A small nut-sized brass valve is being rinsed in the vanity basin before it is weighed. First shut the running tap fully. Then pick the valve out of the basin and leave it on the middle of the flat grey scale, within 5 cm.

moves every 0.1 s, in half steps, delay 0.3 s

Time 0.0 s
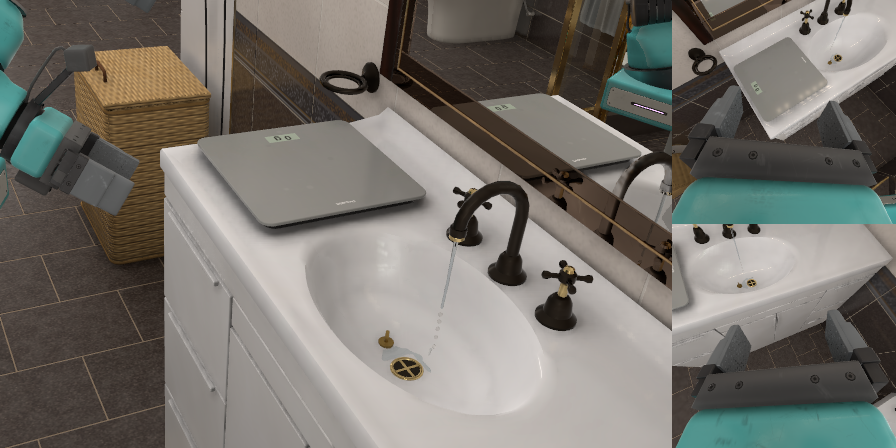C531 R456618450588548501516473405094 L446598566586550497484521403094

hold
R514504502498502502500
R536510504498506506500
R564518506496510512500
R582524508494512514500
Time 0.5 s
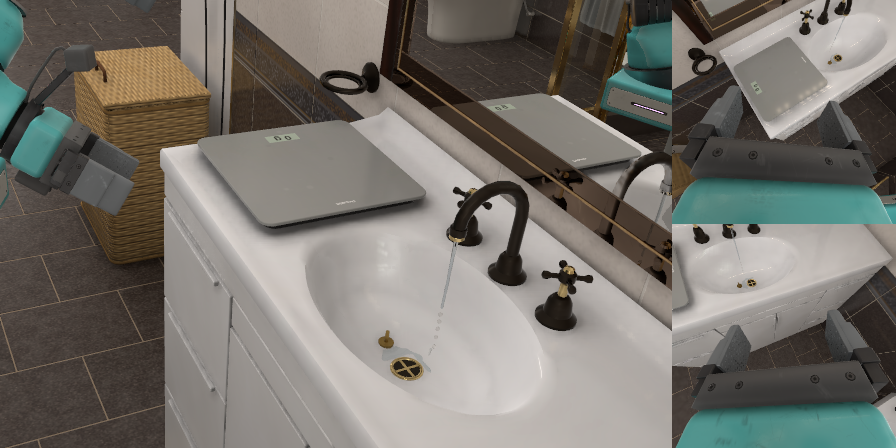C531 R458619450587549499515472405094 L446598566586550497484521403094

R596528511494514516500
R598526509496514516500
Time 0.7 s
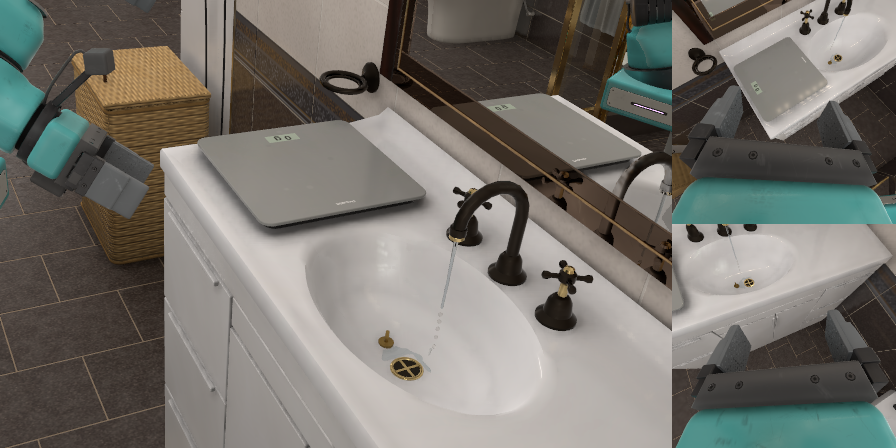C531 R463620451586551496513472405094 L446598566586550497484521403094

R600526511500512514500
R600528511502512514500
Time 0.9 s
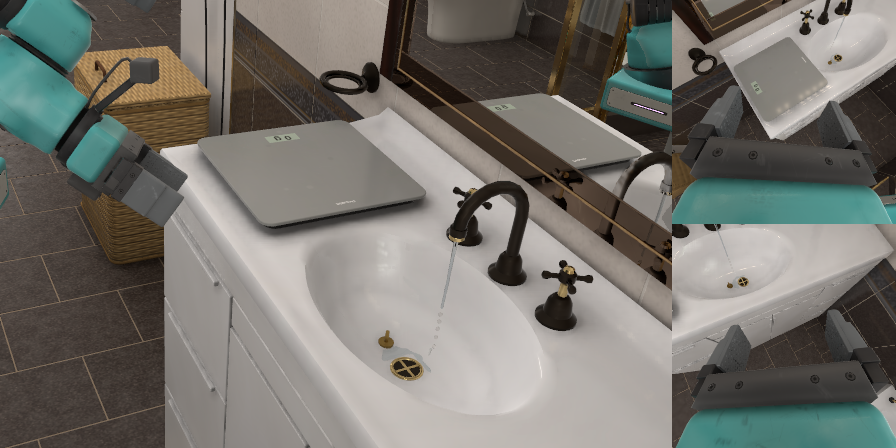C531 R474623452582556491510470405094 L446598566586550497484521403094

R600528513502510514500
R602526513504510512500
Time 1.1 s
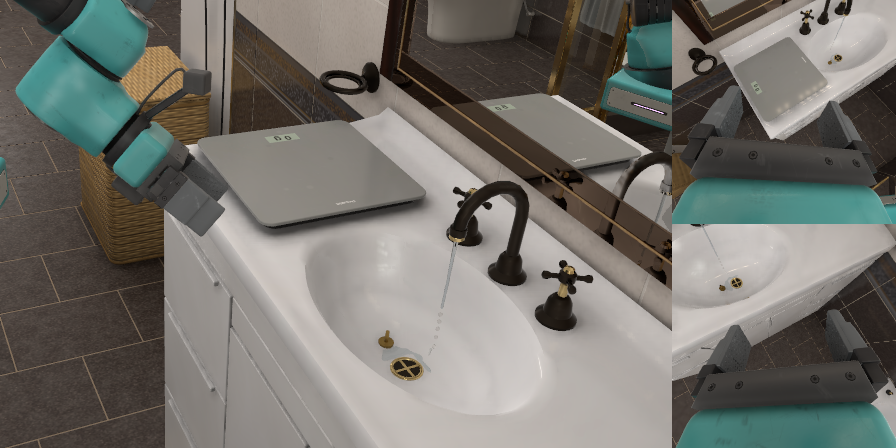C531 R485626453578561487507470405094 L446598566586550497484521403094

R598526511506508510500
R600526513508506510500
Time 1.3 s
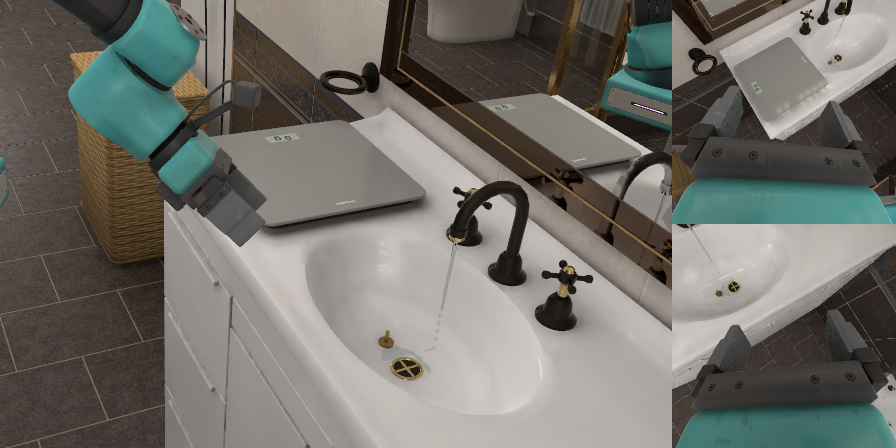C531 R498630455573566483504472404094 L446598566586550497484521403094

R600526513508506508500
R600526515510504506500
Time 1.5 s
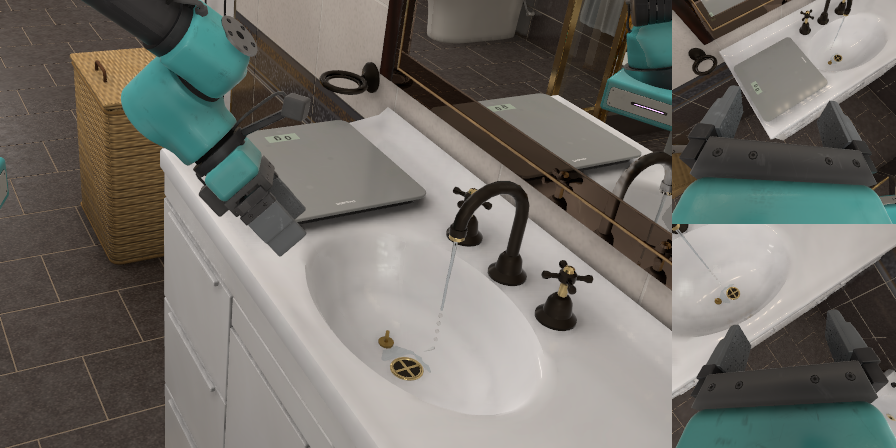C531 R506632456571568482502473404094 L446598566586550497484521403094

R600526515510502506500
R602524515512500504500
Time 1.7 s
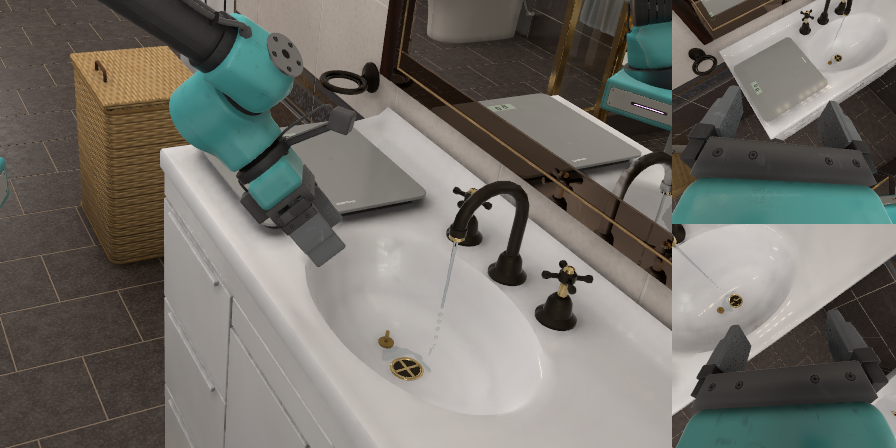C531 R520636458567572483500477403094 L446598566586550497484521403094

R604526515512500502500
R602526513512500500500
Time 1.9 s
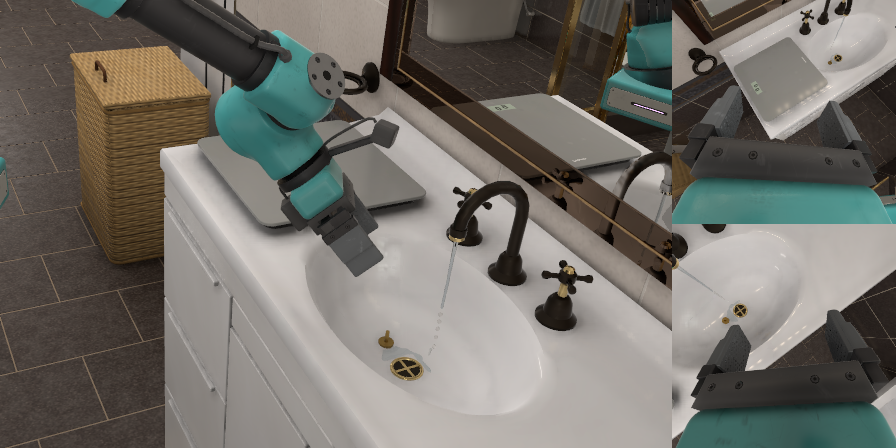C531 R528638459566574485500480402094 L446598566586550497484521403094

R604526515514498498500
R602524515514496494500
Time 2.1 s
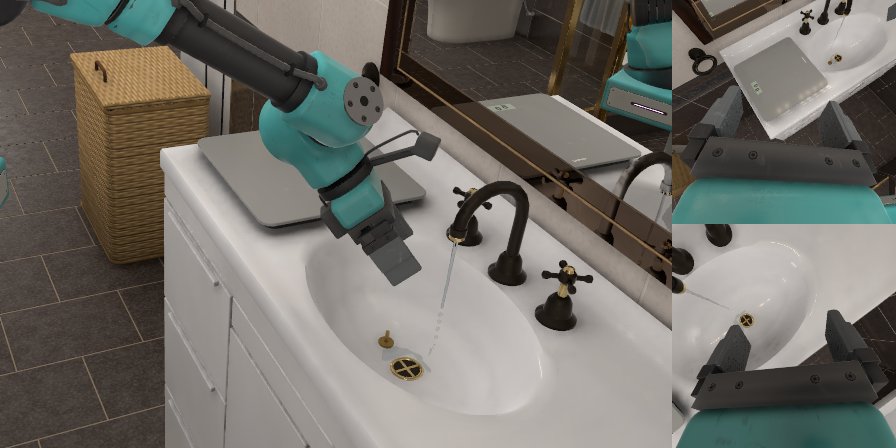C531 R542642461564576489500485401094 L446598566586550497484521403094

R600522517512496492500
R600522515512496490500
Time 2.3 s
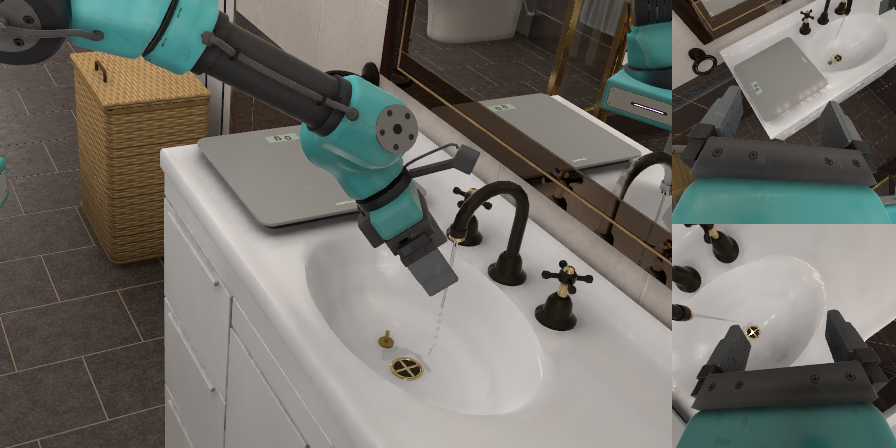C531 R551644462564576492500489401094 L446598566586550497484521403094

R586520512510496490500
R562514508508496492500
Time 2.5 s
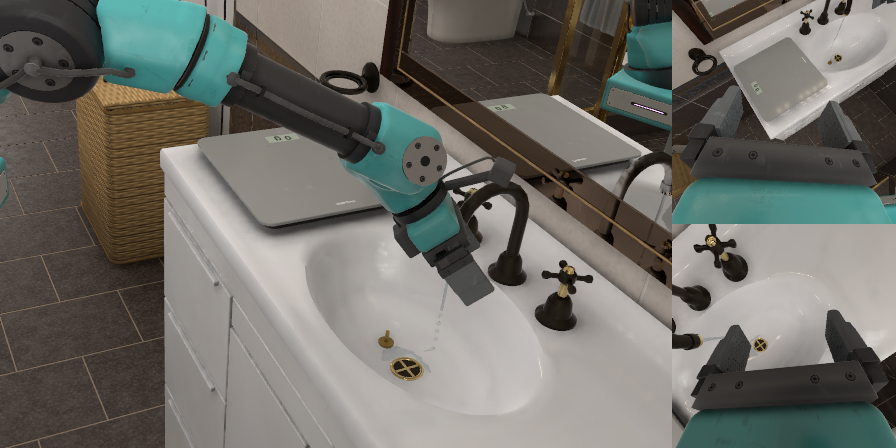C531 R562647464566575496502494400094 L446598566586550497484521403094

R536506506506498494500
R514502502502500496500
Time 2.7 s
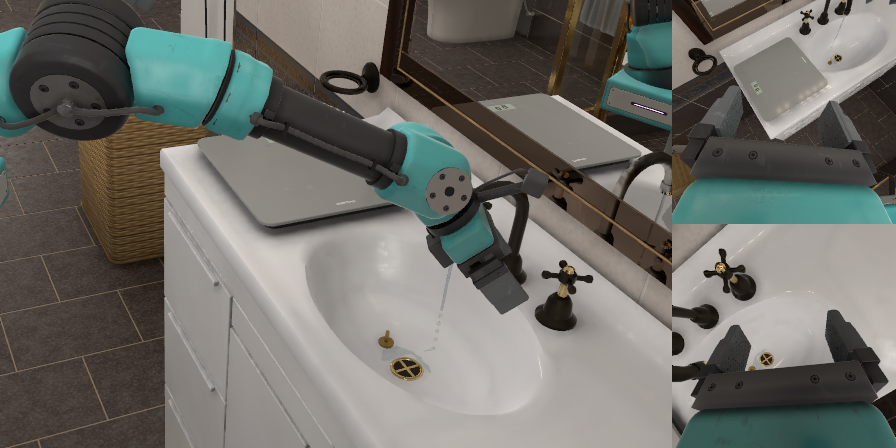C531 R573649465569572501503498400094 L446598566586550497484521403094

hold
hold
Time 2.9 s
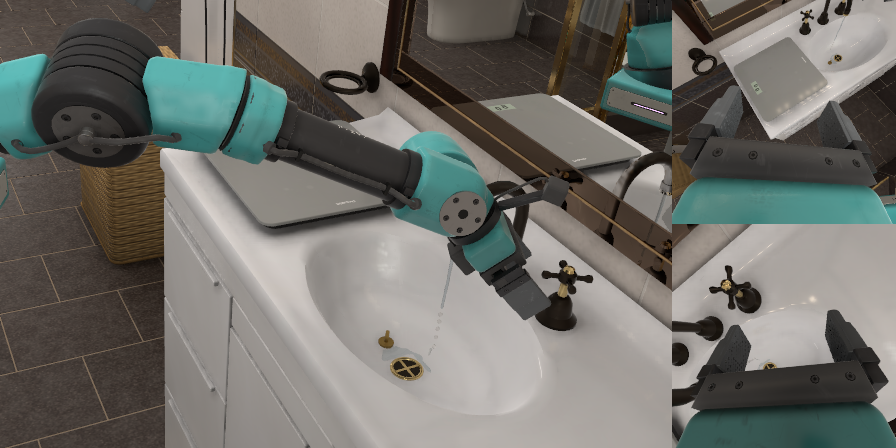C531 R576650466570572503504500400094 L446598566586550497484521403094

R502504500
R512516502
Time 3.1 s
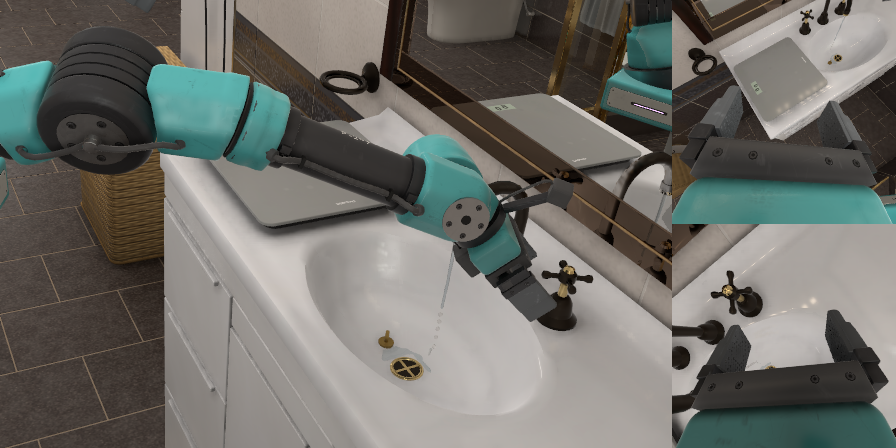C531 R576650466570571503504500400094 L446598566586550497484521403094

R524530504
R534540508
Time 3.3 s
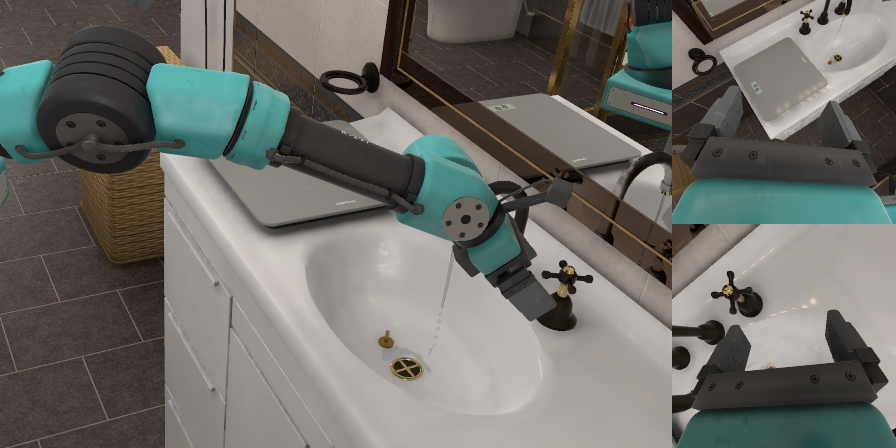C531 R577650466571571503504500400094 L446598566586550497484521403094

R536542508
R532538510
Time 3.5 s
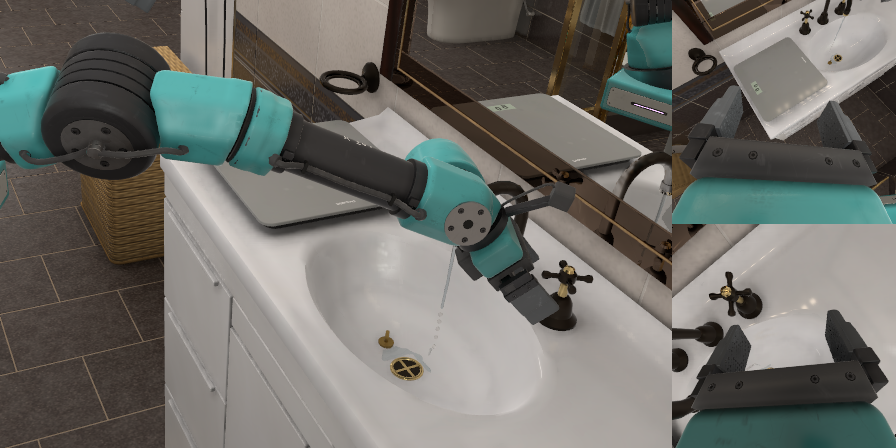C531 R579653466570571503504500400094 L446598566586550497484521403094

R526528512
R520520518
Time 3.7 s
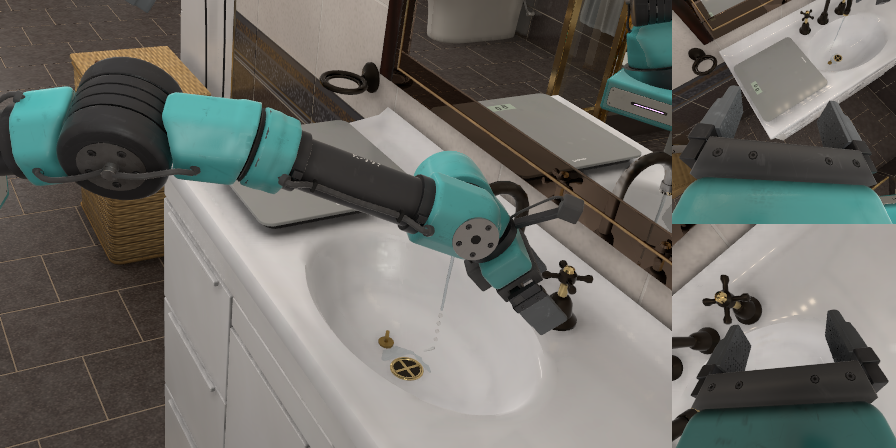C531 R583659467570571503504500400094 L446598566586550497484521403094

R512512520
R506506522
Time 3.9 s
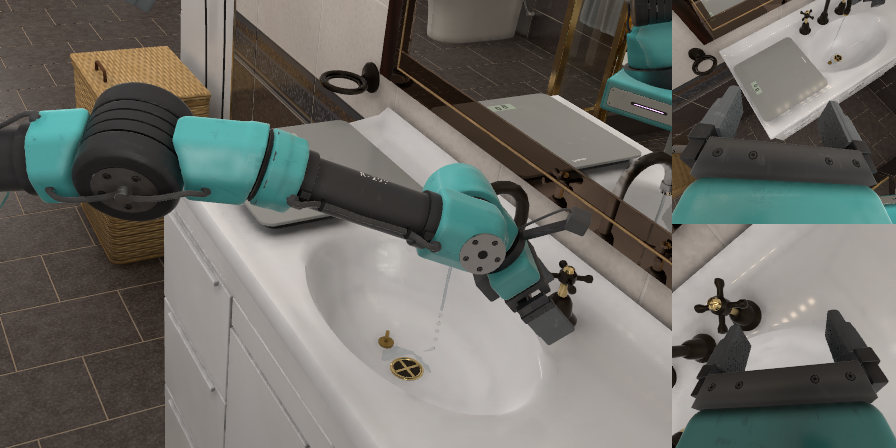C531 R586662469570571503504500400094 L446598566586550497484521403094

R502502520
R500500524
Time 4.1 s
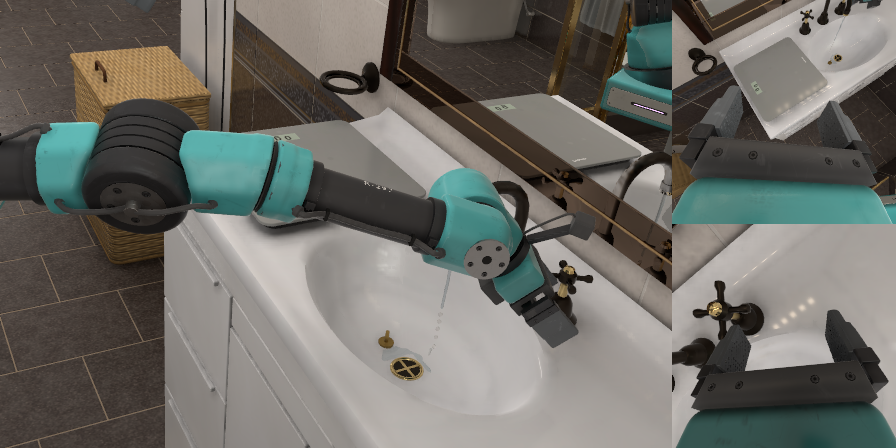C531 R587663471570571503504500400094 L446598566586550497484521403094

R500500528
R502500534 L500500500
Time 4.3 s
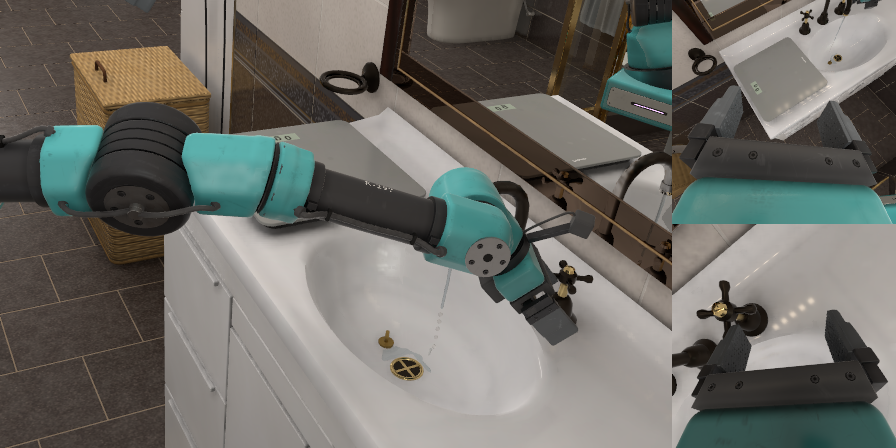C531 R587663472571571502503500400092 L447598566586550496484521404094

R506500540
R508500542
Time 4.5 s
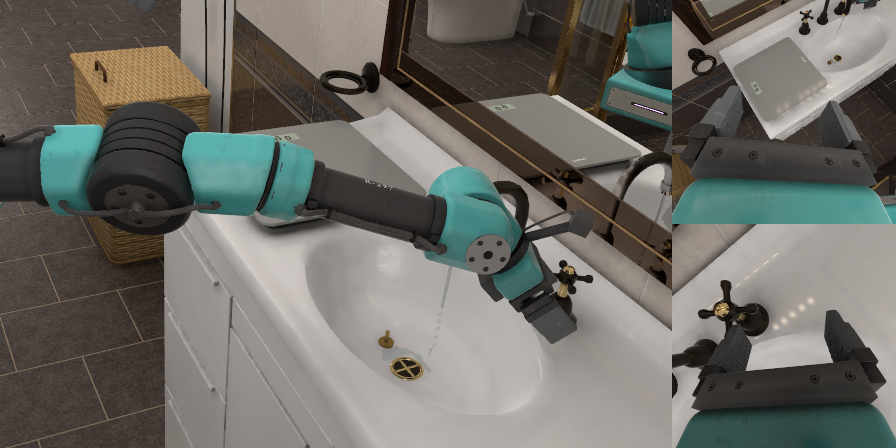C531 R587663472571571502503500400092 L447598566586550496484521404094

R510502540
hold
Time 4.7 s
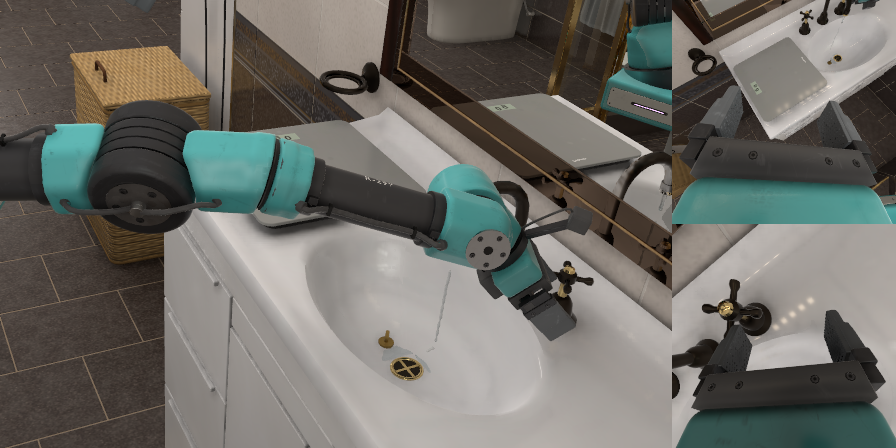C531 R587663474571571502503499400091 L446598566586550497484521403094

R506502530
hold
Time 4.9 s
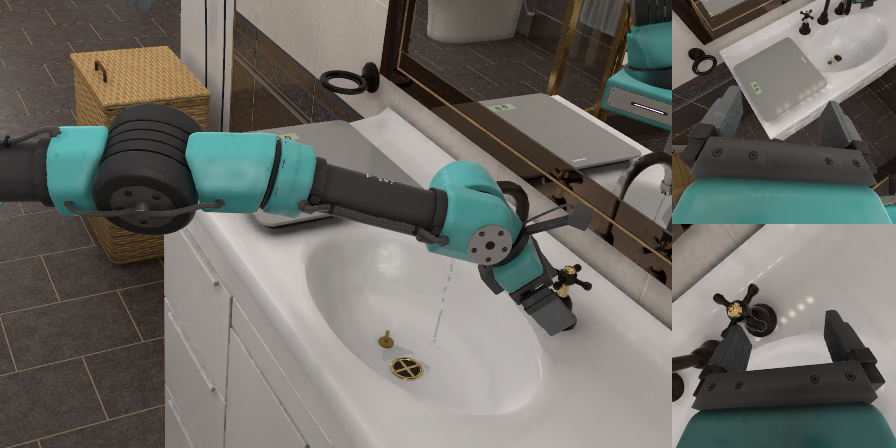C531 R588663476570571501502500400090 L446598566586550497484521403094

R504502528
hold
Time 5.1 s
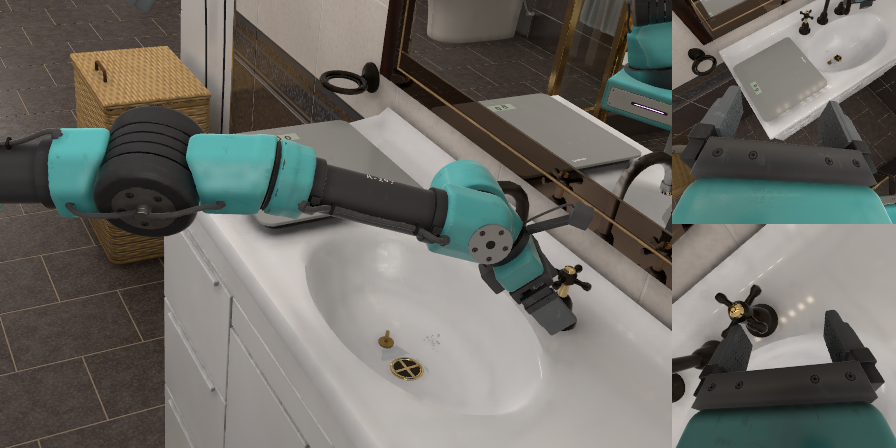C531 R588663476570571501502500400090 L446598566586550497484521403094

R506502530
hold
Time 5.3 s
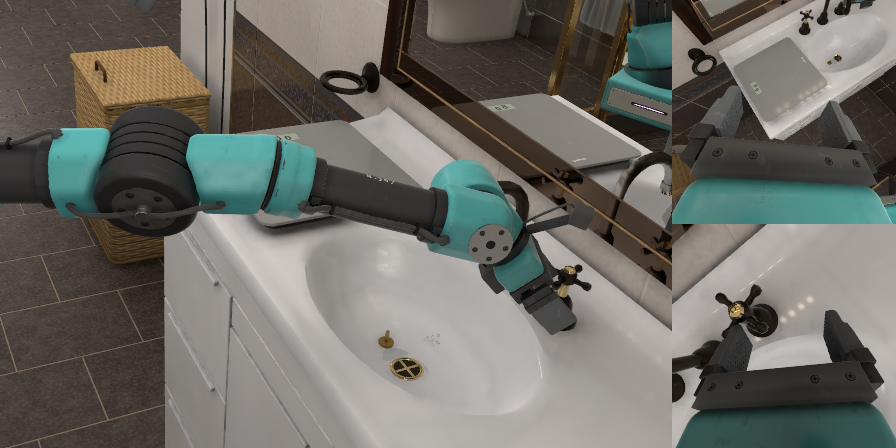C531 R588663476570571501503499400090 L446598566586550497484521403094

L500500502
hold
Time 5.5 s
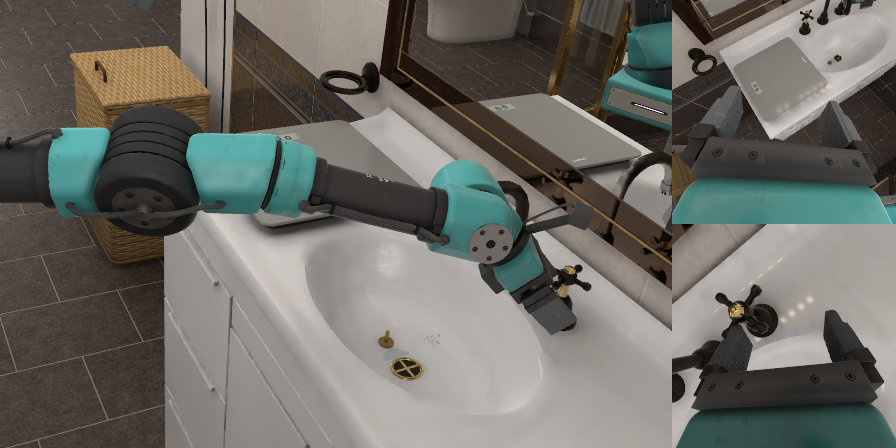C531 R588663476570571501502499400090 L446598566586550497484521403094

R504500528
R494498512
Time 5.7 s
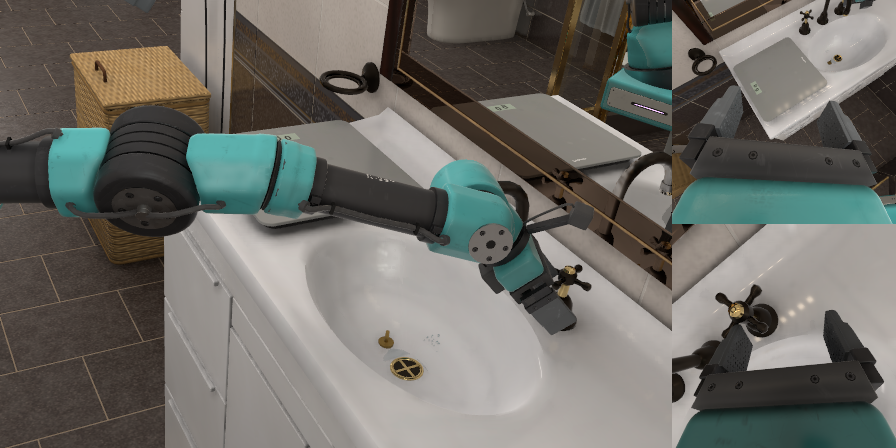C531 R588663476570571501503499400090 L446598566586550497484521403094

R478494494502496500500
R450496480502498506500
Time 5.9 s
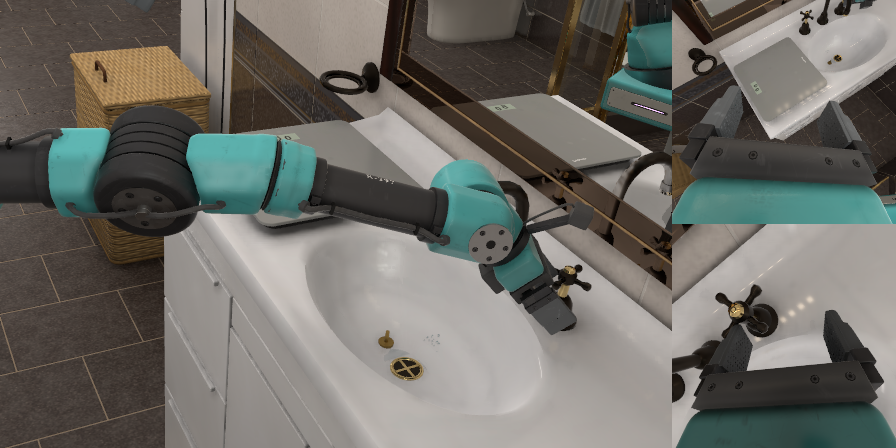C531 R588663476570571501502499400091 L446598566586550497484521403094

R428504467502500512494
R412512479506502518500 L500500500
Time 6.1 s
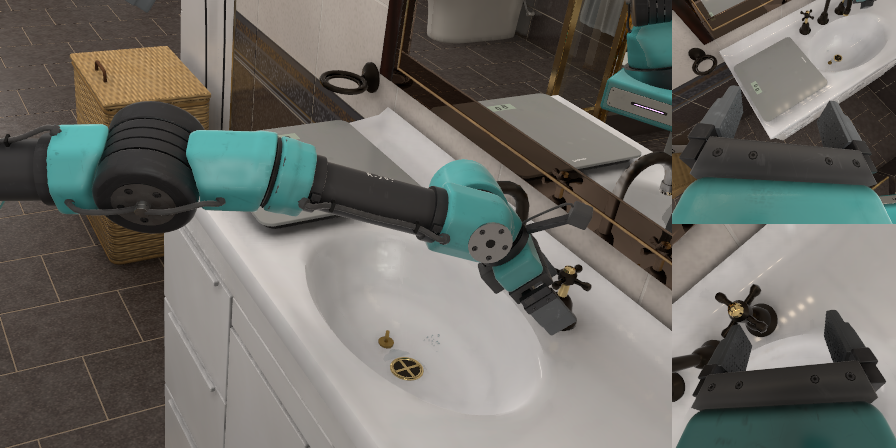C531 R585662476570571503504500400094 L446598567586550497484521403094

R400524503506506526491
R394528515506508528500
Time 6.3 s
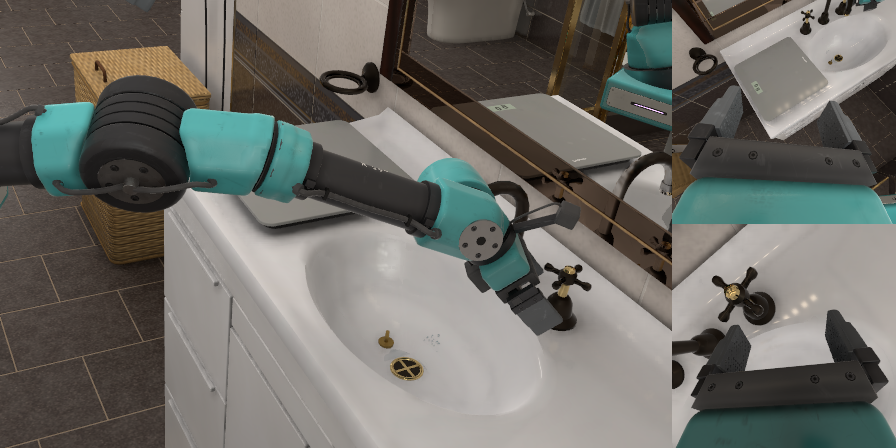C531 R579662473568574503503501400092 L446598566586550497484521403094

R394530517504508528495 L500500500
R396532519502508526500
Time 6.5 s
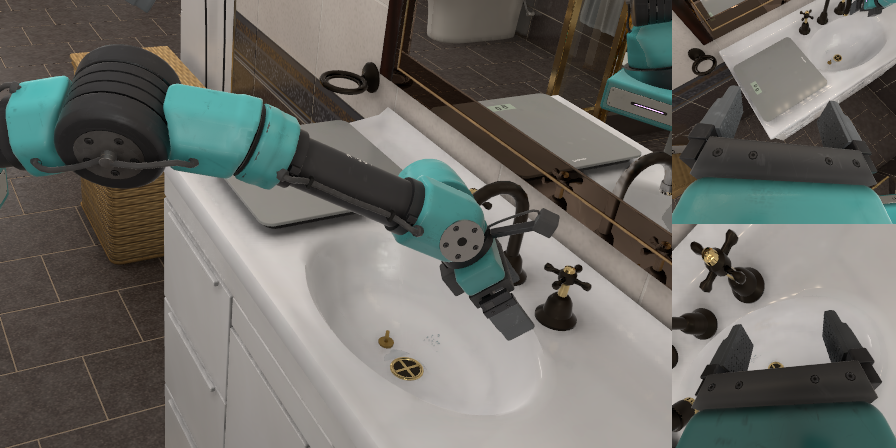C531 R568664472561579503501503400083 L446598566586550496484521404094

R400534523502510526495
R408540531500512524500 L500500500
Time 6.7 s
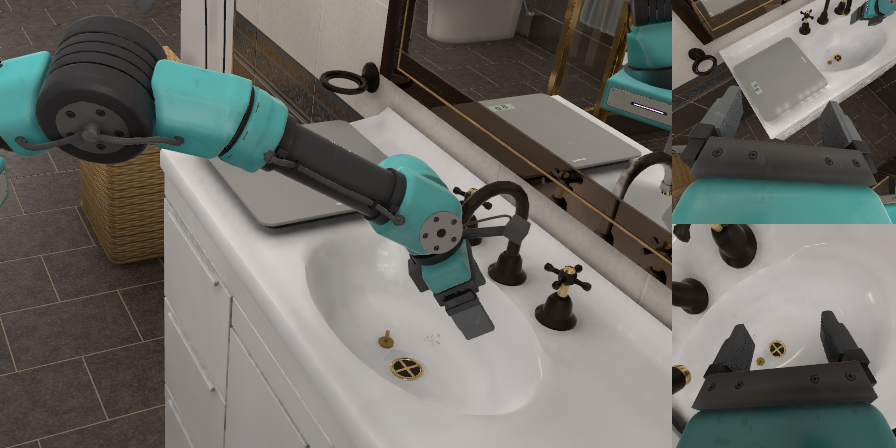C531 R557668474553585503497505400078 L446598566586550496484521404094

R420546544500512522494
R440554556498512518500
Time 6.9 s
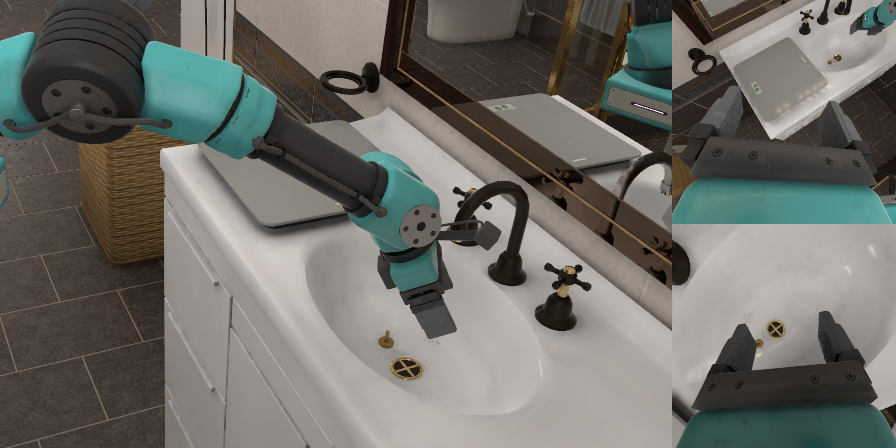C531 R546671476546589501493505400073 L446598566586550496484521403094

R462558562496512512495
R488558568496510506500
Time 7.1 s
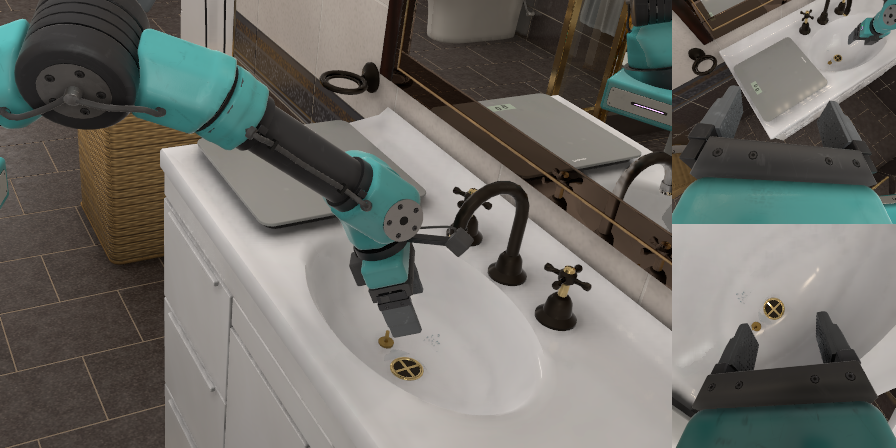C531 R536677482537593499487504401067 L446598566586550497484521403094

R502554566496510502500
R510544552498508500500
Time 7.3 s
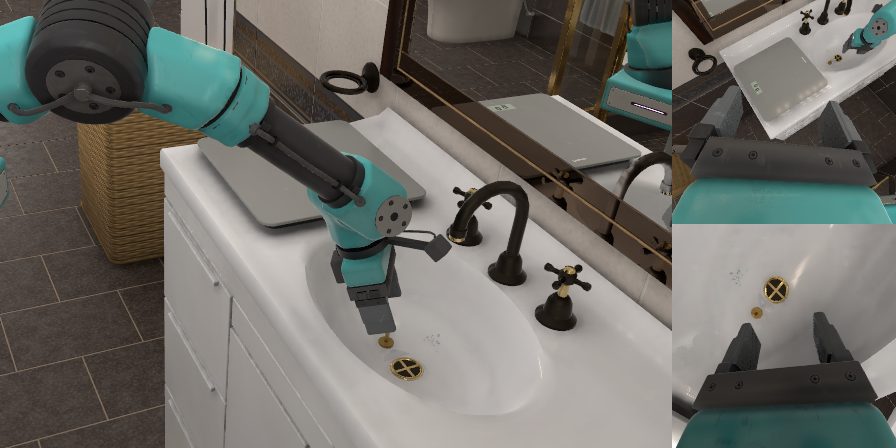C531 R533682487535594496484502401062 L446598566586550497484521403094

R512530540498506500500
R508516522
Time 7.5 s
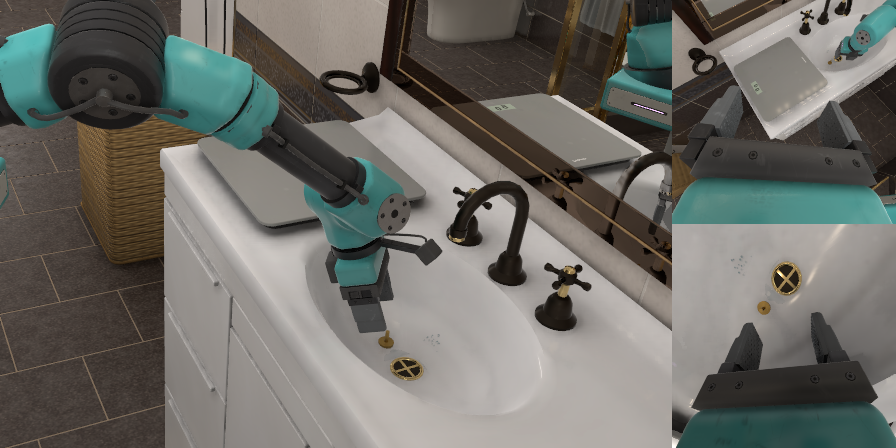C531 R533689496533594493480500402062 L446598566586550497484521403094

hold
hold
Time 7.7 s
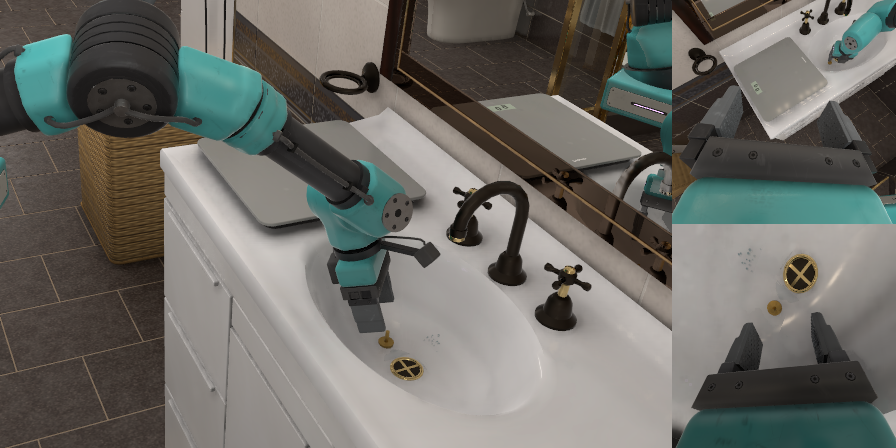C531 R534692500533594492478500403062 L446598566586550497484521403094

hold
R514512500500500498483
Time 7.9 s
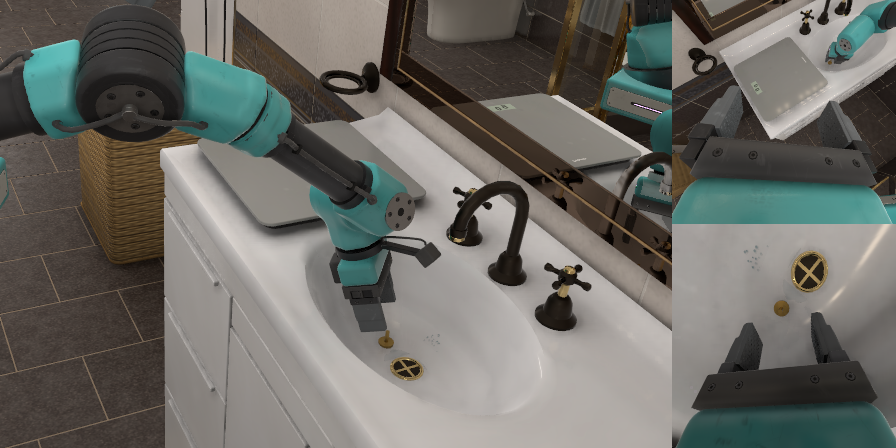C531 R535692500533594492478500403062 L446598566586550497484521403094

R526524500500500500469
R526534498
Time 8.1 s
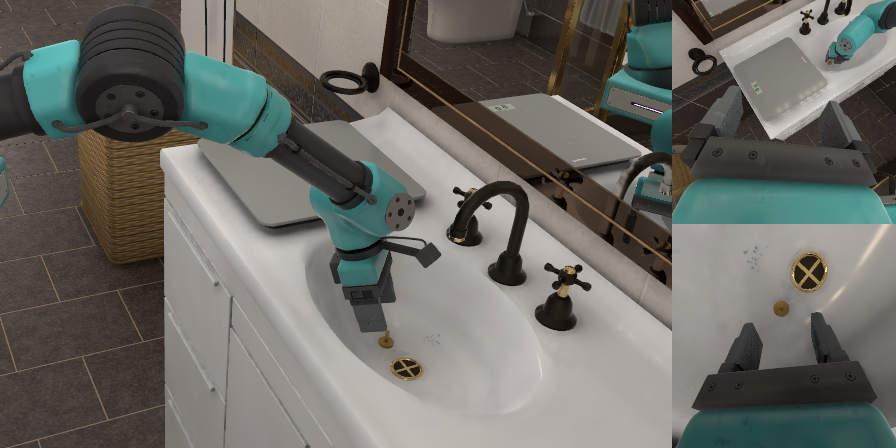C531 R534692500533594492478500403062 L446598566586550497484521403094

R522534498500500500476
R514534500
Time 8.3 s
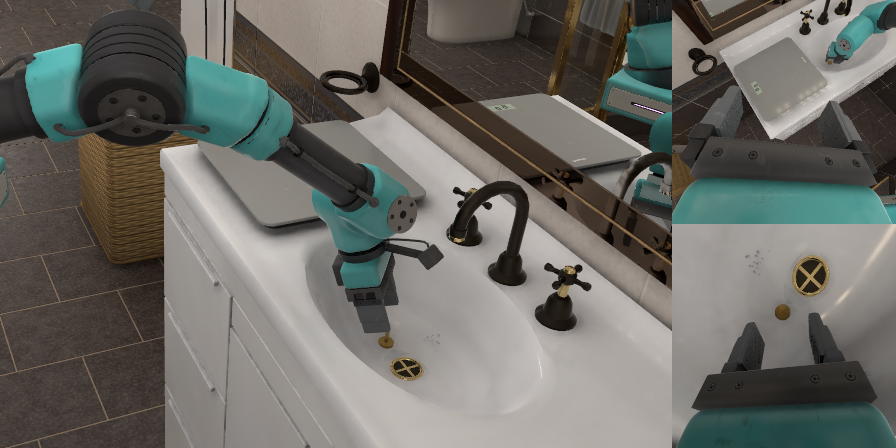C531 R538695500533594492478500403043 L446598566586550497484521403094

R508530500
R502516500
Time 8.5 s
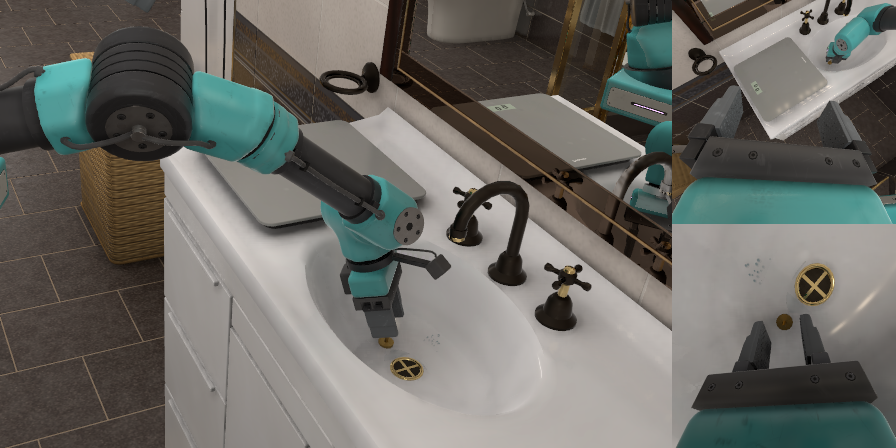C531 R540699499533594492478499403030 L446598566586550497484521403094

hold
hold
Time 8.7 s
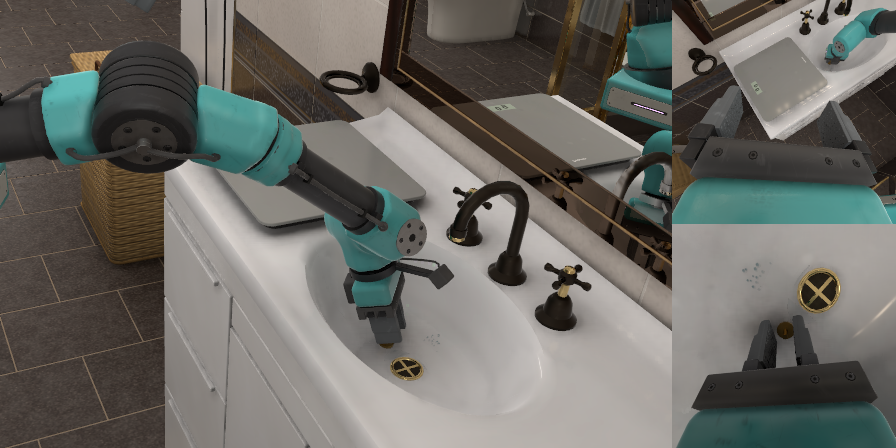C531 R541702499533594492478499402024 L446598566586550497484521403094

R500500500500502500476
hold
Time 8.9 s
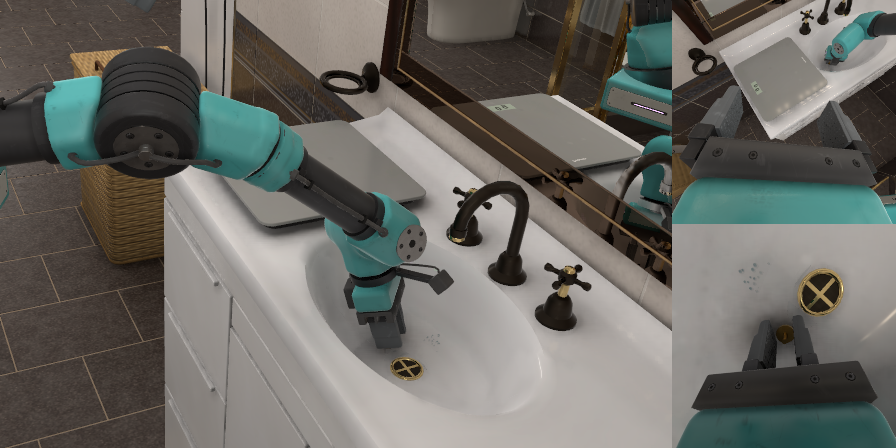C531 R541703500533594492478500403024 L446598566586550497484521403094

hold
hold
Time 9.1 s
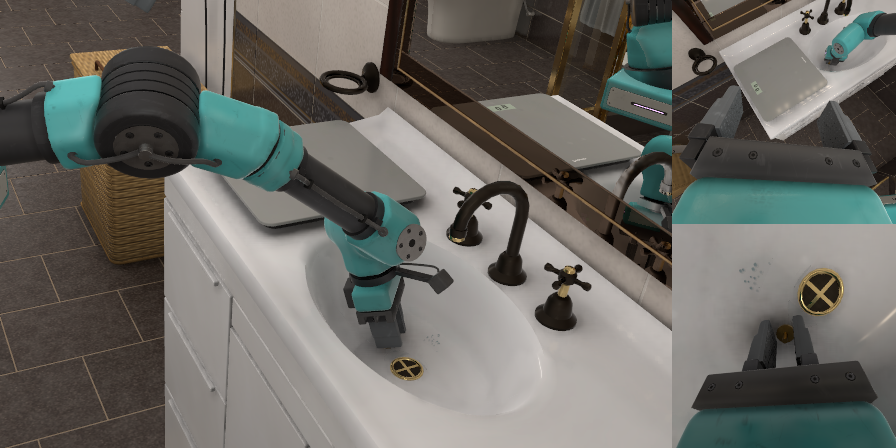C531 R541702500533594492477500403019 L446598566586550497484521403094

hold
hold
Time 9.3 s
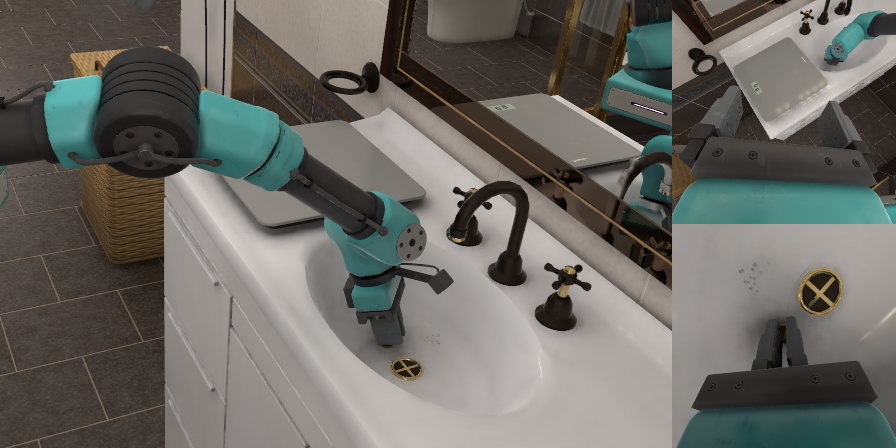C531 R541702500533594492477500403005 L446598566586550497484521403094

hold
hold
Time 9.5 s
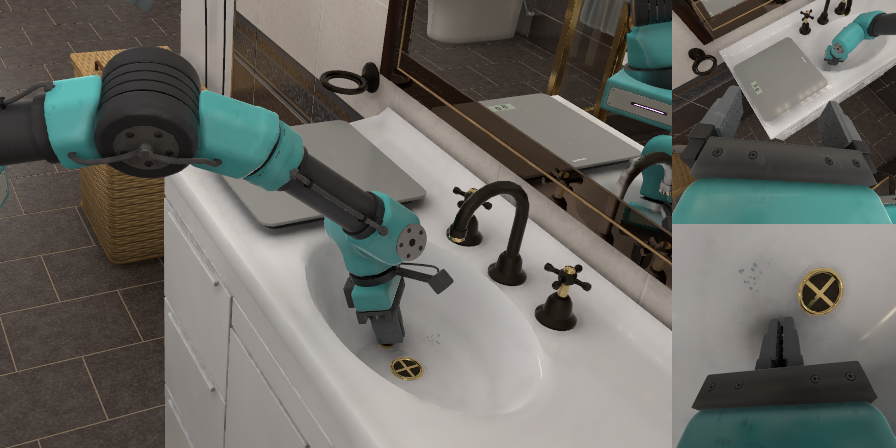C531 R541702500533594492477500403004 L446598566586550497484521403094

R484484504
R466464510
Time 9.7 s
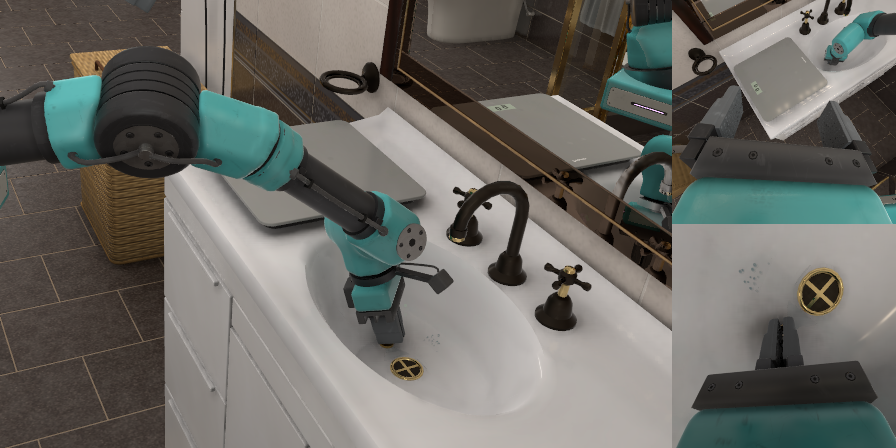C531 R541702500533594492477500403004 L446598566586550497484521403094

R452442518500498500500
R444430524
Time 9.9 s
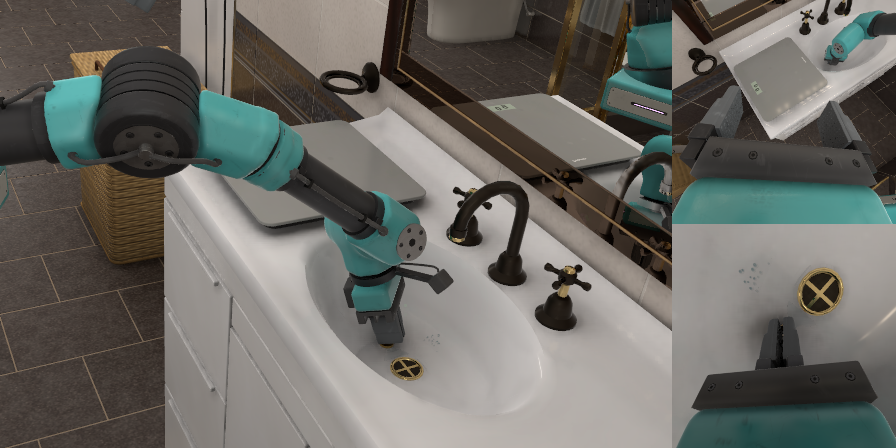C531 R539701500533594492477500403004 L447598566586550497484521403094

R444420534500496500500
R448420540500494502500
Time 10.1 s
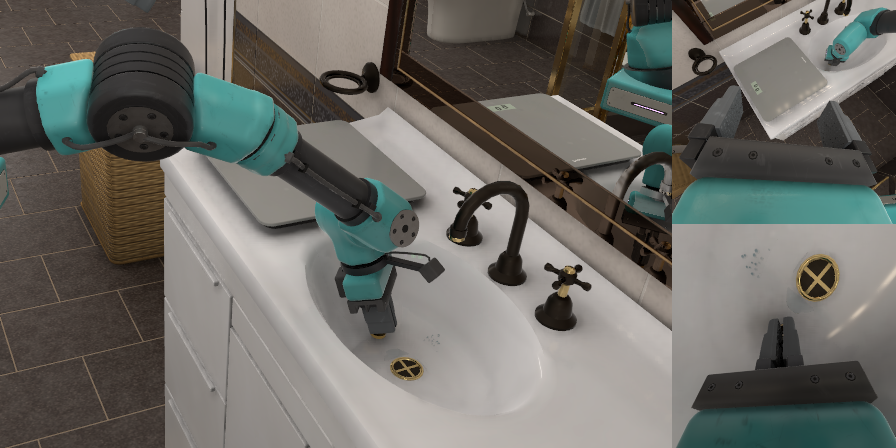C531 R534696502534594492478500403004 L447598566586550497484521403094

R452416546500492502500
R458414552500490500500
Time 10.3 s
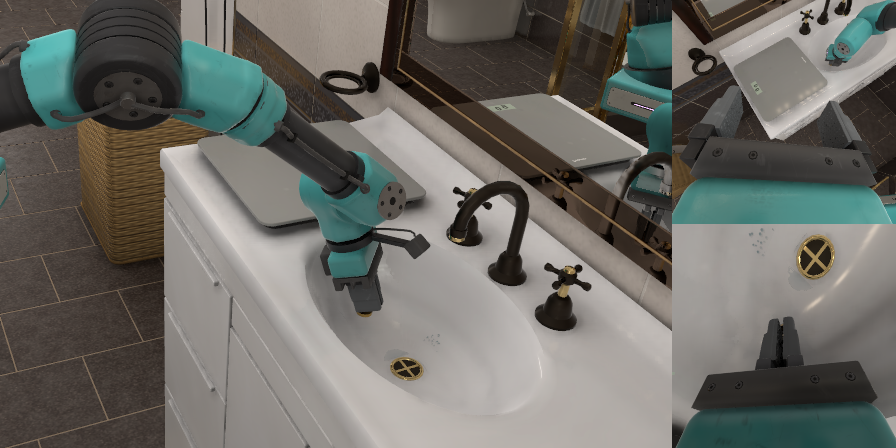C531 R528687505534594492479500402004 L446598566586550497484521403094

R462418560500490500500
R464426570500488500500
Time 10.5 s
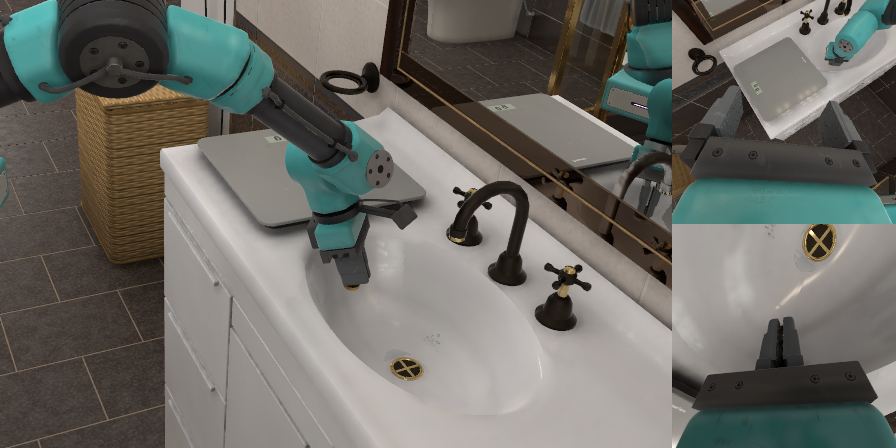C531 R523678510534594493482500402004 L446598566586550497484521403094

R468440580500486500500
R471452592500486500500
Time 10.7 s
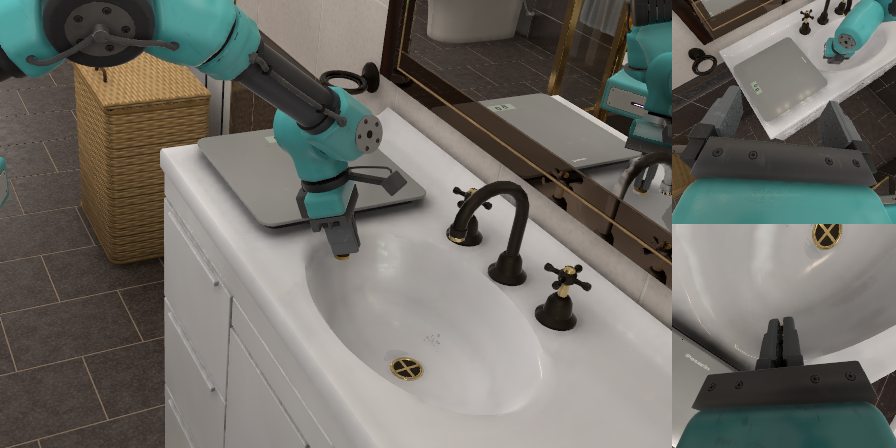C531 R518667518535594495486500401004 L446598566586550497484521403094

R475472602500486502500
R479488608500486502500
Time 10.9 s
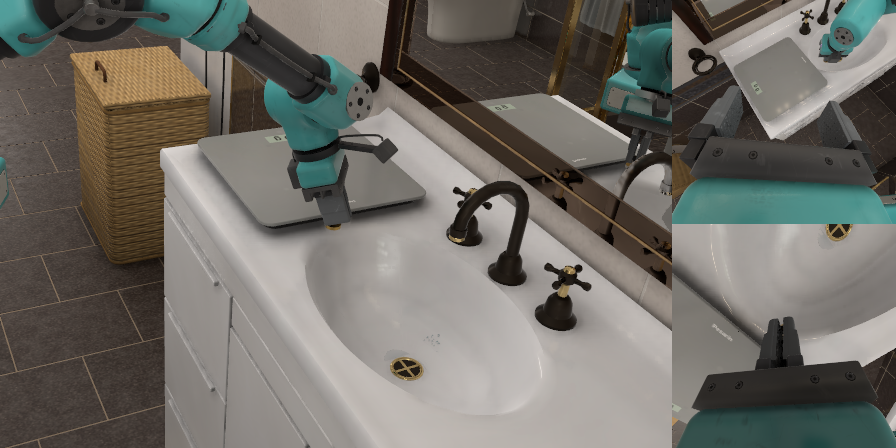C531 R515662524535594496490500400004 L446598566586550497484521403094

R483500606500486500500
R485504608500488500500
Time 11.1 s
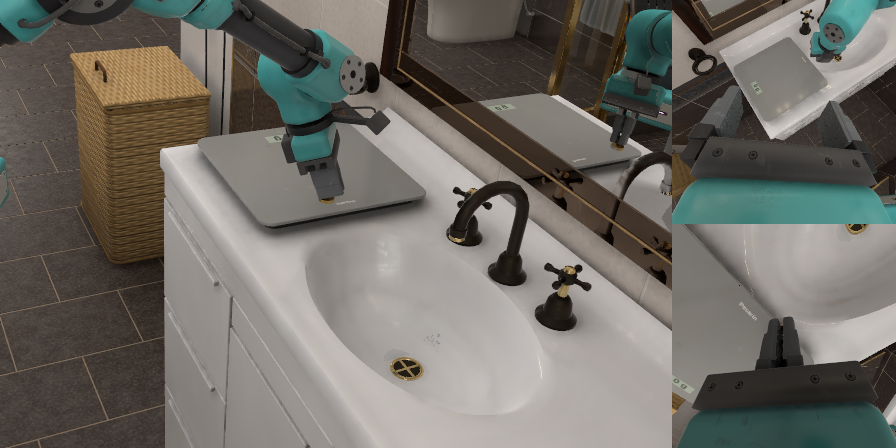C531 R512658536535594498496499400004 L446598566586550497484521403094

R487508610500488500500
R487510604502488500500
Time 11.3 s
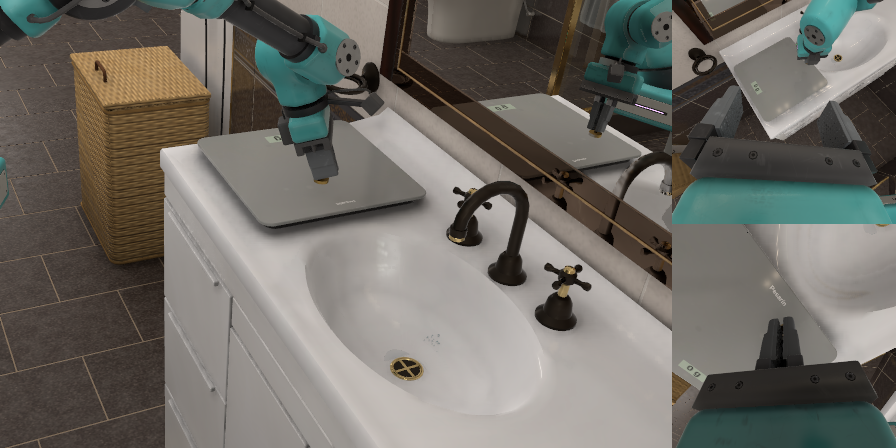C531 R510658550534594500502499400004 L446598566586550497484521403094

R490522586502490500500
R494534562502494498500
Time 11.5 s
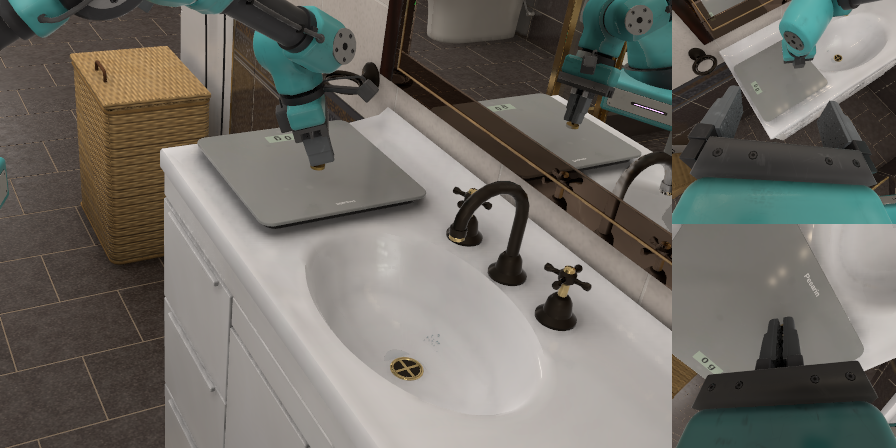C531 R509659559534594501505499400004 L446598566586550497484521403094

R496540536
R498534514
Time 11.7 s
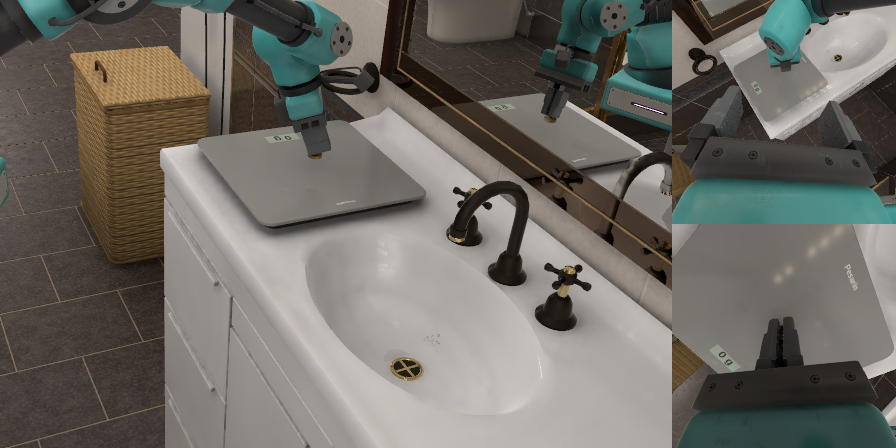C531 R508661569534594502509499400004 L446598566586550497484521403094

R502520500500498500500
R500508500
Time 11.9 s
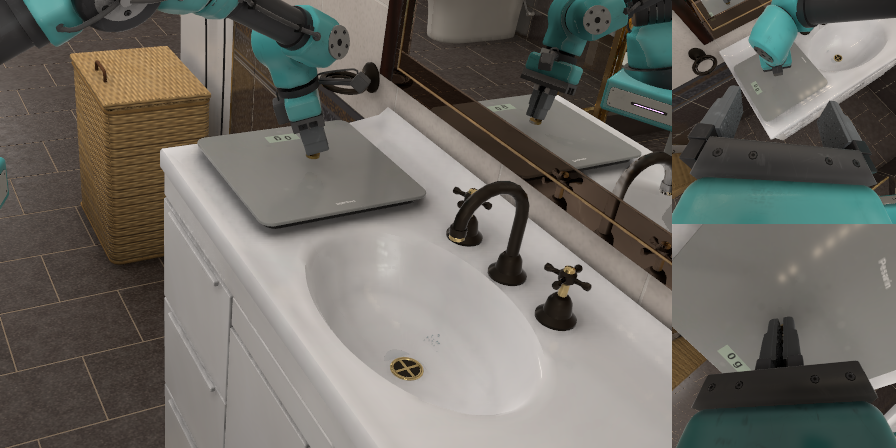C531 R507665573534594503510500401004 L446598566586550497484521403094

R500502500
hold
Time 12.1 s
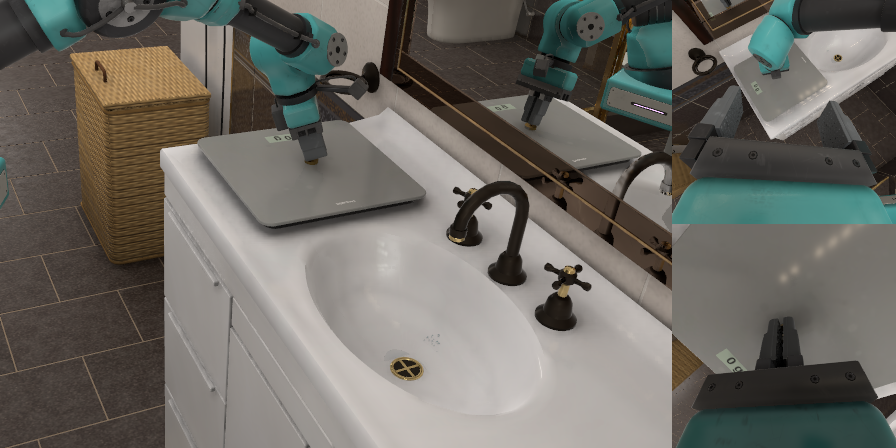C531 R507668573534594504511500401004 L446598566586550497484521403094

R500502500500500500526
hold
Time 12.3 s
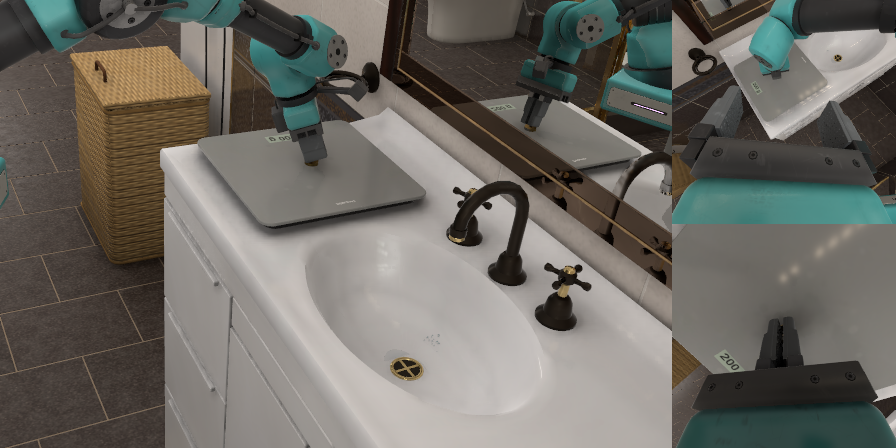C531 R507668573535594504511500401004 L446598566586550497484521403094

hold
hold
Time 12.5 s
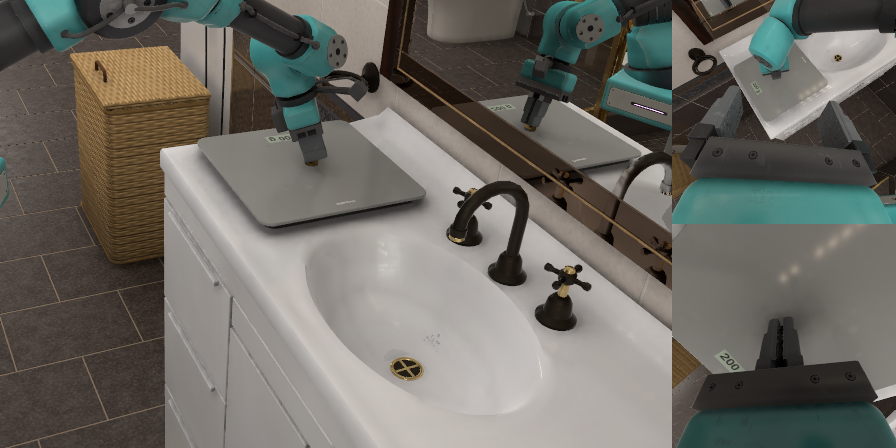C531 R507668573535594504511500401008 L446598566586550497484521403094

hold
hold
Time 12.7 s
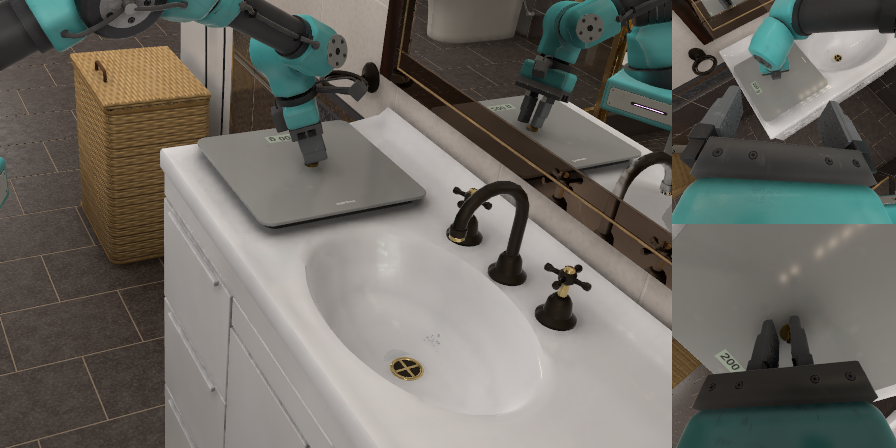C531 R507668573535594504511500401026 L446598566586550497484521403094

R500496498500500500503
R500476498
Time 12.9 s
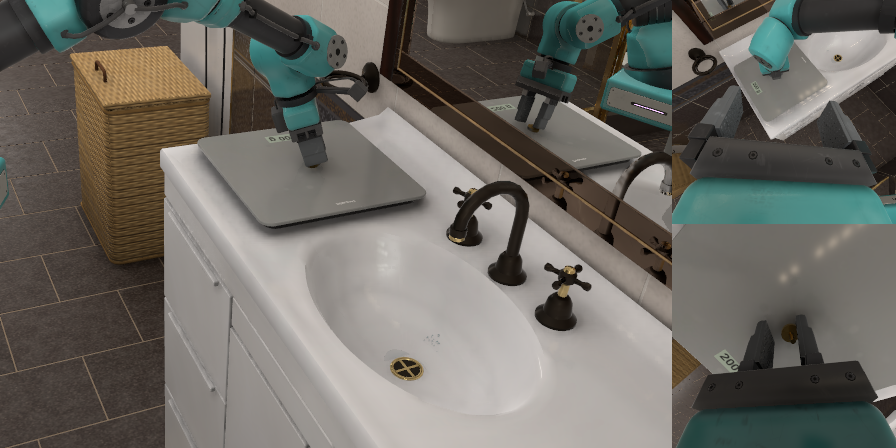C531 R507668573535594504511500401030 L446598566586550497484521403094

R496452498500500500505
R482430490
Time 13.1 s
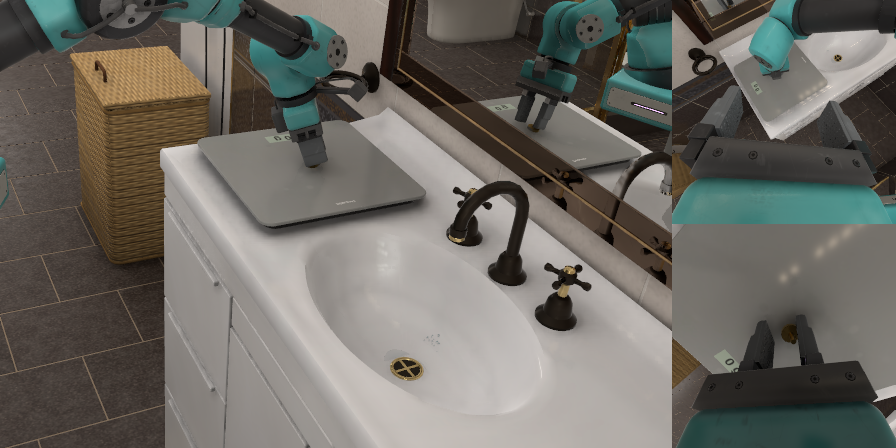C531 R507668573534594504511500401033 L446598566586550497484521403094

R468420478500500500505
R454416468
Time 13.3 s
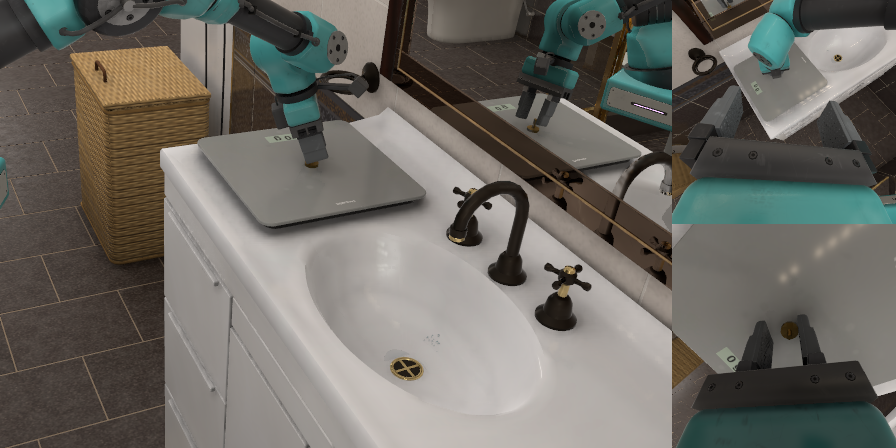C531 R507663573535594504511500401038 L446598566586550497484521403094

R448426464
R456442468
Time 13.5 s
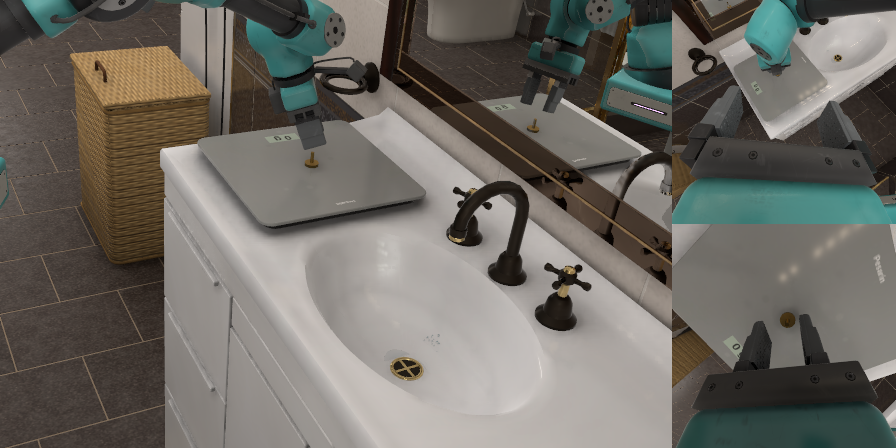C531 R504654571535594504511500401043 L446598566586550497484521403094

R470460478
R484480490
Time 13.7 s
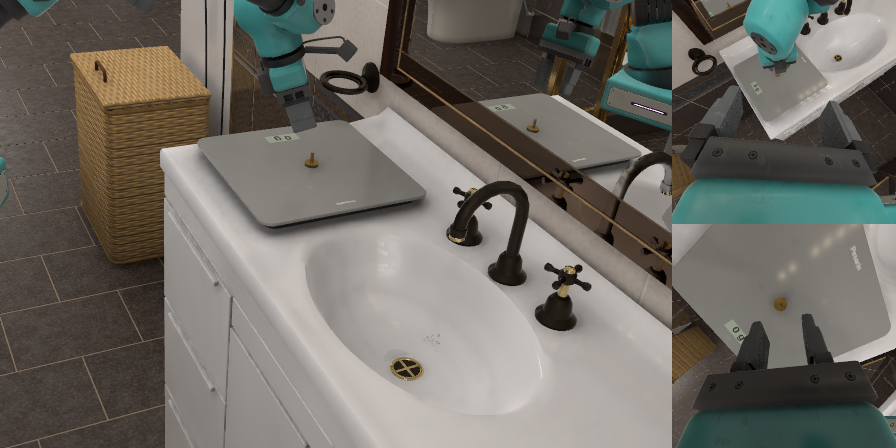C531 R498646567535594504511500401043 L446598566586550497484521403094

R494494496500500502503
hold
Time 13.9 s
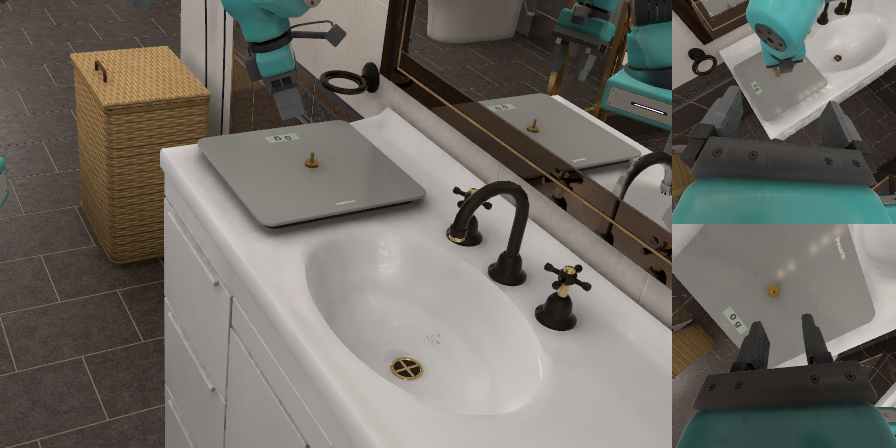C531 R495641564535594504511500401043 L446598566586550497484521403094

hold
hold
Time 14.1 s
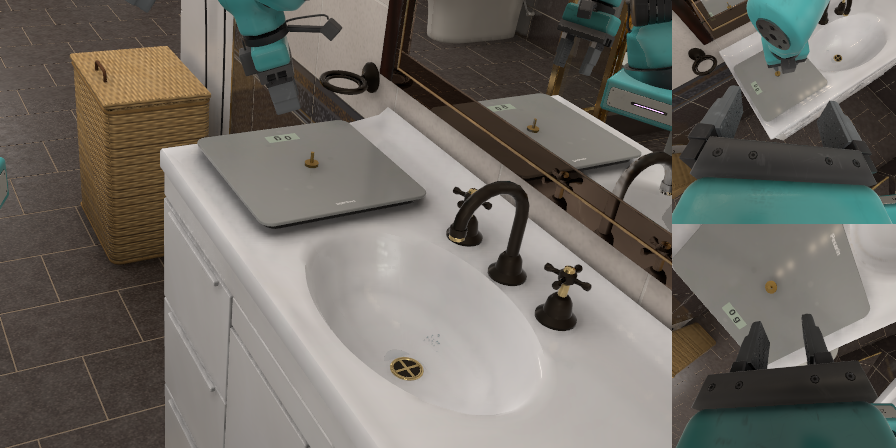C531 R494640564534594504511500401043 L446598566586550497484521403094

hold
hold
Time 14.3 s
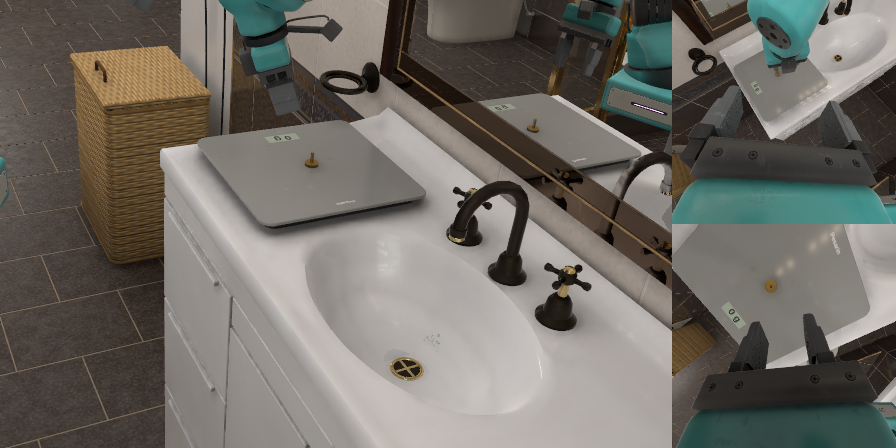C531 R494641564534594504511500401046 L446598566586550497484521403094

hold
hold
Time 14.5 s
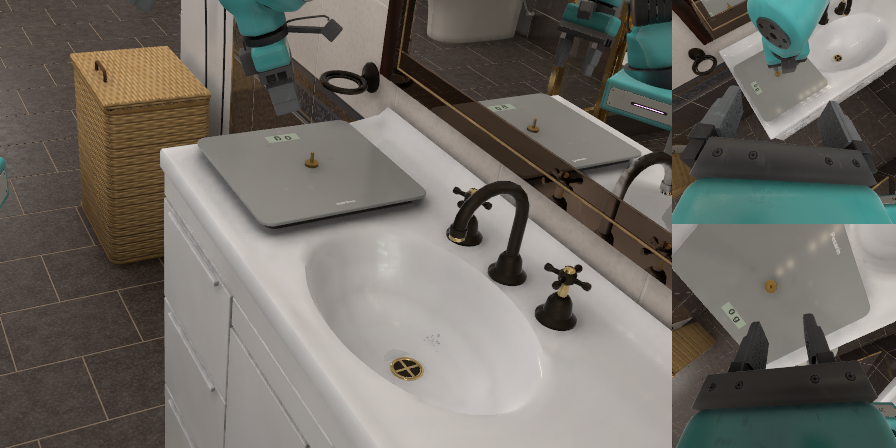C531 R494641564534594504511500401046 L446598566586550497484521403094

hold
hold
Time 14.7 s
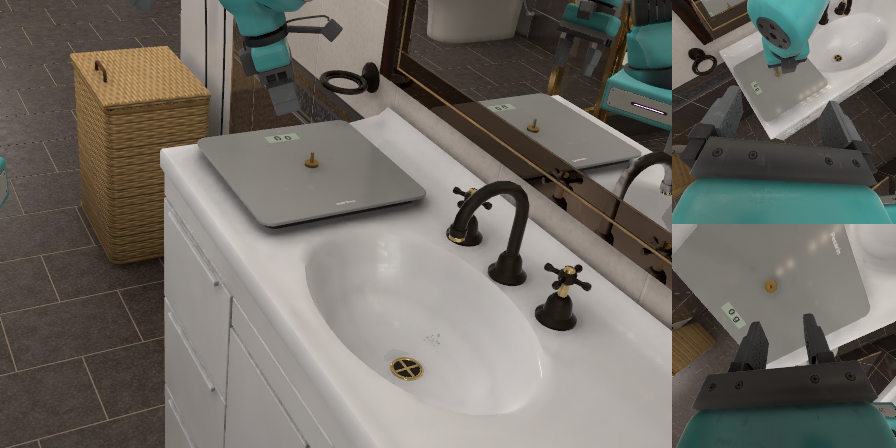C531 R494641564534594504511500401046 L446598566586550497484521403094

hold
hold
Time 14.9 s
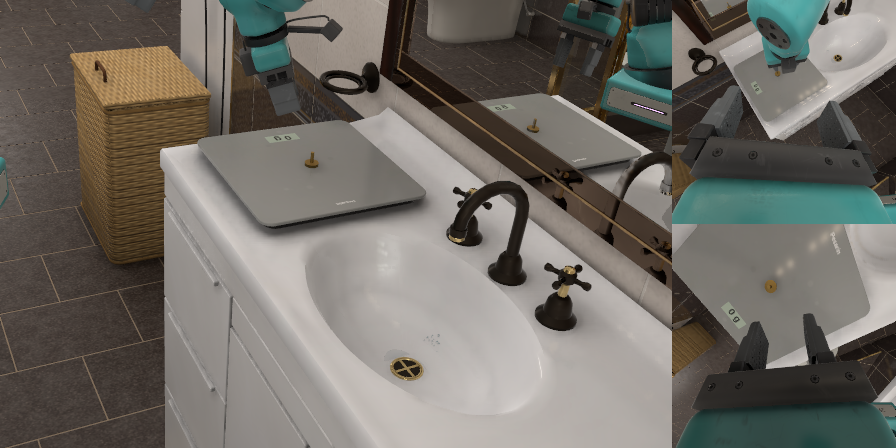C531 R494641564534594504511500401046 L446598566586550497484521403094

hold
hold
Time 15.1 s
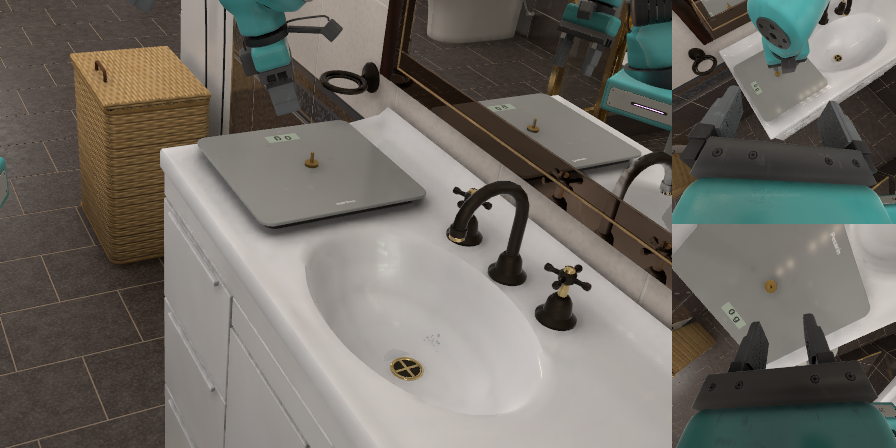C531 R494641564534594504511500401046 L446598566586550497484521403094

hold
hold
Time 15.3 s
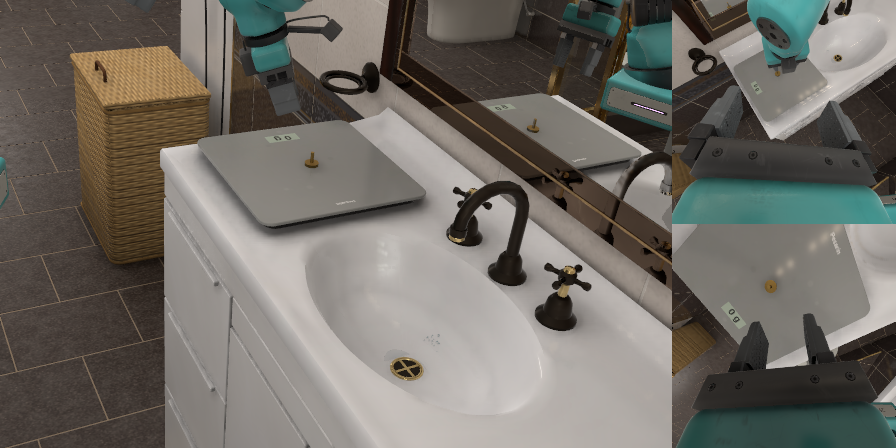C531 R494641564534594504511500401046 L446598566586550497484521403094

hold
hold
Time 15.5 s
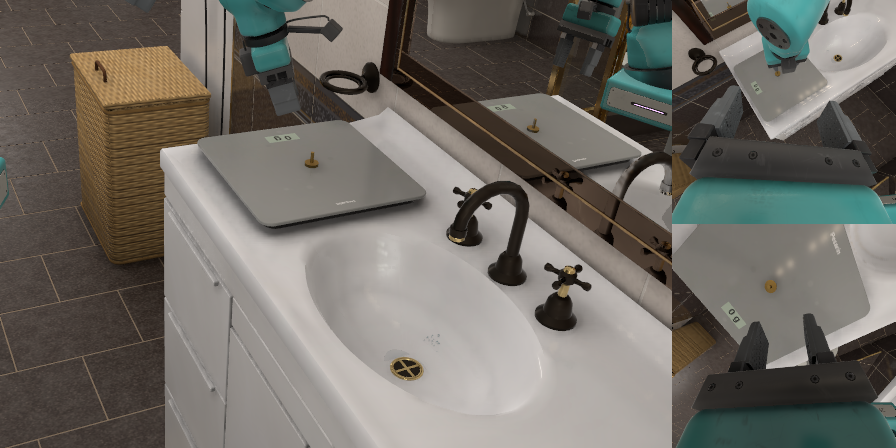C531 R494641564534594504511500401046 L446598566586550497484521403094

hold
hold
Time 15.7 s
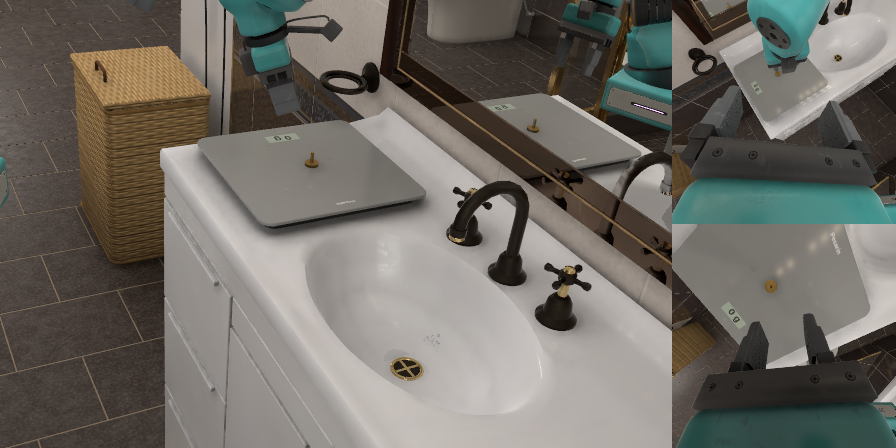C531 R494641564534594504511500401046 L446598566586550497484521403094

done
